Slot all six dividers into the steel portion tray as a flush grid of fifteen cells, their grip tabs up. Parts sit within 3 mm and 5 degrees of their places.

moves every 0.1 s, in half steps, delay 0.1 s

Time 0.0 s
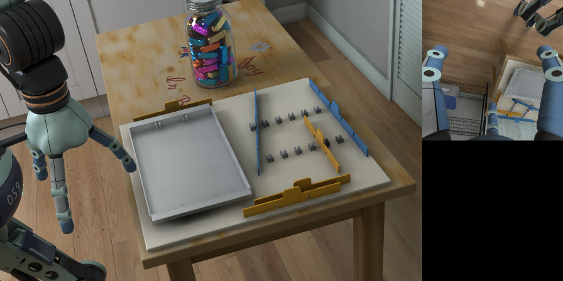C536 R428640419501600500504500600142t500418647i571541647m429541647e376529469

hold
B504502504
B516507515
B530514529
B541520540
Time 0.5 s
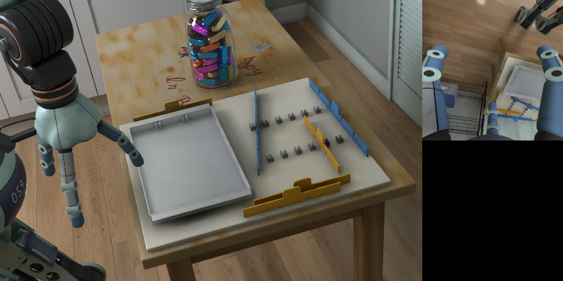C536 R434639423501600500501500600142t500418647i571541647m429541647e379529471

B546523545
B546523545
B540520539
B528514528
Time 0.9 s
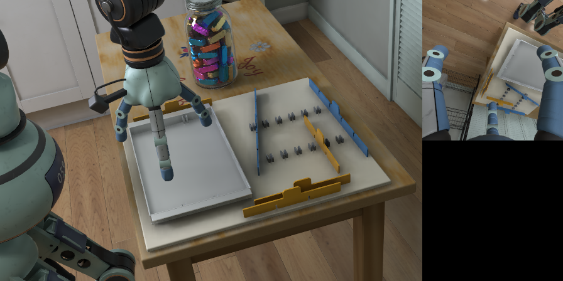C536 R463640445501600500488500599142t500418647i571541647m429541647e400529484

B512506513
hold
hold
hold
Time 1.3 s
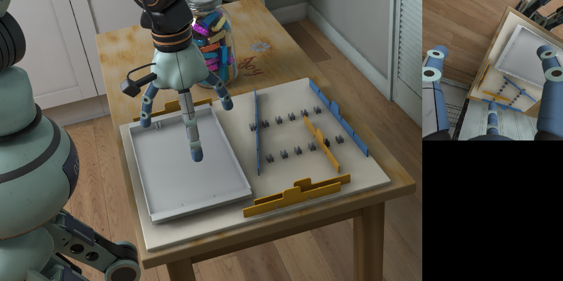C536 R469640451501600500484500599142t500418647i571541647m429541647e408529490

hold
hold
hold
R512504514500508500500t500503500i497498500m503498500
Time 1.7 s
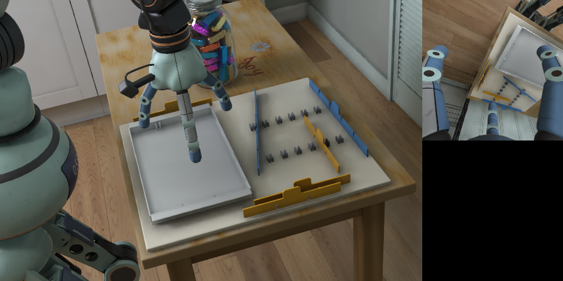C536 R469640451501600500484500599142t500418647i571541647m429541647e408529490

R529510530500516500500t500512500i490494500m510494500
R539516542500520500500i490494500m510494500
R542516547500524500500t500510499i491495499m509495499
R544516547500526500500t500507499i491495499m509495499
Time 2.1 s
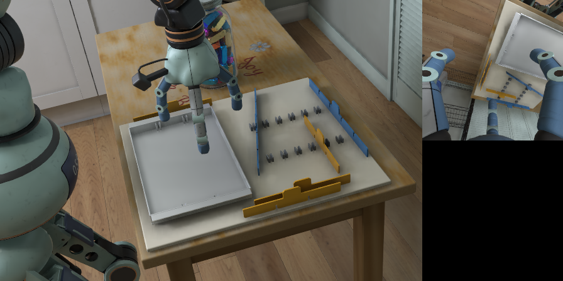C536 R475642458500600500497500600125t500429647i561535647m439535647e411530490

R546518549500524498500t500506500i490495500m510495500
R546518549500524498500t500506500i489494500m511494500
R546518549500526500500t500506500i489494500m511494500
R546518549500526500500t500507500i490494500m510494500
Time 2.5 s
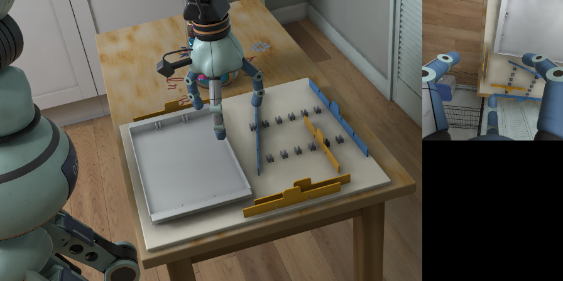C536 R485646469501600499516501599103t500437646i550529647m450529647e417533492

R546518549500524498500t500508500i490494500m510494500
R546518549502524498500t500508500i490494500m510494500
R544516549502526498500t500509500i490494500m510494500
R544516549500526498500t500509500i490494500m510494500
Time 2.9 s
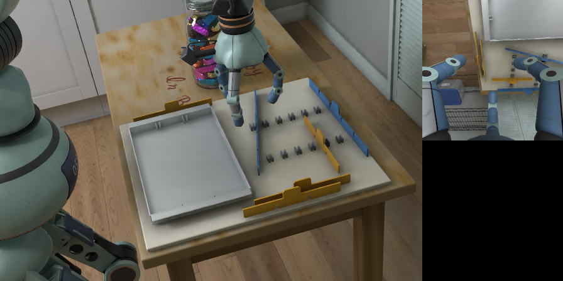C536 R495650480500600500535500594078t500446646i538522647m462522647e424537495

R546518549500526500500t500511500i490494500m510494500
R546518547500524500500t500512500i490494500m510494500
R546518547500524498500t500512500i490494500m510494500
R546518549500526498500t500512500i496497500m504497500
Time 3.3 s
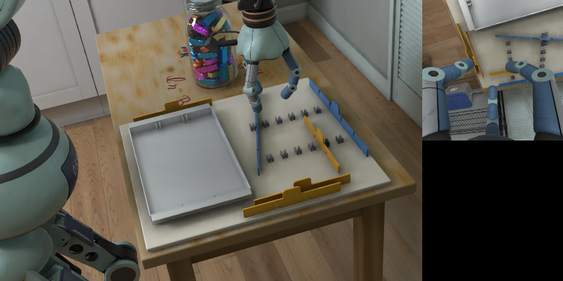C536 R503653490500600499550500586055t500458646i528516647m472516647e432542498

R544516549500526498500t500512500i495497500m505497500
R544518549500526498500t500511500
R544518547500524498500t500504499i491495497m509495497
R546520549502524500500t500504500i499500500m501500500
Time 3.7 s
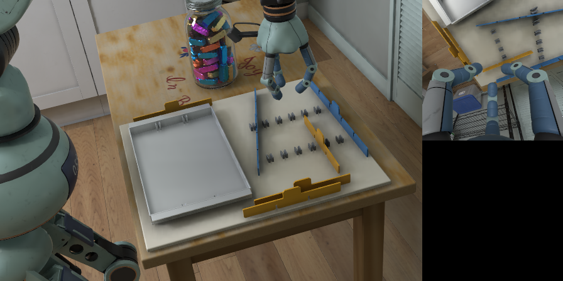C536 R514658502501600499568500573034t500474647i521512647m479512647e439549502

R546520549502526500500t500505498i493496497m507496497
R546522549500526498500t500512496i488493494m512493494
R546524549500524498500t500500501i503501501m497502501
R546526547500524498500t500497502
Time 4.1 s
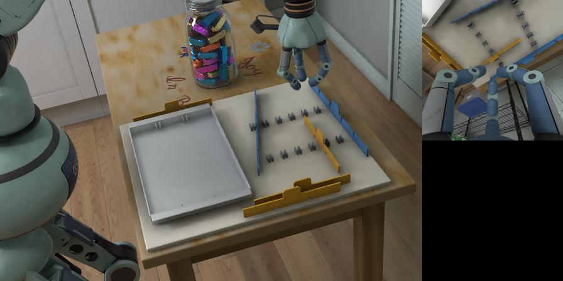C536 R524662513501600500581500558014t500482644i511507643m489507643e447557507

R546528549500526498500
R546532549500526498500
R542534547500524500500
R540540544500522500500
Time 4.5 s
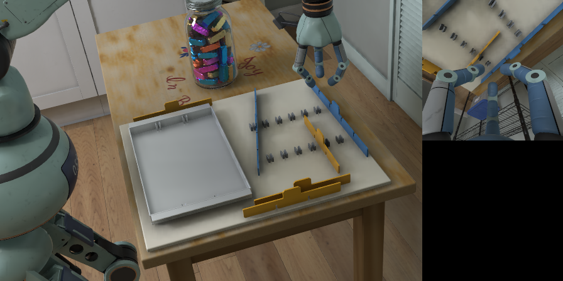C536 R534669524501600499591500542031t500477647i520511646m480512646e454569512

R539546542500520498500i500501500
R534554537500518498500
R527556530500516498500
R519550518500510498500
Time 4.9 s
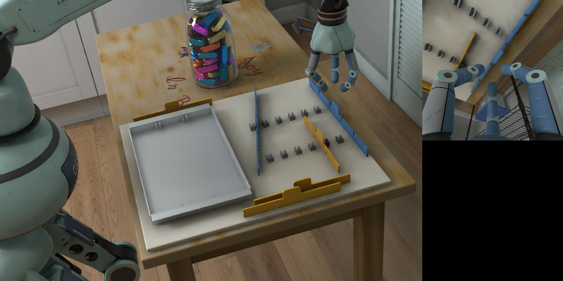C536 R542679533500600499596500527031t500477647i520512646m479512646e460586517

R511542508
R504522503
hold
hold
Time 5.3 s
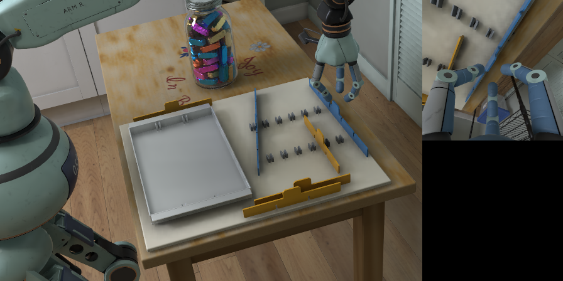C536 R544687535501600499597499525031t500477647i520512646m479512646e463595519

hold
hold
R498512502502502500500t500502499i497498499m503498499
R495524503t500508497i490494496m510494496
R495534503t500505500i496498500m504498500
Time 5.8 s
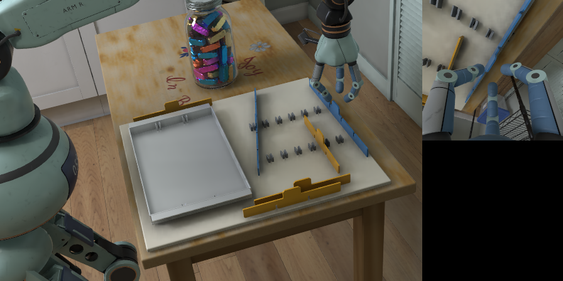C536 R544687535501600500597499524031t500477647i520512646m479512646e463595519

R497536504i498499501m502499501
R500530502502500500500t500501502i500500502m500500502
R500522500t500503501i498498501m502498501
R500512498t500504500i497498500m504498500
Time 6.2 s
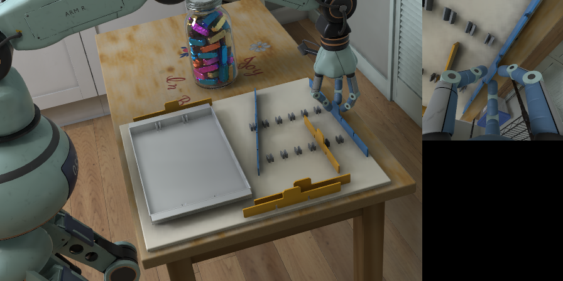C536 R543695536500600501597499524020t500482646i515509646m484509646e464599519

R500504500t500506498i493496497m507496497
Rt500501500i499500500m501500500
Rt500505498i493496497m506496497
Rt500503501i499499502m501499502
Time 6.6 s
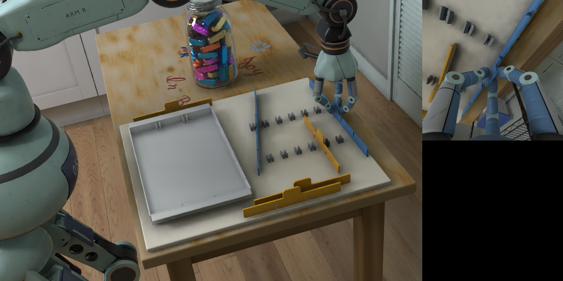C536 R543696536501600501597499524009t500487646i511506645m489506645e464601519

Ri498499501m502499501
Rt500498501i503502502m502499502
Ri503501500m504498500
Rm504497500
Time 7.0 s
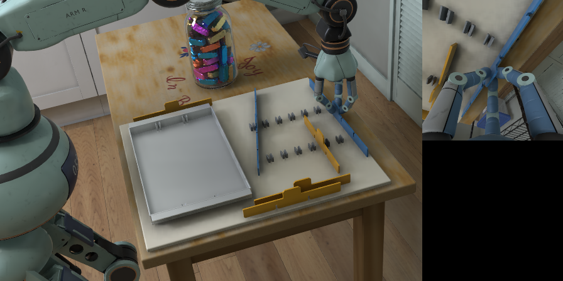C536 R543696536501600501597499524006t500489647i509506647m491506647e464600519

Rt500502499i498498499m503498499
Rt500512495i486492493m512493492
Rt500519490i477487485m520488484
Rt500522487i475486480m524485478
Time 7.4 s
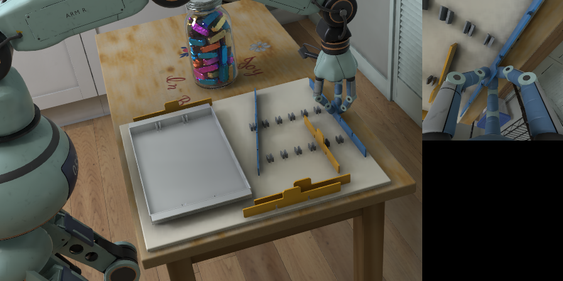C536 R543696536500600501597499524005t500487647i510506646m494504647e464601519

hold
Rm524485480
Ri477487482
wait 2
R500478500
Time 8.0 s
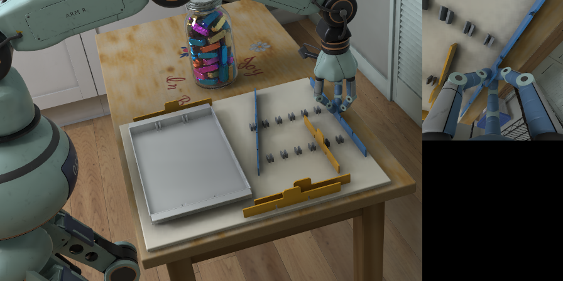C536 R543696536500600501597499524000t500490646i506504644m496503645e464601519

R498454500
R487434495
R469430490
R440450483
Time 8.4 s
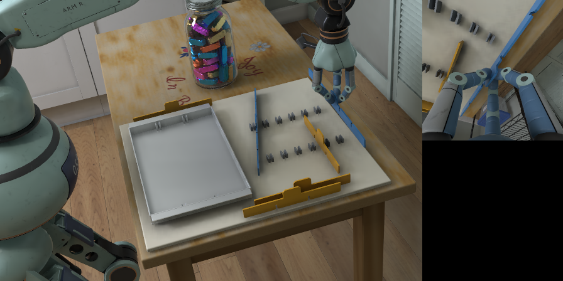C536 R542688535501600501597499524000t500490646i506504644m496504645e462592519

R413478475
R400492471
R398498470497500504500
R398500470
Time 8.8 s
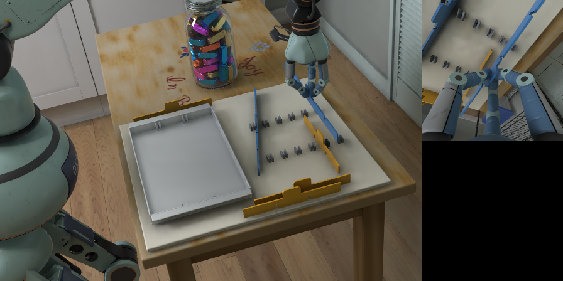C536 R525681530501600501597498524000t500490646i506504644m496504645e453569516

R398500470499498504500
R400500471
R398500470
R398500470
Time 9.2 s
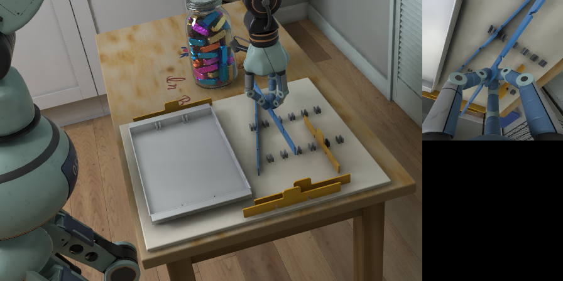C536 R503681523500600500597500524000t500490646i506504644m496504645e444555513

R400500471
R402500471
R400502471499500504500
R406510472
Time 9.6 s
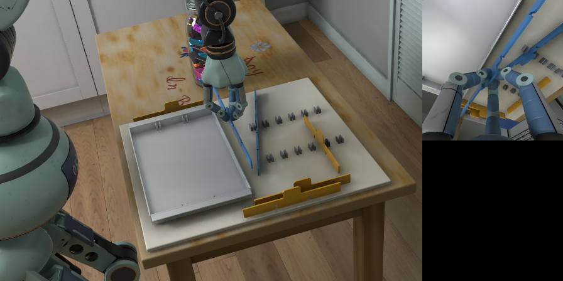C536 R481681516500600500597500524000t500490646i506504644m496504645e434545510

R421522477
R454532487
R483534495
R498520500
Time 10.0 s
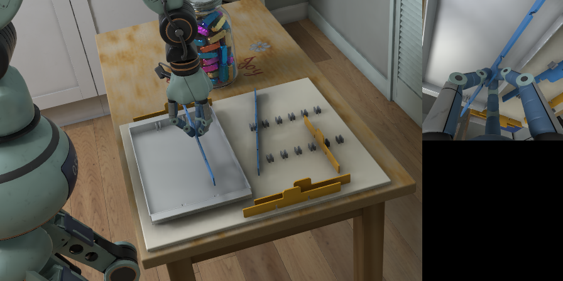C536 R464685511499600500597501524000t500490646i506504644m496504645e432542508

hold
R500500500
hold
hold
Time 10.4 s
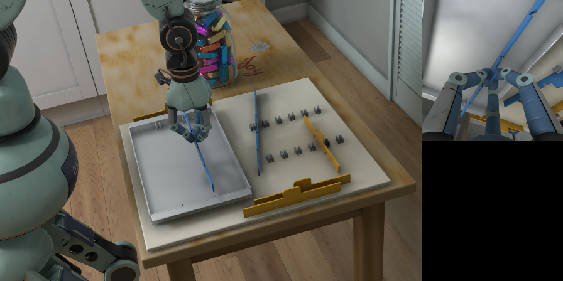C536 R464688511498600500597502524000t500490646i506504644m496504645e434544508

R504504499498498500500
R507508497
R504510499
R502510498
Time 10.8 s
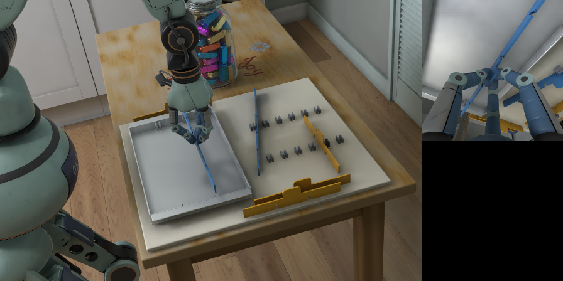C536 R464689511499600499597502525000t500490646i506504644m496504645e435545508

R500510500
R500510500
R500510500
R498510500
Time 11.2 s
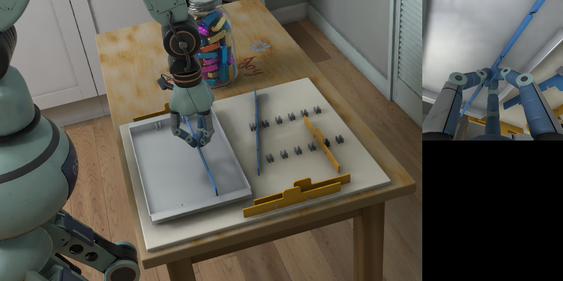C536 R465691511499600499597502525000t500490646i506504644m496504645e436547509

R498512500
R500512500
R502510500
R500510500
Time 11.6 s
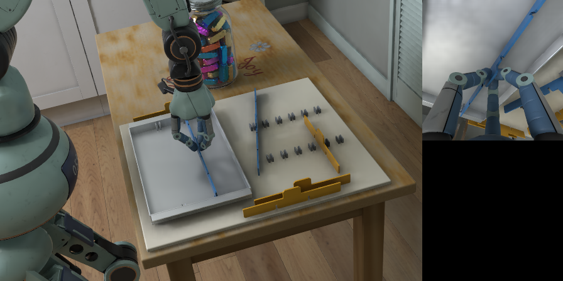C536 R464694511499600499597502525000t500490646i506504644m496504645e438548509

R500510500
R500512500t500519488i478487483m523486481
R500508500t500509495i489493493m512493492
R502502500t500499500i500500501m500500501
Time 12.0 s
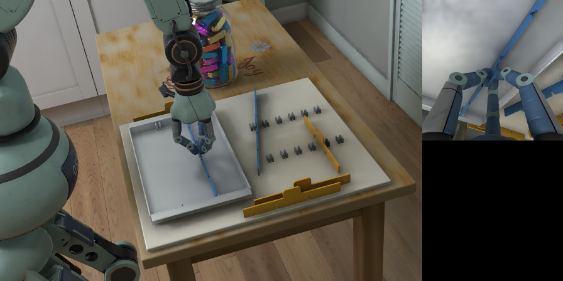C536 R464696511498600499597502525000t500490646i506504644m496504645e440550509

Rt500497500i502501500m498501500
R502502500t500496500i504502500m496502500
Rt500489500i510506500m488507500
Rt500486500i510506501m487507500
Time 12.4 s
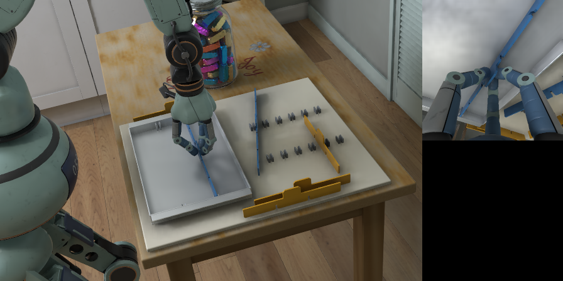C536 R465696511499600499597502525005t500487646i509505645m494505646e440550509

Rt500492501i509505502m489506501
hold
Ri503501501m497501501
Ri502501500
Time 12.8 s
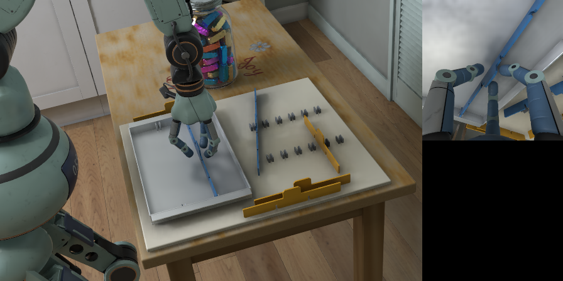C536 R465696511499600499597502525029t500476647i518511646m482512646e440551509

hold
Rm499500500
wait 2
R500482500
R504462503
R518448512500504500500
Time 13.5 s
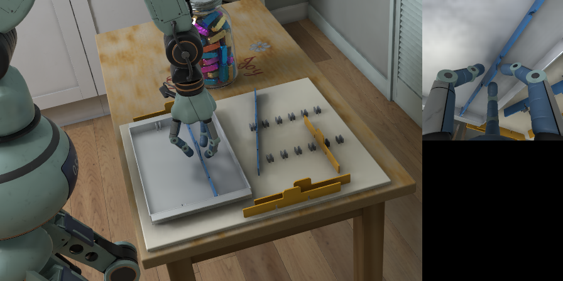C536 R465695511499600499597502525031t500476647i520512646m480512647e439549509

R536448523500510500500
R560466536500516500500
R577488545500520500500
R584498551500522500500
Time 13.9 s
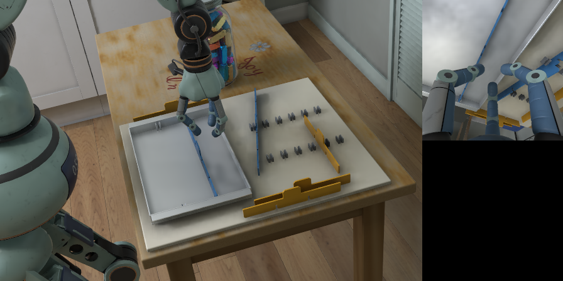C536 R473685516499600499598501518031t500476647i520512646m480512647e434545510

R586502553500522498500
R578508549500520498500
R569512542500518498500
R547518529500512498500
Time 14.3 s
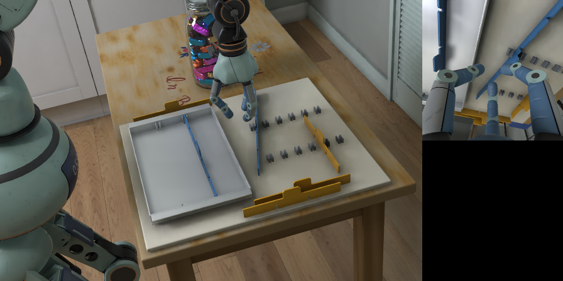C536 R491685527499600499600501502031t500476647i520512646m480512647e441553516

R524522515500508498500
R507516505
hold
R500500500
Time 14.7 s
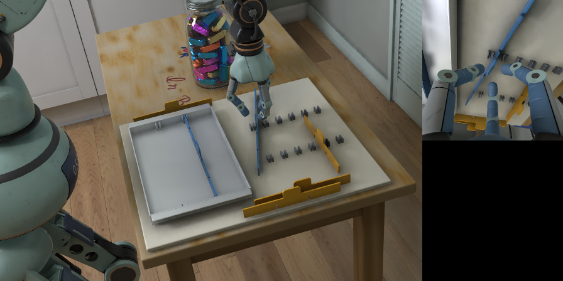C536 R497689531499600499600501495031t500476647i520512646m480512647e445558518

hold
R500502500t500504500i497498500m503498500
R500510500t500505498i494497498m506496498
R500518500502500498500t500505500i496498500m504498500
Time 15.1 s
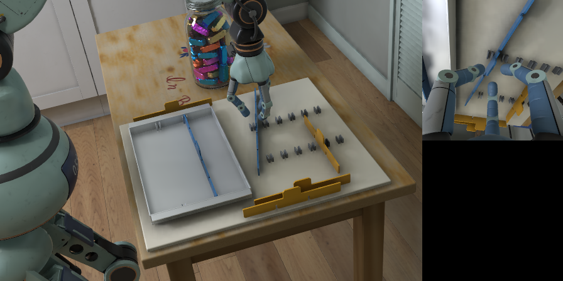C536 R497689532500600499600500495028t500478647i519511646m481511647e445558518

R500524500t500504500i496498500m504498500
R500528500t500505499i495497498m506497498
R500524500500500498500t500504500i497498500m503498500
R500516500t500503499i497498499m503498499
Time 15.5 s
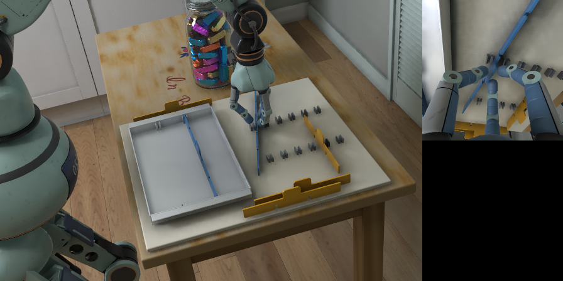C536 R497695532500600500600500495015t500484646i514508645m487508646e448561519

R498508500t500509496i489493494m511493494
Rt500502499i498499499m502499499
Rt500507497i492495496m509495495
Rt500511494i489493493m512493492
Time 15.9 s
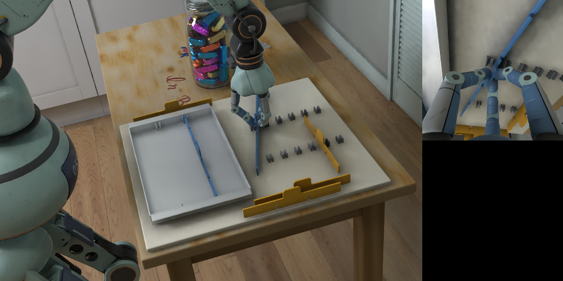C536 R497696532501600500600499495005t500488645i508505643m492505643e448563519

Rt500517490i482489487m518488486
Rt500517490i483489487m517489487
Ri482489486m518489486
hold
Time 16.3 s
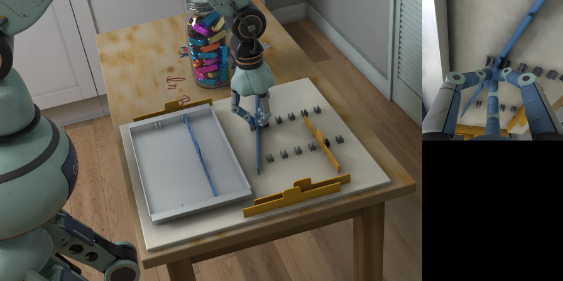C536 R497696532501600500600499495000t500490644i506504642m495504642e448563519

Rm518488486
hold
R500496500
R500480500
R498460500
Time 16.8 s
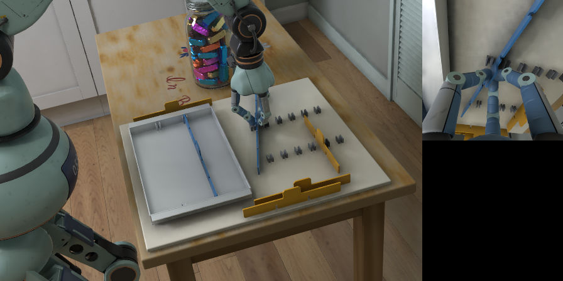C536 R497696532501600500600499495000t500491644i506504642m495504642e448562519

R491440496500498500500
R480430490500496500500
R452448477500492502500
R424474463501486504500
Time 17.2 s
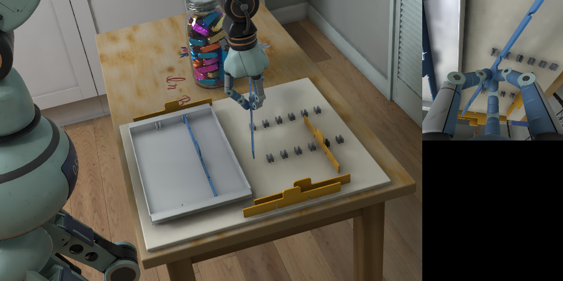C536 R495684531502600501600498497000t500491644i506504642m495504642e442553517

R412492457501486504500
R411498457500486502500
R410500459500484502500
R408500458499484504500
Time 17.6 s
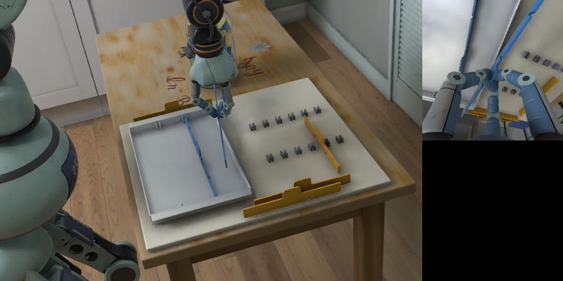C536 R475681520500600501600500509000t500491644i506504642m495504642e433544512

R411500457499486504500
R412502457500486502500
R420510462500486502500
R433522469499488504500
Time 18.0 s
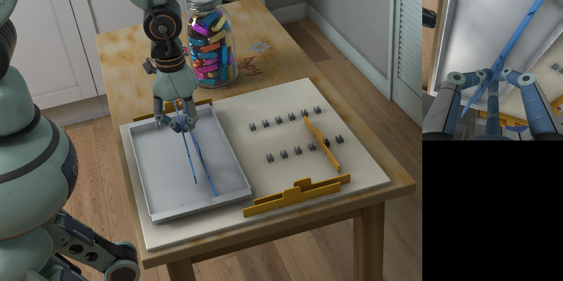C536 R458681512499600501598501518000t500491644i506504642m495504642e426538508

R461530480
R485532493
R498520500
R500506500
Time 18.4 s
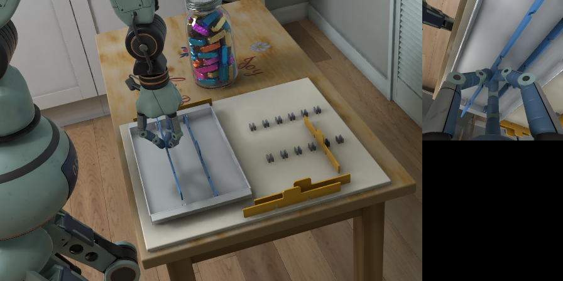C536 R448688507497600500597503524000t500491644i506504642m495504642e429540506

hold
hold
hold
R502504498498500498500
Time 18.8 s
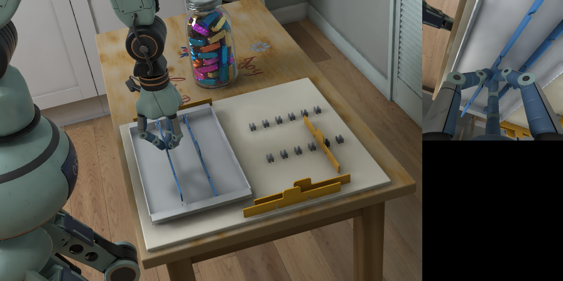C536 R448688507497600500597503524000t500491644i506504642m495504642e430541506

R500508498
R500510498498498498500
R500510498
R500510500500500500500
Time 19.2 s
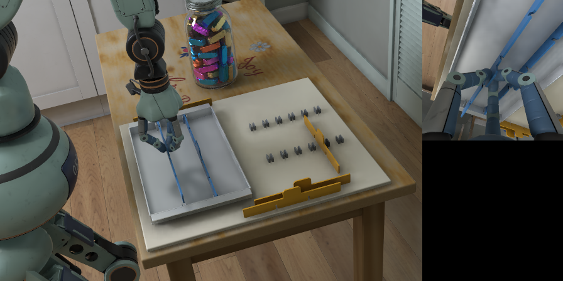C536 R448689507499600499597502524000t500491644i506504642m495504642e431542506

R500508500
R500508500
R500510500
R500510500
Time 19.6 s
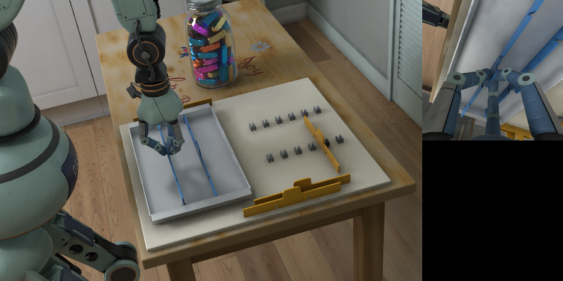C536 R448692507499600499597502524000t500491644i506504642m495504642e433543507

R500508500
R500508500
R500510500
R500510500
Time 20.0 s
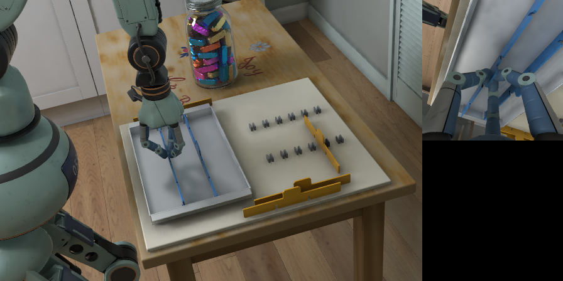C536 R448694507499600499597502524000t500491644i506504642m495504642e435545507

R500510500
R500508500
R500508500t500513493i486491490m514491490
Rt500504498i495497497m505497497
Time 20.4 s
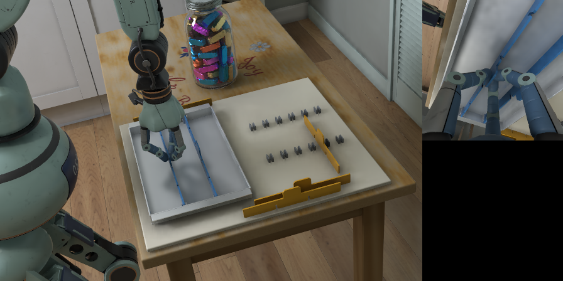C536 R448696507499600499597502524000t500491644i506504642m495504642e437547507

R502502500t500499500i501500500m499500500
Rt500497500i503502500m497502500
Rt500495500i504502500m496502500
Rt500490501i509505502m491505502
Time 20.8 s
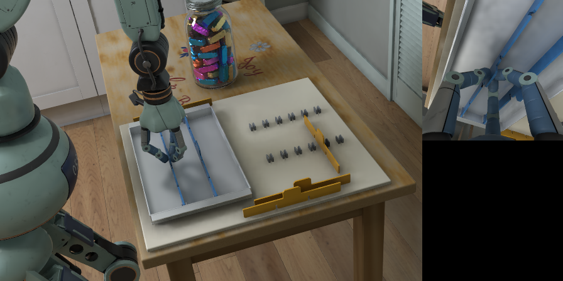C536 R448696507499600499597502524005t500488644i508506643m493506643e437547507

Rt500490502i510505503m490505503
Ri509504503m491504503
Rm494503502
Ri503502501m496502501
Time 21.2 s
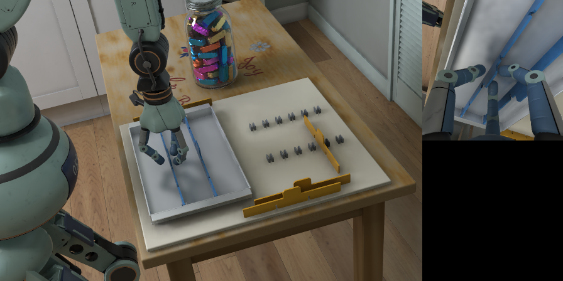C536 R448696507499600499597502524026t500478646i518510645m483510645e438548507

Ri502501501
hold
hold
R500478500t500499500
R504456499500502500500
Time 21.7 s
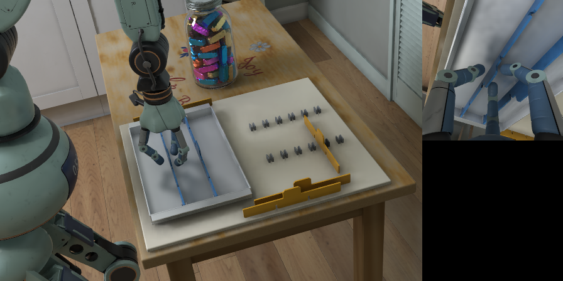C536 R448696507498600499597502524030t500477646i520512646m480512646e438548507

R521448486500516500500
R542452469500534500500
R563468455500548500500
R575490447498556500500
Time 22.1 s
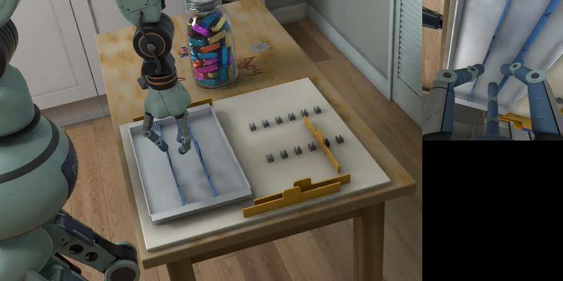C536 R455685502499600500600501507031t500476646i520512646m480512646e429540504

R579500446498560500500
R579502446498560498500
R580502444498562498500
R578500445500560498500
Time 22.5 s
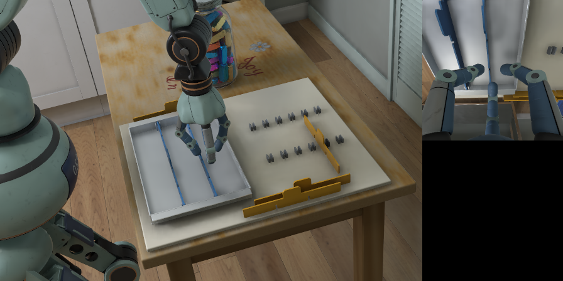C536 R473685490499600500592501462031t500476646i520512646m480512646e434544498

R579500446498560498500
R580502444498560498500
R579502446498560498500
R579500446498560498500
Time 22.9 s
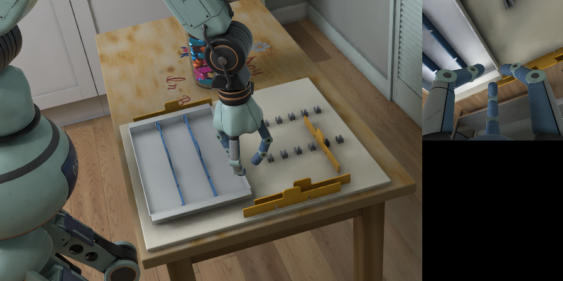C536 R491685478500600500565500424031t500476646i520512646m480512646e440551492

R575504447498556498500
R568510452498552498500
R549518469500536500500
R528524481500522500500
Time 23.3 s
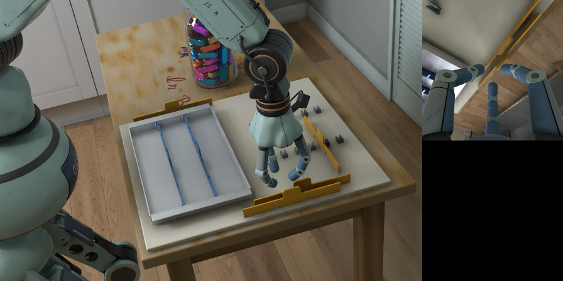C536 R506686468500600500529500404031t500476646i520512646m480512646e447560486

R512516492498510498500
hold
hold
hold
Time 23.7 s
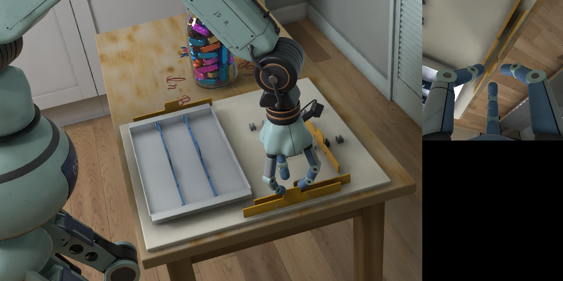C536 R509689466500600500523500403031t500476646i520512646m480512646e450564484

R500508500t500504500i497498500m503498500
R500516498t500504499i494497498m505497498
R500522498t500504500i497498500m503498500
R498522500500498498500t500504501i497498501m503498501
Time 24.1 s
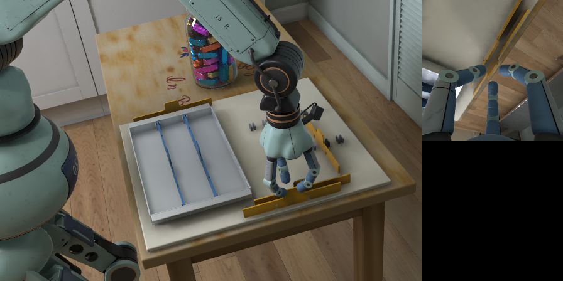C536 R509691466501600500523499403024t500480646i517510646m483510645e451565484

R498518500t500503501i498499501
R500514500t500504500i496498500m503498500
Rt500503499i496498499m503498499
R500502500t500508496i491495495m509494495
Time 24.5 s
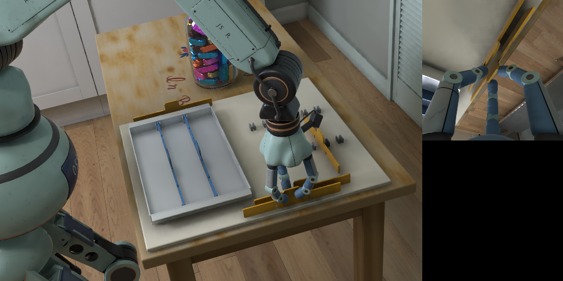C536 R509695466501600500524499403017t500484647i514508647m485509647e452568484

Rt500504500i497498500m503498500
Ri498499501m502499501
Rt500496502i504502502m500500502
Rm502499501
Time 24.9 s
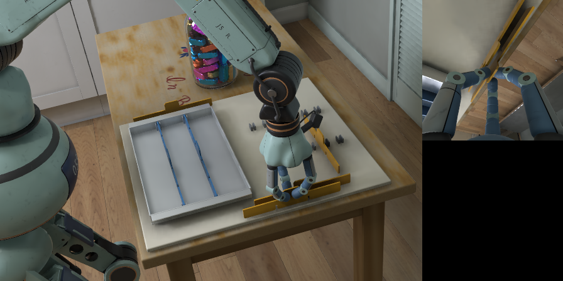C536 R509695466501600500524499403008t500488646i510506646m489506646e452568484

Rm504498500
Rm504498500
Rm504497500
Rm504497500
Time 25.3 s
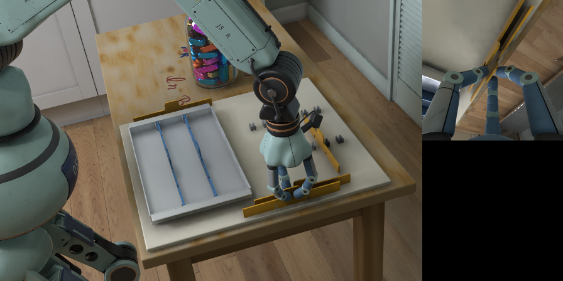C536 R509695466501600500524499403010t500484647i513507646m493504646e452568484

Rt500506498i494497498m505497497
Rt500514494i484491491m515492489
Rt500501500i497498500m500500501
Rt500497501i499499502m497501502
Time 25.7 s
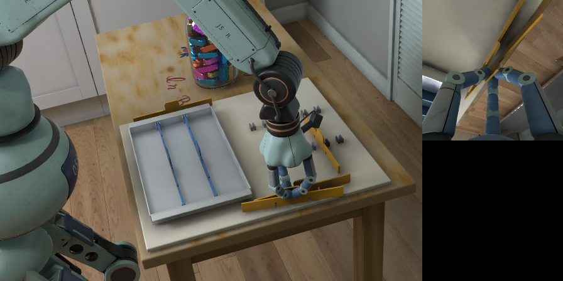C536 R509695466501600500524499403001t500488646i508505645m497502645e452568484

hold
Ri497498500
Ri495497500
Rt500501500i496498499m502499499
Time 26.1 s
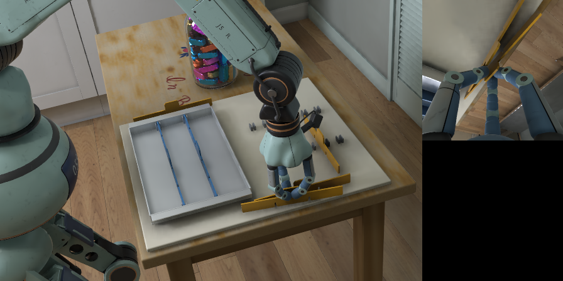C536 R509695466501600500524499403005t500485647i508505647m494503647e452568484

Rt500510495i488493492m514493491
Rt500519490i479488483m524487482
Rt500522487i474485477m529485476
Ri475486479m527486478
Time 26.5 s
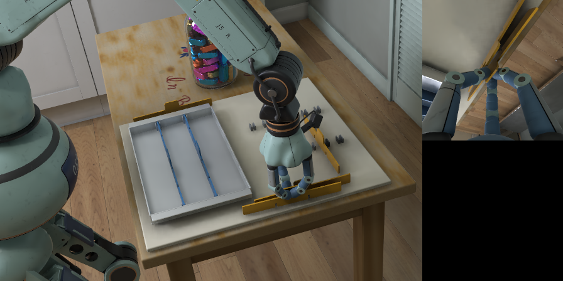C536 R509695466501600500524499403000t500488645i506502646m495501646e452568484

hold
hold
R500478500
R498452502
R482434507
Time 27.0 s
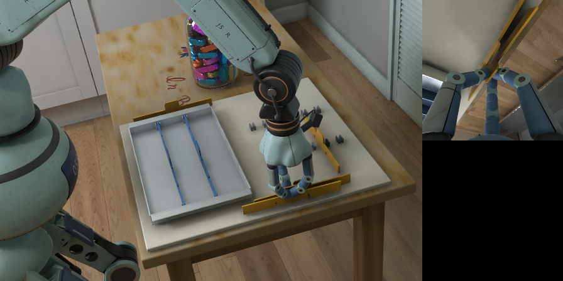C536 R509693466501600500524499403000t500489645i506502645m495501646e451567484

R465430514
R436452525500498502500
R410480536
R399494540500498502500
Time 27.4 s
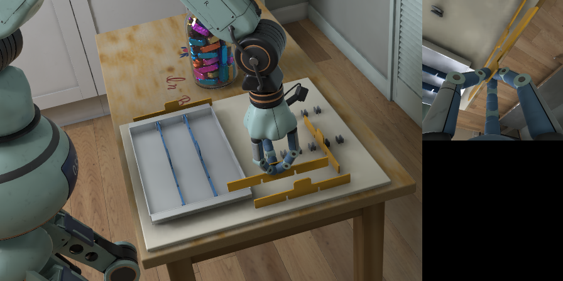C536 R503680468502600499524499403000t500489645i506502645m495501646e443554487

R397498539498496502500
R397500539
R401502540500498502500
R403510539500498502500
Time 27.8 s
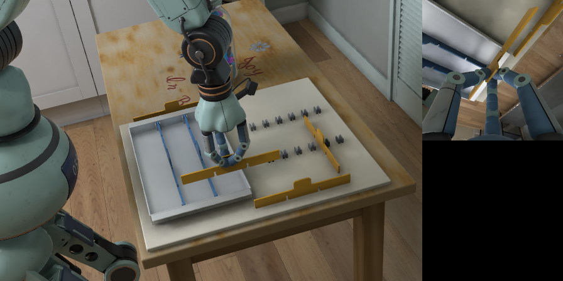C536 R478679477501600498526498404000t500489645i506502645m495501646e433543492

R414518533
R447528521500498500500
R480534506
R496524501
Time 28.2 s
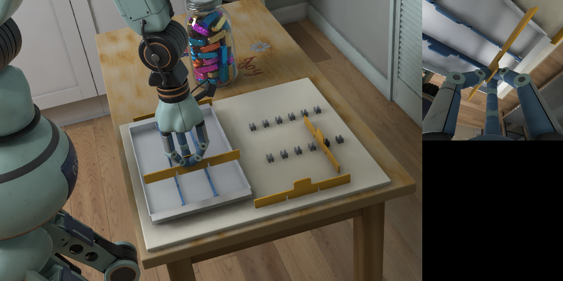C536 R461683484502600497528497404000t500489645i506502645m495501646e429540494

hold
hold
hold
hold
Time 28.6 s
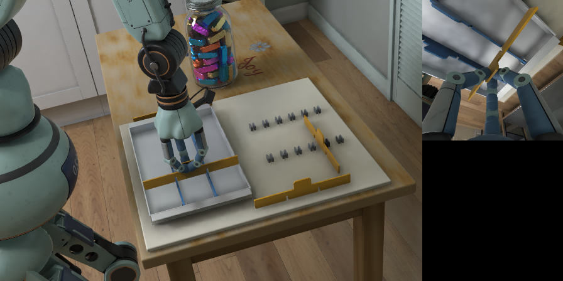C536 R460686484501600498528497404000t500489645i506502645m495501646e431542494

R502504498500500502500
R502510498
R502512498498500500500
R500510498498500500500
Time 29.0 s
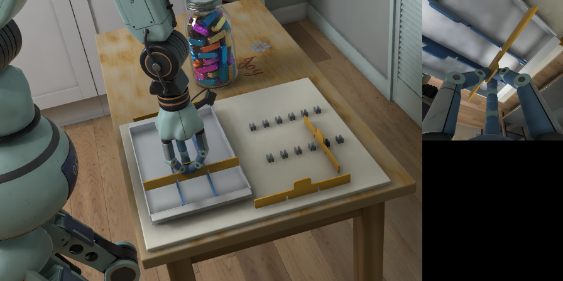C536 R460687484500600497528497404000t500489645i506502645m495501646e432543494

R498510500
R500510500
R500510500
R500510500
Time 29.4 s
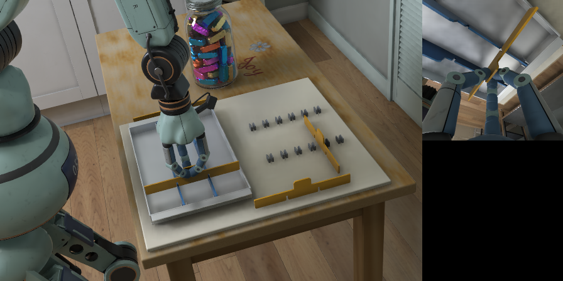C536 R460690483501600497528497404000t500489645i506502645m495501646e434544494

R500510500
R500510500
R500510500
R500510500
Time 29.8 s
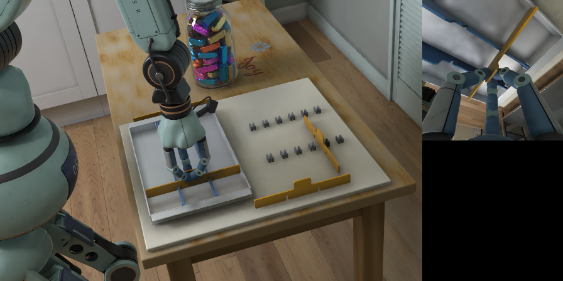C536 R460692483501600497528497404000t500489645i506502645m495501646e436546493

R500510500
R500510500t500518489i476487480m526486479
R500508500t500509496i488493492m513493492
Rt500499500i500500501m500500501
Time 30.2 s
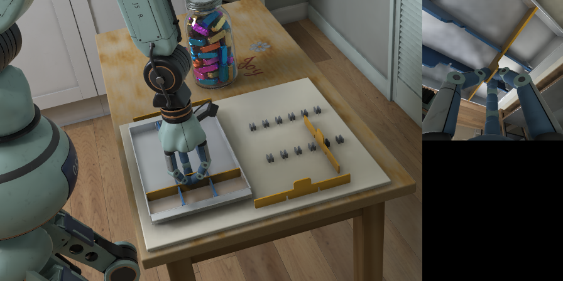C536 R460694483501600497528497404000t500489645i506502645m495501646e438548493

Rt500498500i502501500m498501500
Rt500496500i504502500m496502500
Rt500488500i512507499m487508499
Rt500485500i512507500m487508500
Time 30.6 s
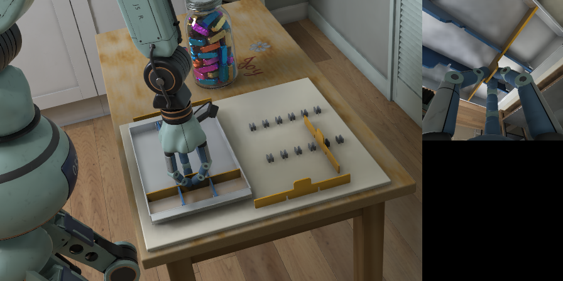C536 R460695483501600497528497404004t500485646i508504646m493503647e438548493

Rt500491500m489507500
Rt500500501i505504501
hold
Rm499501500
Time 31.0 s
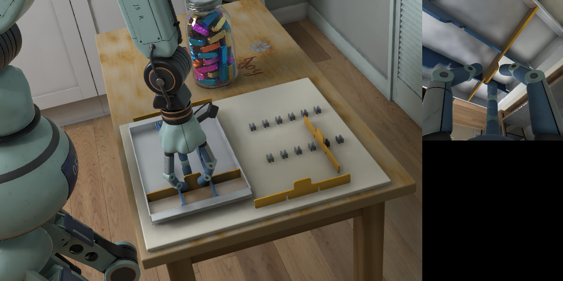C536 R460695483501600497528497404031t500474646i519510646m481510646e438548493

hold
hold
R500478498
R507458497
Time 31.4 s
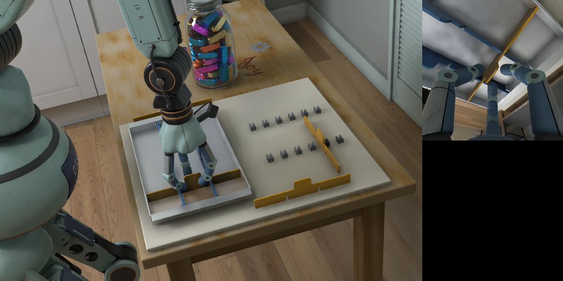C536 R460694483501600497528497404030t500477647i520511647m480511646e438548493

R532454492
R564462486502502500500
R587478480
R600494476502504500500
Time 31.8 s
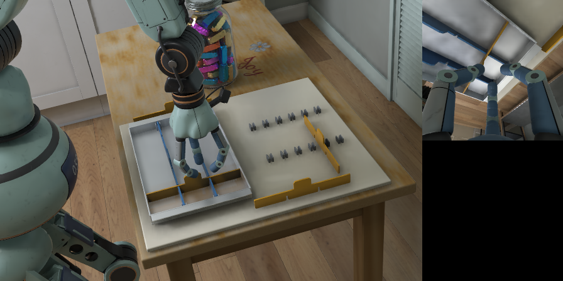C536 R468686482501600497528497404030t500477647i520511647m480511646e433544493

R602500477
R604502477502502498500
R604502477502502498500
R600502476
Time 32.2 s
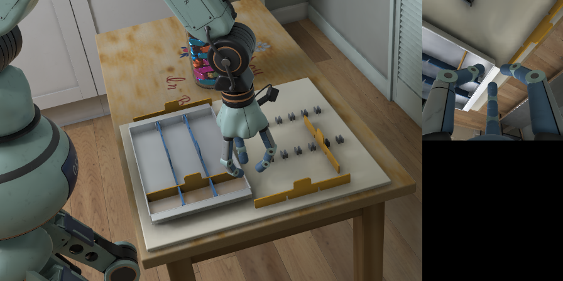C536 R493685476500600499526499403030t500477647i520511647m480511646e441551491

R596504475500502498500
R590510478500504498500
R562518485
R534522492
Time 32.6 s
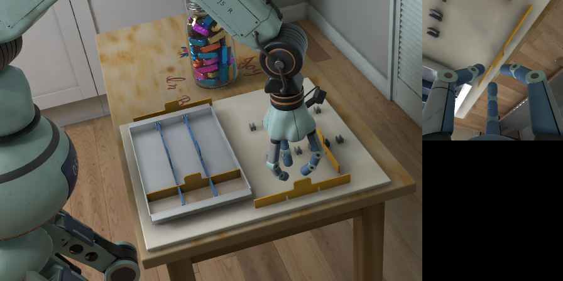C536 R513686472500600500524500403030t500477647i520511647m480511646e450563488

R513514496500500498500
R502504500
R500500500
hold
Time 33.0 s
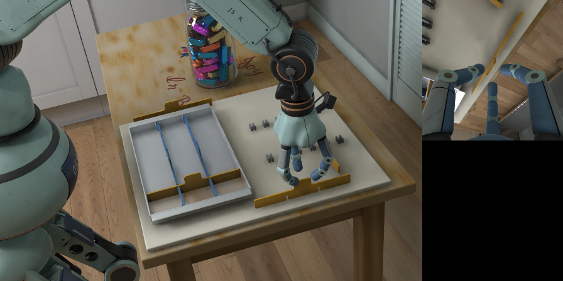C536 R516689471500600500523500403030t500477647i520511647m480511646e453568487

R500502500t500504500i497498500m503499500
R500510500t500505498i494496498m505497498
R500520502t500505500i496498500m503498500
R500526502t500504500i497498500m503498500
R500528500t500503501i497499501m502499501
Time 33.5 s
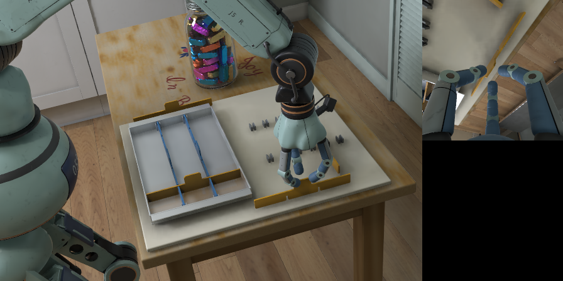C536 R516690471501600500523500403023t500480646i516509646m483510646e454569487

R500524500500500498500t500504500i497498500m503499501
R500518500m503498500
Rt500503499i496498499m503498499
Rt500507497i491495496m508495496
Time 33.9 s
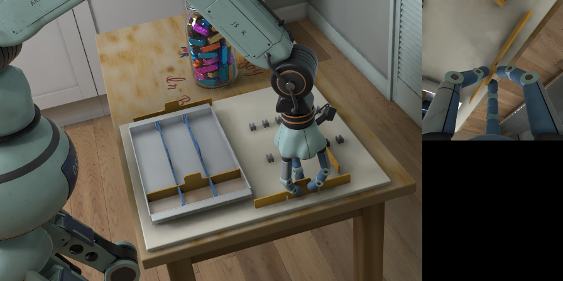C536 R516696472501600500523500403015t500485646i513507646m486508647e455572487

R500500500t500502499i497498499m503498499
Rt500508497i491495495m510494495
Rt500514492i484490488m517490489
Rt500519489i479487483m522487484
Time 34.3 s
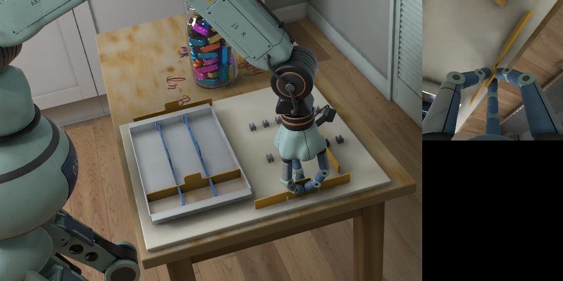C536 R516696471501600500523500403005t500489645i508505645m491505645e455572487

Rt500518489i481487485m518488486
Rt500518489i480488484m520488484
Rm519488485
hold
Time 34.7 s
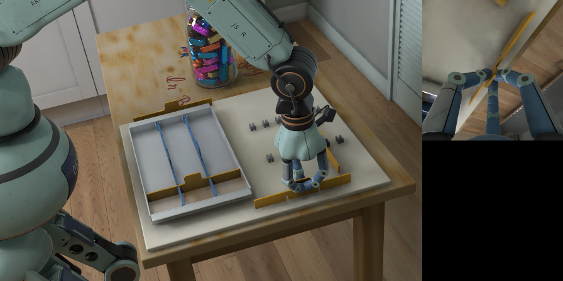C536 R516696471501600500523500403000t500491644i505504643m494504643e455572487

hold
R500478500
R498452502
R482434509
R462430519
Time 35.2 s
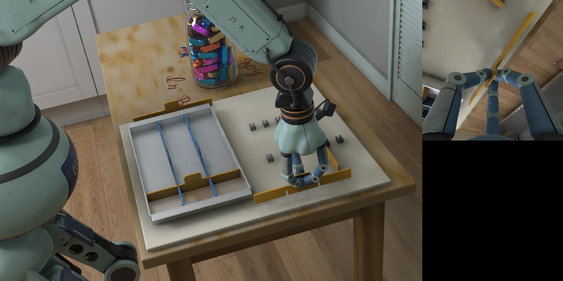C536 R516691472502600500523500403000t500491644i505504643m494504643e453569487

R437452533502500502500
R414480545
R403494551
R401498550502500502500
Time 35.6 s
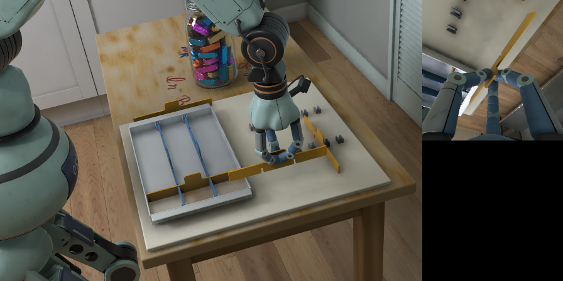C536 R505681477501600501523500403000t500491644i505504643m494504643e444555491

R401500550504498503500
R403500549
R403498549
R403500551502500502500
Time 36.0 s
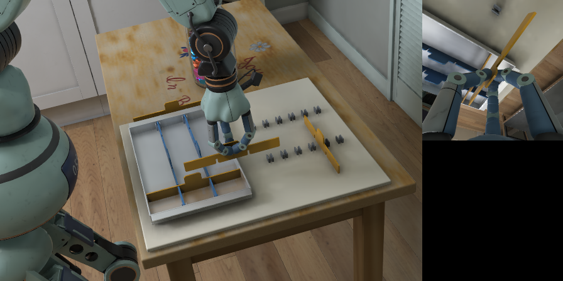C536 R480681489501600502524502403000t500491644i505504643m494504643e435545496

R408510546
R419520540
R450528525
R482532511
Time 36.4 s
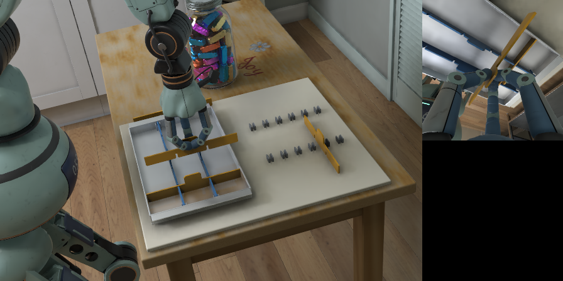C536 R462683498500600502524502403000t500491644i505504643m494504643e429540501

R498522502
R500508500
R500500500502500500500
R500500500
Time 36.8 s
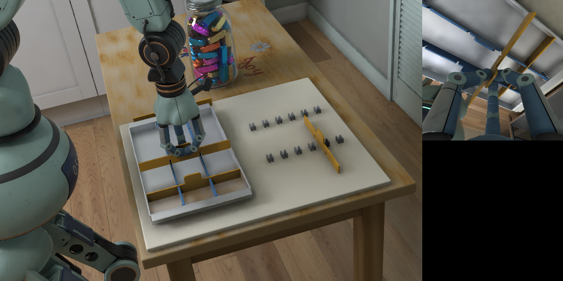C536 R458688500500600502524502403000t500491644i505504643m494504643e432542501

hold
hold
R502504500500498500500
R502510500
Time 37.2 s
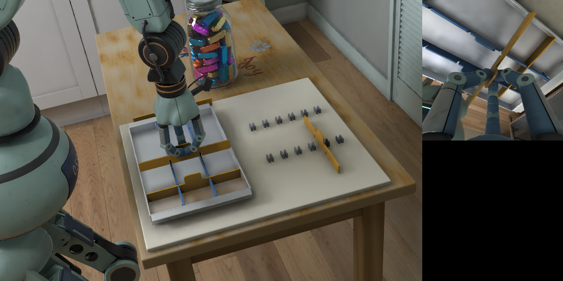C536 R458688500499600503524503403000t500491644i505504643m494504643e432542501

R502512498500498500500
R500510498
R500508500
R500510502
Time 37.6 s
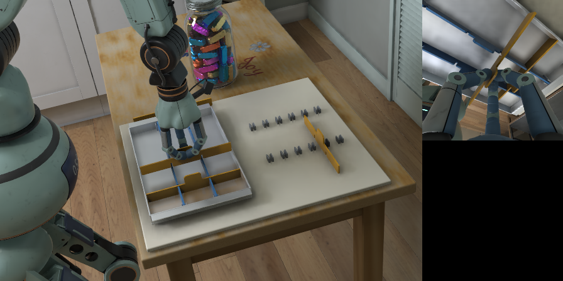C536 R458690500499600503526503403000t500491644i505504643m494504643e434544501

R500510500
R500510500
R500510500i481487485
R500510500
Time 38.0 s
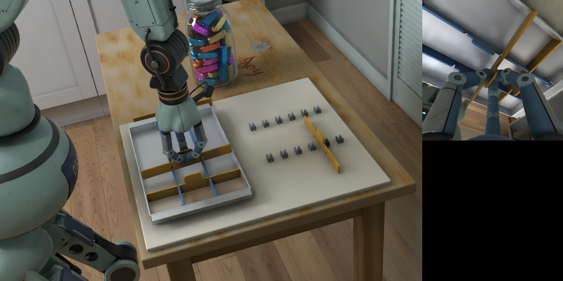C536 R458692500499600503526503403000t500491644i505504643m494504643e436546501

R500512500
R500512500
R500510500
R500510500
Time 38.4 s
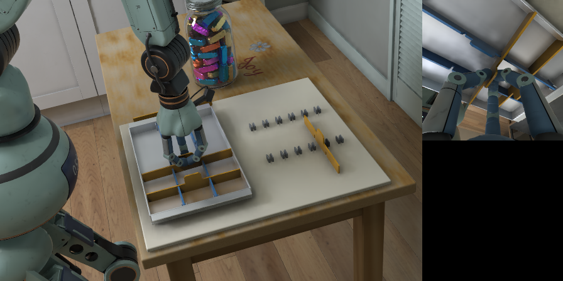C536 R458695500499600503526503403000t500491644i505504643m494504643e438548501

R500508500t500510494i489493492m511493492
R500504498t500501499i499499499m501499499
Rt500498500i502501500m498501500
Rt500496500i503502500m497502500
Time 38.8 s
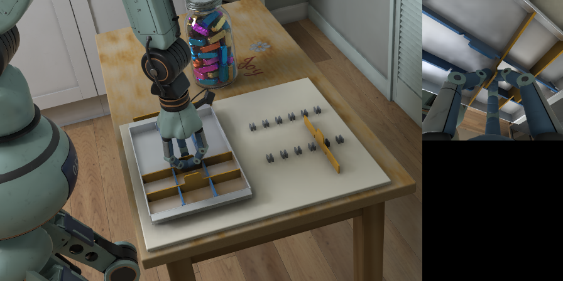C536 R458696500499600503526503403000t500490645i506505643m494504643e439549501

Rt500491500i509505501m492505501
Rt500488501i511505502m490505502
Rt500491502i510505503m490505503
Ri507503502
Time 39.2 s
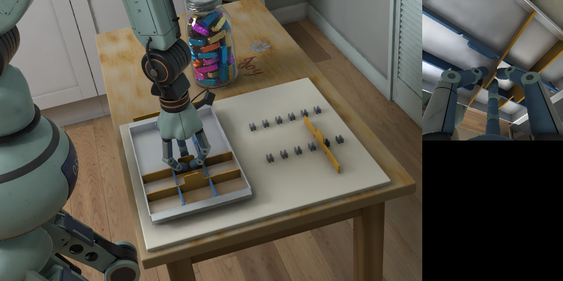C536 R458696500499600503526503403017t500481645i513509644m487508644e439549501

Rm496502502
hold
hold
R502482500i501500501m499500500
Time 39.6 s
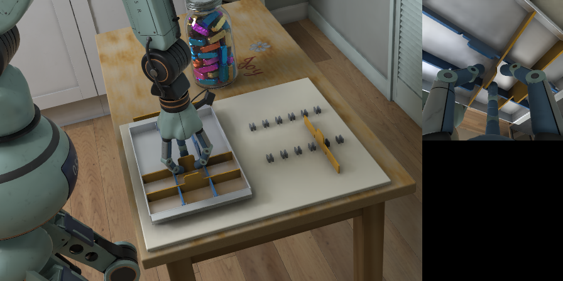C536 R458696500499600503526503403030t500477647i519512646m481512647e439549501

R502462502
R496448520
R490448543
R487466569498500500500
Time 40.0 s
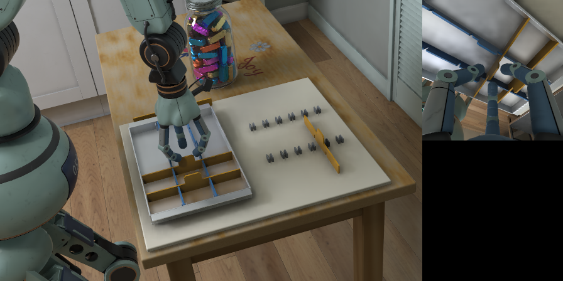C536 R457688503500600503526503403031t500477647i520512647m480512647e433543502

R486486587
R484498595498502500500
R483500599
R483500599
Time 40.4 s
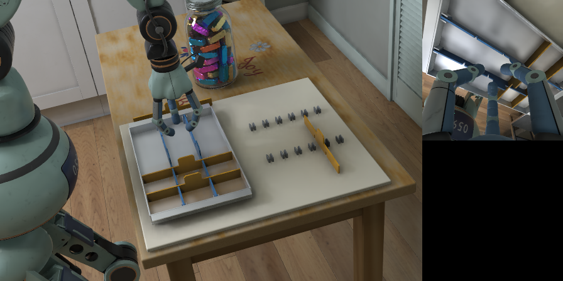C536 R454685522500600501525501403031t500477647i520512647m480512647e427540512

R484500597500502500500
R484500597
R484502595
R483506588500500500500
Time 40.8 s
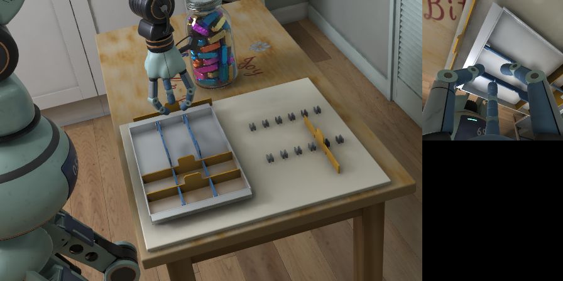C536 R450685544501600500525500403031t500477647i520512647m480512647e425540524

R487512579
R492520553
R495524528500502500500
R498516510
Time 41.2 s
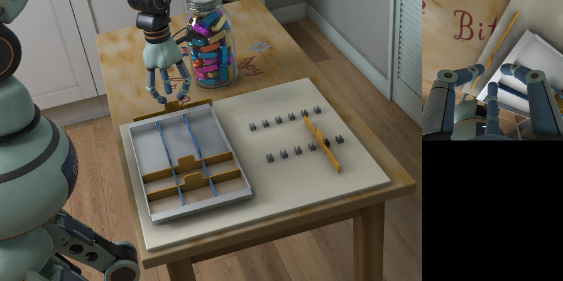C536 R447688558501600500525500403031t500477647i520512647m480512647e424544534

hold
R500500500
hold
R500502500t500501500i499499500m501500500
R498510500502500500500t500505498i493496497m506496497
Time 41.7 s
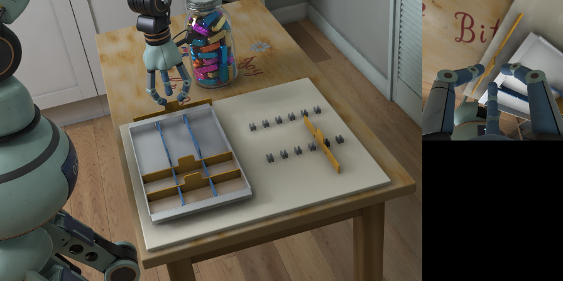C536 R447689559501600500524500403031t500477647i520512647m480512647e425546536

R498518502t500505500i495497500m504498500
R498524502t500504500i496498500m504498500
R498526502t500503501i497499501m502499501
R500524500t500504500i497498500m503498500
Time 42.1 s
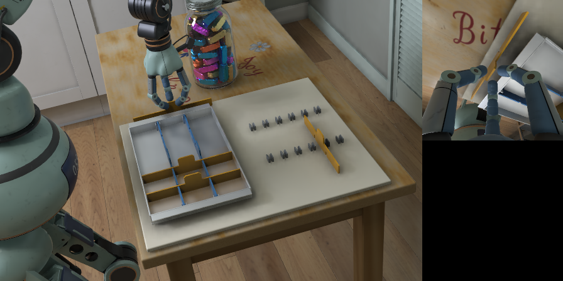C536 R446693559500600500524500403020t500482646i515509647m484509646e427548537

R500516500t500501500i498499499m501499500
R500508500t500506497i491495495m508495496
Rt500502500i499499500m502499500
Rt500505498i494497497m506497497
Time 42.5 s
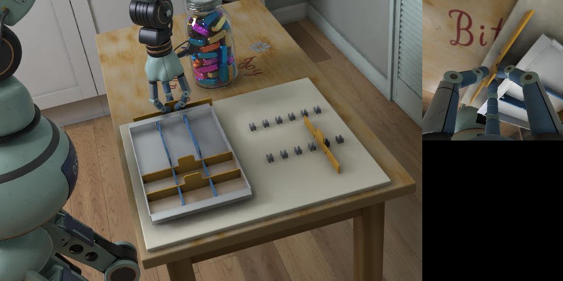C536 R446696559500600501524500403013t500485646i512507645m487508646e429551539

Rt500501501i501500502m500500502
Rt500502501i499499502m501499502
Rt500497501
Rt500497501i497498501m503498501
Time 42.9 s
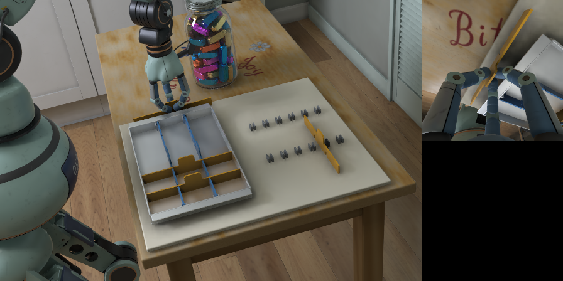C536 R446696559501600501524500403007t500488646i509505646m490506646e429551539

Ri496497500m505497500
Ri495497500m505497500
Rt500502500i498499499m503499499
Rt500511495i487493491m513493491
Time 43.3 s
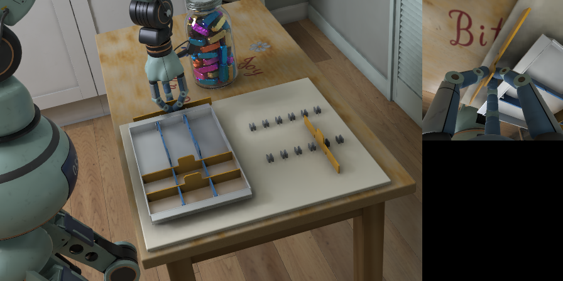C536 R446696559501600501524500403004t500485647i507503648m493504648e429551539

Rt500520490i477488482m523487482
Rt500522487i473485477m527485477
hold
hold
R500478500
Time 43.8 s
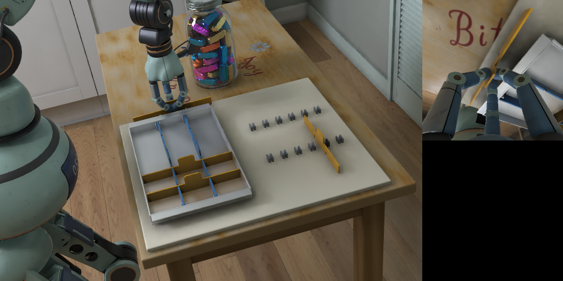C536 R446696559501600501524500403000t500489646i505502646m495502646e429551539

R501454496
R501434482
R504432460
R508454428500502500500
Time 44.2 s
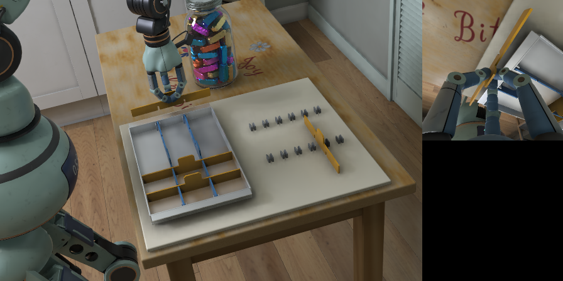C536 R447688557501600501524500403000t500489645i505502646m495503646e424544534

R510482404
R511504400500502500500
R509518410500502500500
R505528444
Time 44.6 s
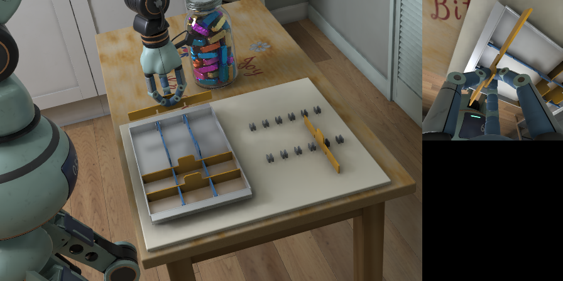C536 R449682541501600501523501403000t500489645i505502646m495503646e422538521

R502532478
R501522496
hold
hold
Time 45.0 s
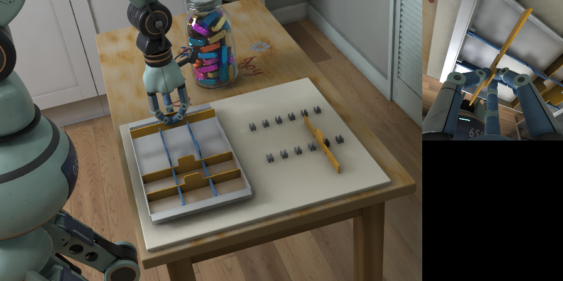C536 R450688531501600501522501403000t500489645i505502646m495503646e428542520

hold
R502502500500502500500
R502508498498502500500
R502510498
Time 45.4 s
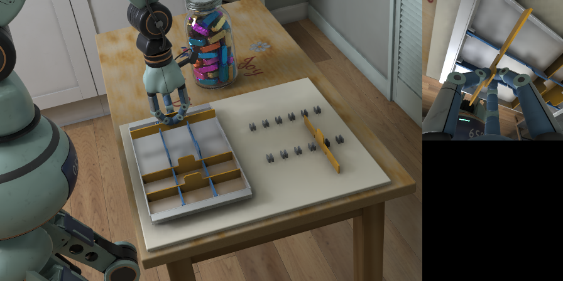C536 R450688531501600501522501402000t500489645i505502646m495503646e428542520

R502510500498502500500
R500510500
R500510500
R500510500
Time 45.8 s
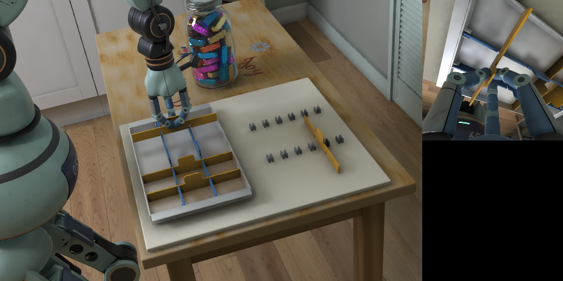C536 R450690531501600500521499402000t500489645i505502646m495503646e430544521

R500510500
R500510500
R500510500
R500510500
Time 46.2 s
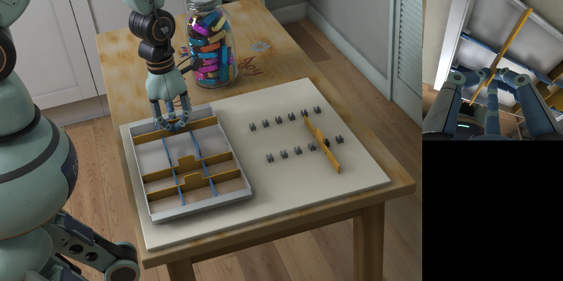C536 R450693531501600500521499402000t500489645i505502646m495503646e432545522

R500510500
R500510500
R500510500
R500510500t500515492i480489485m520489485
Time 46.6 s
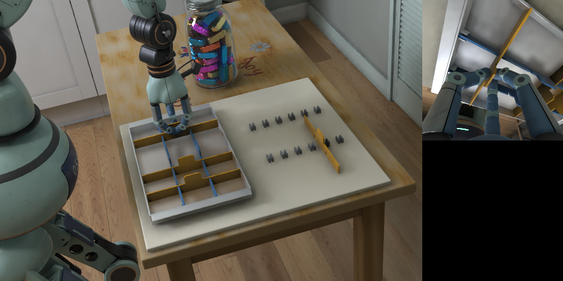C536 R450695531501600500521499402000t500489645i505502646m495503646e434547522

Rt500505498i493496496m507496496
R500502498t500499500i501500500m499500500
Rt500497500i503501500m497501500
Rt500495500i504502500m496502500
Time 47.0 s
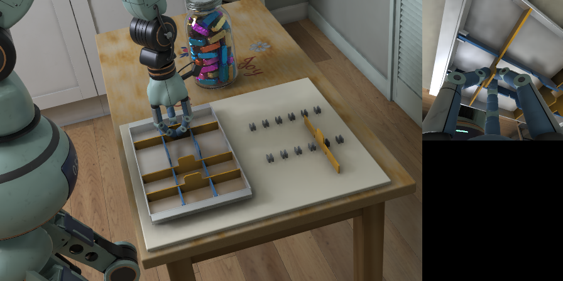C536 R450696531501600500521499402001t500488646i506503646m494503646e435548523

Rt500486500i513508500m487507500
Rt500486500i513508500m488507500
Rt500493500m490506500
Rt500501500
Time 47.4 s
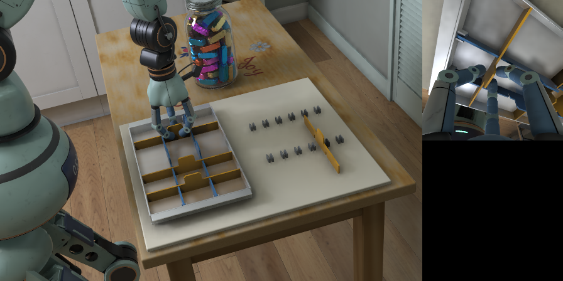C536 R450696531501600500521499402023t500476646i515508646m485508646e435548523

hold
Ri500501501
hold
hold
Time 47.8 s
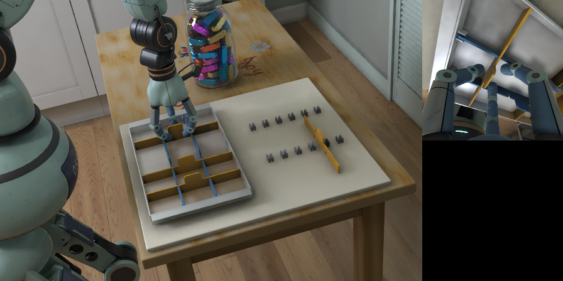C536 R450696531501600500521499402031t500477646i521512646m480511646e435548523

R500478500
R504454499500496500500
R528446491500482502500
R558454483500466502500
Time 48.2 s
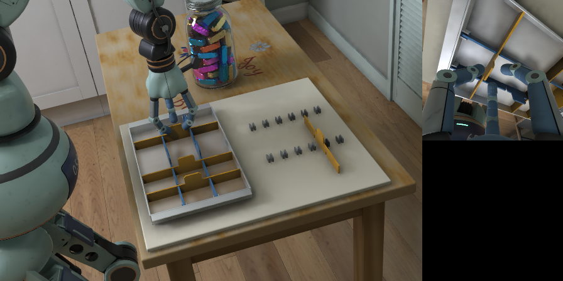C536 R451690530501600500524499403030t500477646i520512647m480511646e431544521

R588472478500452500500
R603492475500444500500
R605500471500440502500
R605500471500438500500
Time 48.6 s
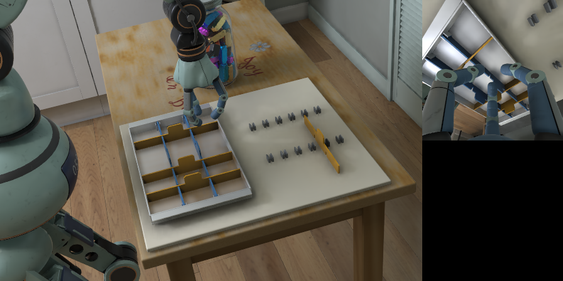C536 R468685526501600500552500415030t500477646i520512647m480511646e432544516

R607500471500438498500
R605502471500438498500
R605502471498438500500
R607502471498438500500
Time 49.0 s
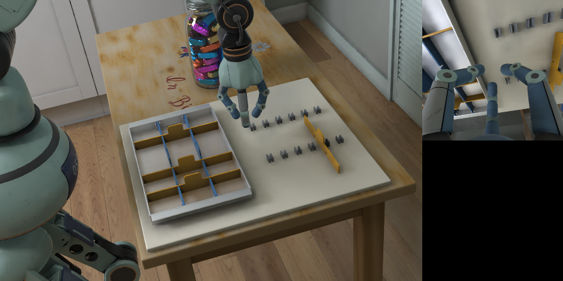C536 R494685519500600500588500453030t500477646i520512647m480511646e441552512

R605502473500440500500
R605502471500440498500
R601504472500442498500
R592508477500448498500
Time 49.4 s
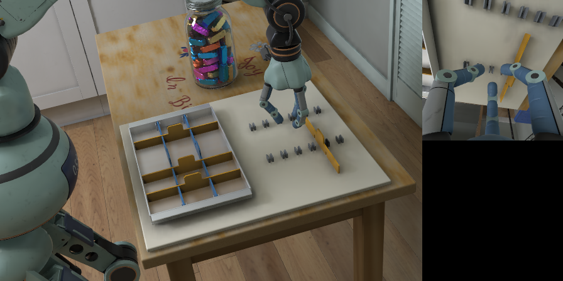C536 R518685513500600500600500497030t500477646i520512647m480511646e451564509

R564516484500464498500
R536522491500478498500
R515516497498490498500
R504506499
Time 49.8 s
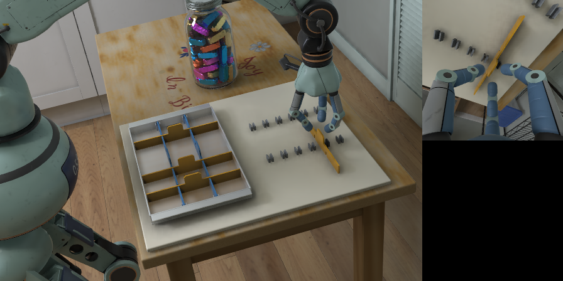C536 R530689510500600500598500522030t500477646i520512647m480511646e458576507

hold
hold
R502508500t500503501i497498500m503499501
R504518501502500498500t500504499i493496497m505497498
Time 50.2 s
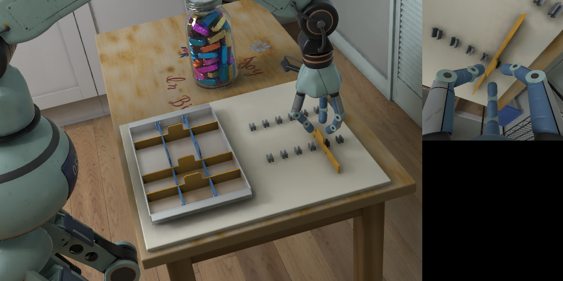C536 R530689510500600500598500522030t500477646i520512647m480511646e458577507

R504526501t500503500i496497499m503498500
R500528500t500505500i496497500m504498500
R500524500t500503501
R500518500t500504501i497498501m503498501
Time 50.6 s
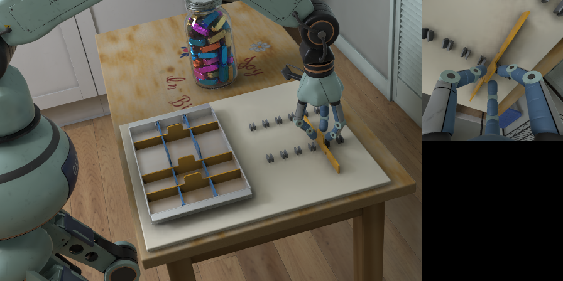C536 R531694510501600501598499522020t500482646i515509646m484509646e460580507

Rt500502499i497499499m503499499
Rt500508496i491495495m509495495
Rt500505500i496498500m504498500
Rt500503501
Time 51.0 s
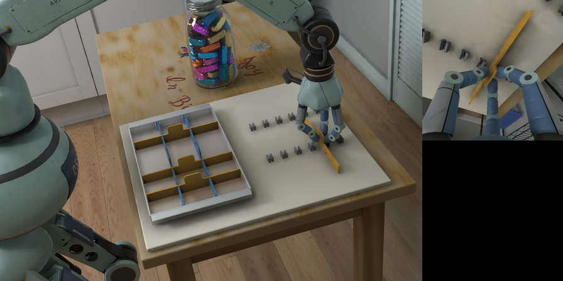C536 R531696510501600501598499522011t500486645i511507645m488507645e460582507

Rt500495502i505502503
Ri504502501m503498501
Rt500496500m504497500
Rm504497500
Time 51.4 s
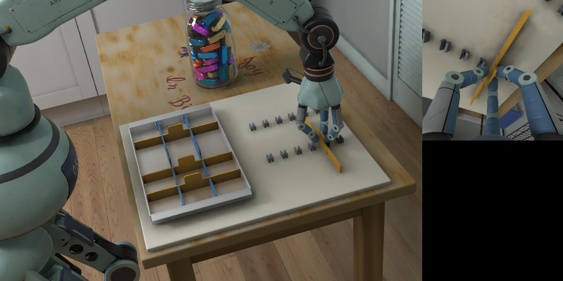C536 R531696510501600501598499522011t500484647i512507647m491506647e460582507

Rm505497500
Rt500509496i489494494m510494493
Rt500505500i495497500m503499500
Rt500500501
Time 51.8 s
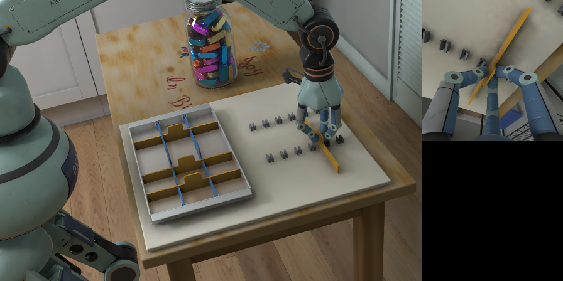C536 R531696510501600501598499522003t500486646i509505645m497502645e460582507

Rt500497501i498499501m498501501
Ri495497500
Ri494497499
Rt500505498i495497497m506497497
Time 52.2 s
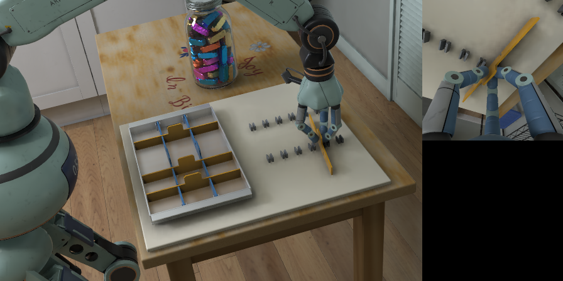C536 R531696510501600501598499522005t500484647i508505647m494503647e460582507

Rt500513494i486492489m517491489
Rt500505500i497498499m503500500
Rt500505497i489494494m509496494
Rt500513493i479489486m519490486
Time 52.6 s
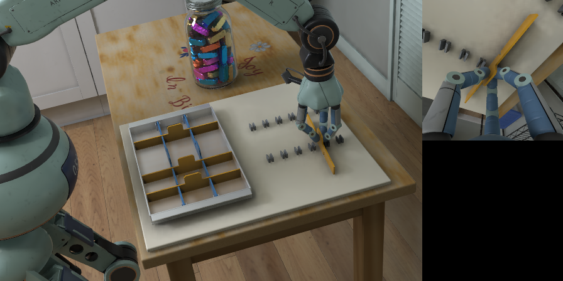C536 R531696510501600501598499522002t500487647i507504647m495502647e460582507

Rt500520487i471484476m527485476
Ri472485477m527486478
hold
hold
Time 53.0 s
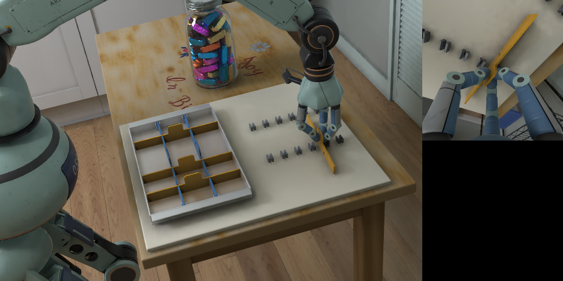C536 R531696510501600501598499522000t500488645i505502646m495501646e460582507

R500480500
R498456500
R486436501500492500500
R469430504500480500500
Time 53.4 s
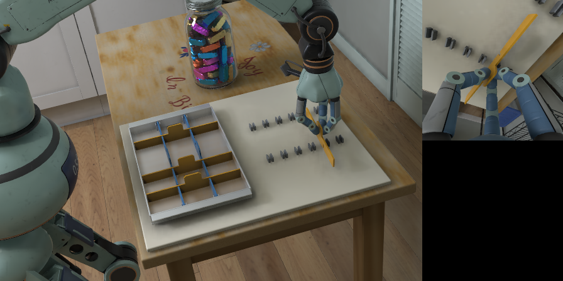C536 R530690510501600501597499523000t500488645i505502646m495501646e459578507

R440448507500464500500
R415478508502448500500
R404494510502440502500
R402498510500440502500
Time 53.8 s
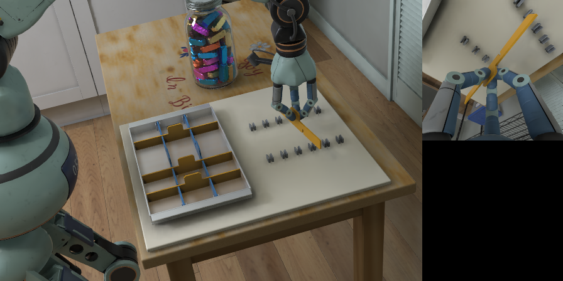C536 R516681512502600502585498552000t500488645i505502646m495501646e450563507

R402500510500440500500
R402500510502440500500
R402500510502440502500
R402498510502440502500
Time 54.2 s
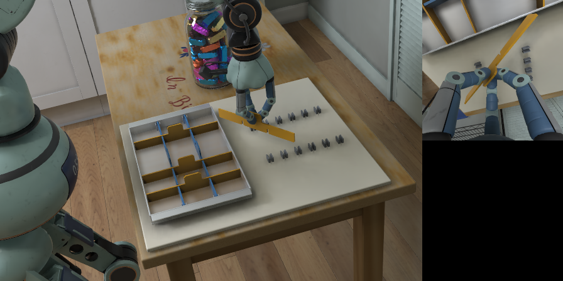C536 R494681514501600502553497585000t500488645i505502646m495501646e441551508

R404498512502440500500
R404500510502440500500
R404500510500440502500
R406502511500442502500
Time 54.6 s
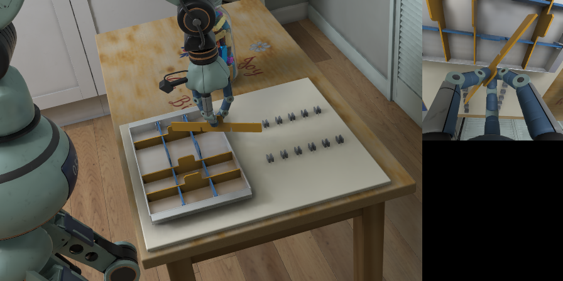C536 R472681516500600503510497599000t500488645i505502646m495501646e432542509

R409510509502444500500
R421520507502450500500
R452530505500470500500
R481534503500488502500
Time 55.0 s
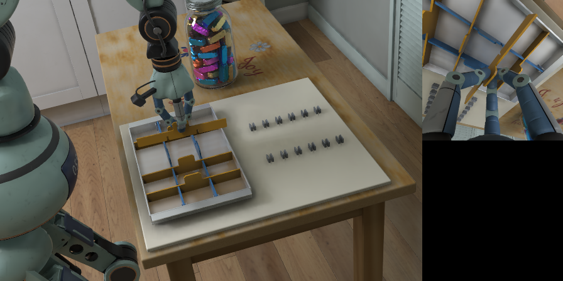C536 R455683517500600504474496596000t500488645i505502646m495501646e427539510

R496522501
R502508500
hold
hold
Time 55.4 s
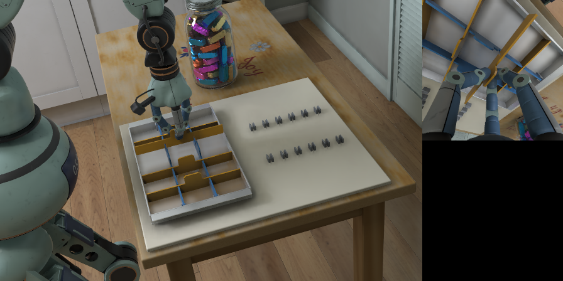C536 R453688518499600503469496595000t500488645i505502646m495501646e430542511

hold
R500504500502500500500
R500508498504502499500
R500510498
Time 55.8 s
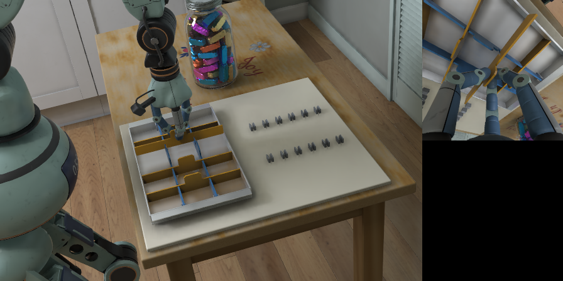C536 R453689518499600504469495595000t500488645i505502646m495501646e431542511

R500510498
R500512500
R500512500
R500510500
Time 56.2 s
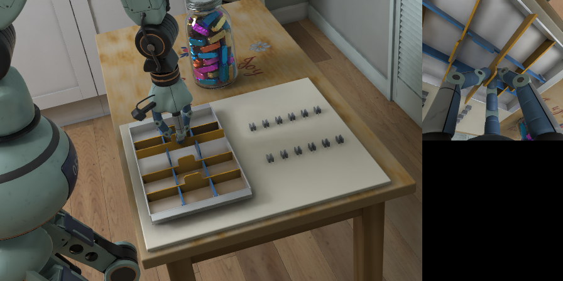C536 R453691517499600505469495595000t500488645i505502646m495501646e433544511

R500508500
R500510500
R500510500
R500510500
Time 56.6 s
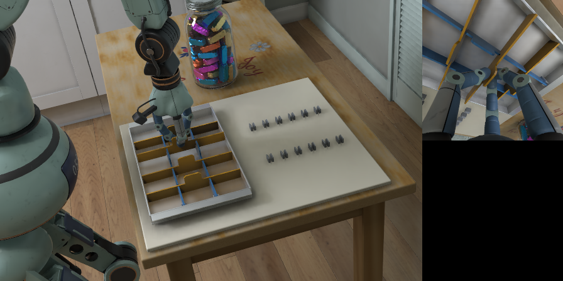C536 R453693517499600505469495595000t500488645i505502646m495501646e435545511

R500510500
R500510500
R500510500t500516491i476487482m523488482
R500508500t500507497i489494494m510495494
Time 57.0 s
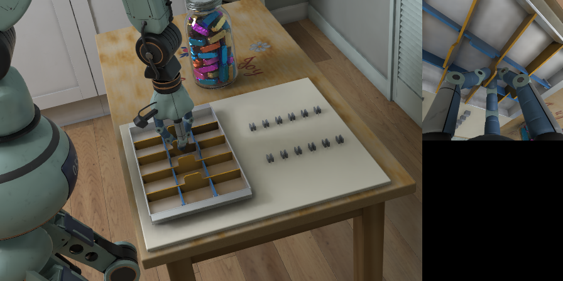C536 R453695517499600505469495595000t500488645i505502646m495501646e437547511

R500504502t500499500i501500500m499500500
Rt500497500i502501500m498501500
Rt500495500i504502500m496502500
Rt500486500i513508499m486508500
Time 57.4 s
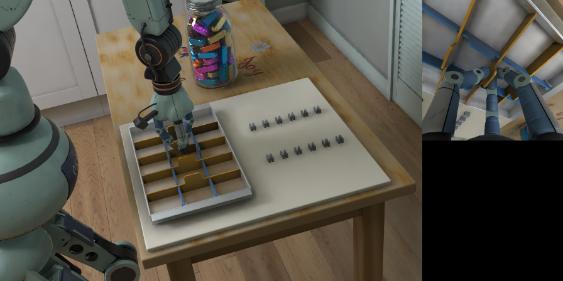C536 R453696518499600505470495595003t500486646i507503647m493502646e438548512

Rt500485500m487509500
Rt500492501
Rt500502501
Ri502502501
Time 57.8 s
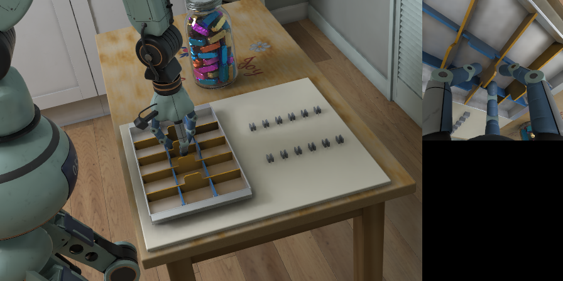C536 R453696518499600505469495595030t500472646i518510646m482510646e438548512

hold
Rt500501500
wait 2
R500480500
R500456502t500494500i505503500m495503500
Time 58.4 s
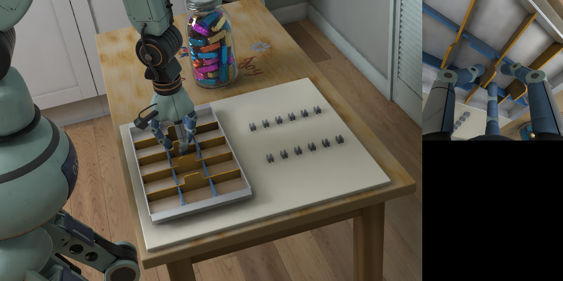C536 R453696518499600505470495595031t500477647i520512647m480511646e438548512

R496432499t500482500i515509500m485509500
R492416499t500474500i525514499m475515500
R479410494t500477500i521512500
R467410492m487508500
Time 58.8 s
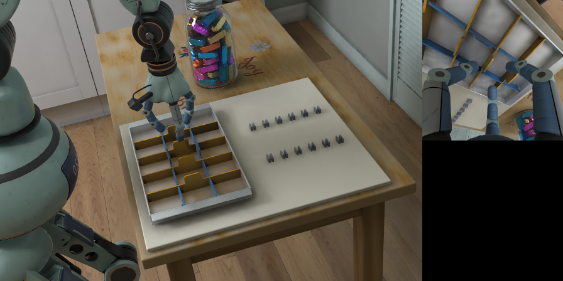C536 R452682518500600505470495595059t500461647i532519647m468518647e425537510

R459416492
R459428492
R467444494
R476464496
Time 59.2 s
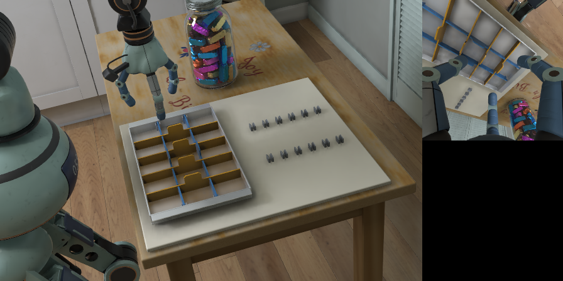C536 R444663516500600505469495595088t500448647i545526647m455526647e401526505

R490482498
hold
hold
hold
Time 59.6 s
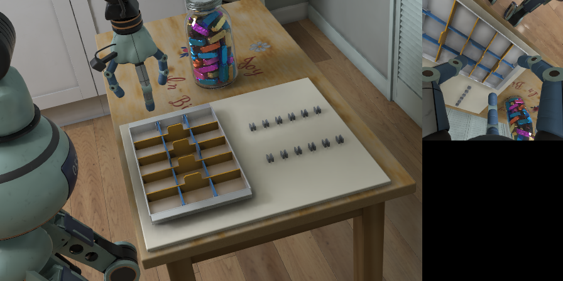C536 R441659515499600505470495595088t500448647i545526647m455526647e394524504

hold
hold
hold
hold
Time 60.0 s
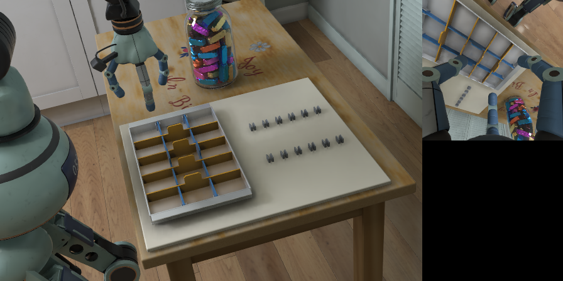C536 R441659515499600505469495595088t500448647i545526647m455526647e394524504

hold
hold
hold
hold
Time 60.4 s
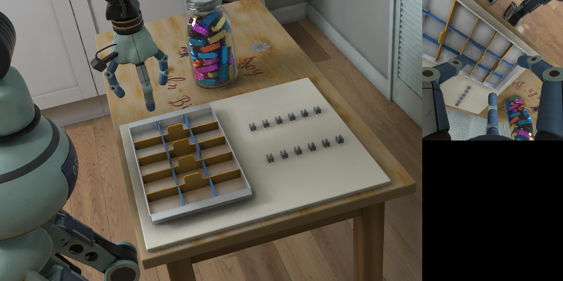C536 R441659515499600505469495595088t500448647i545526647m455526647e394524504

done
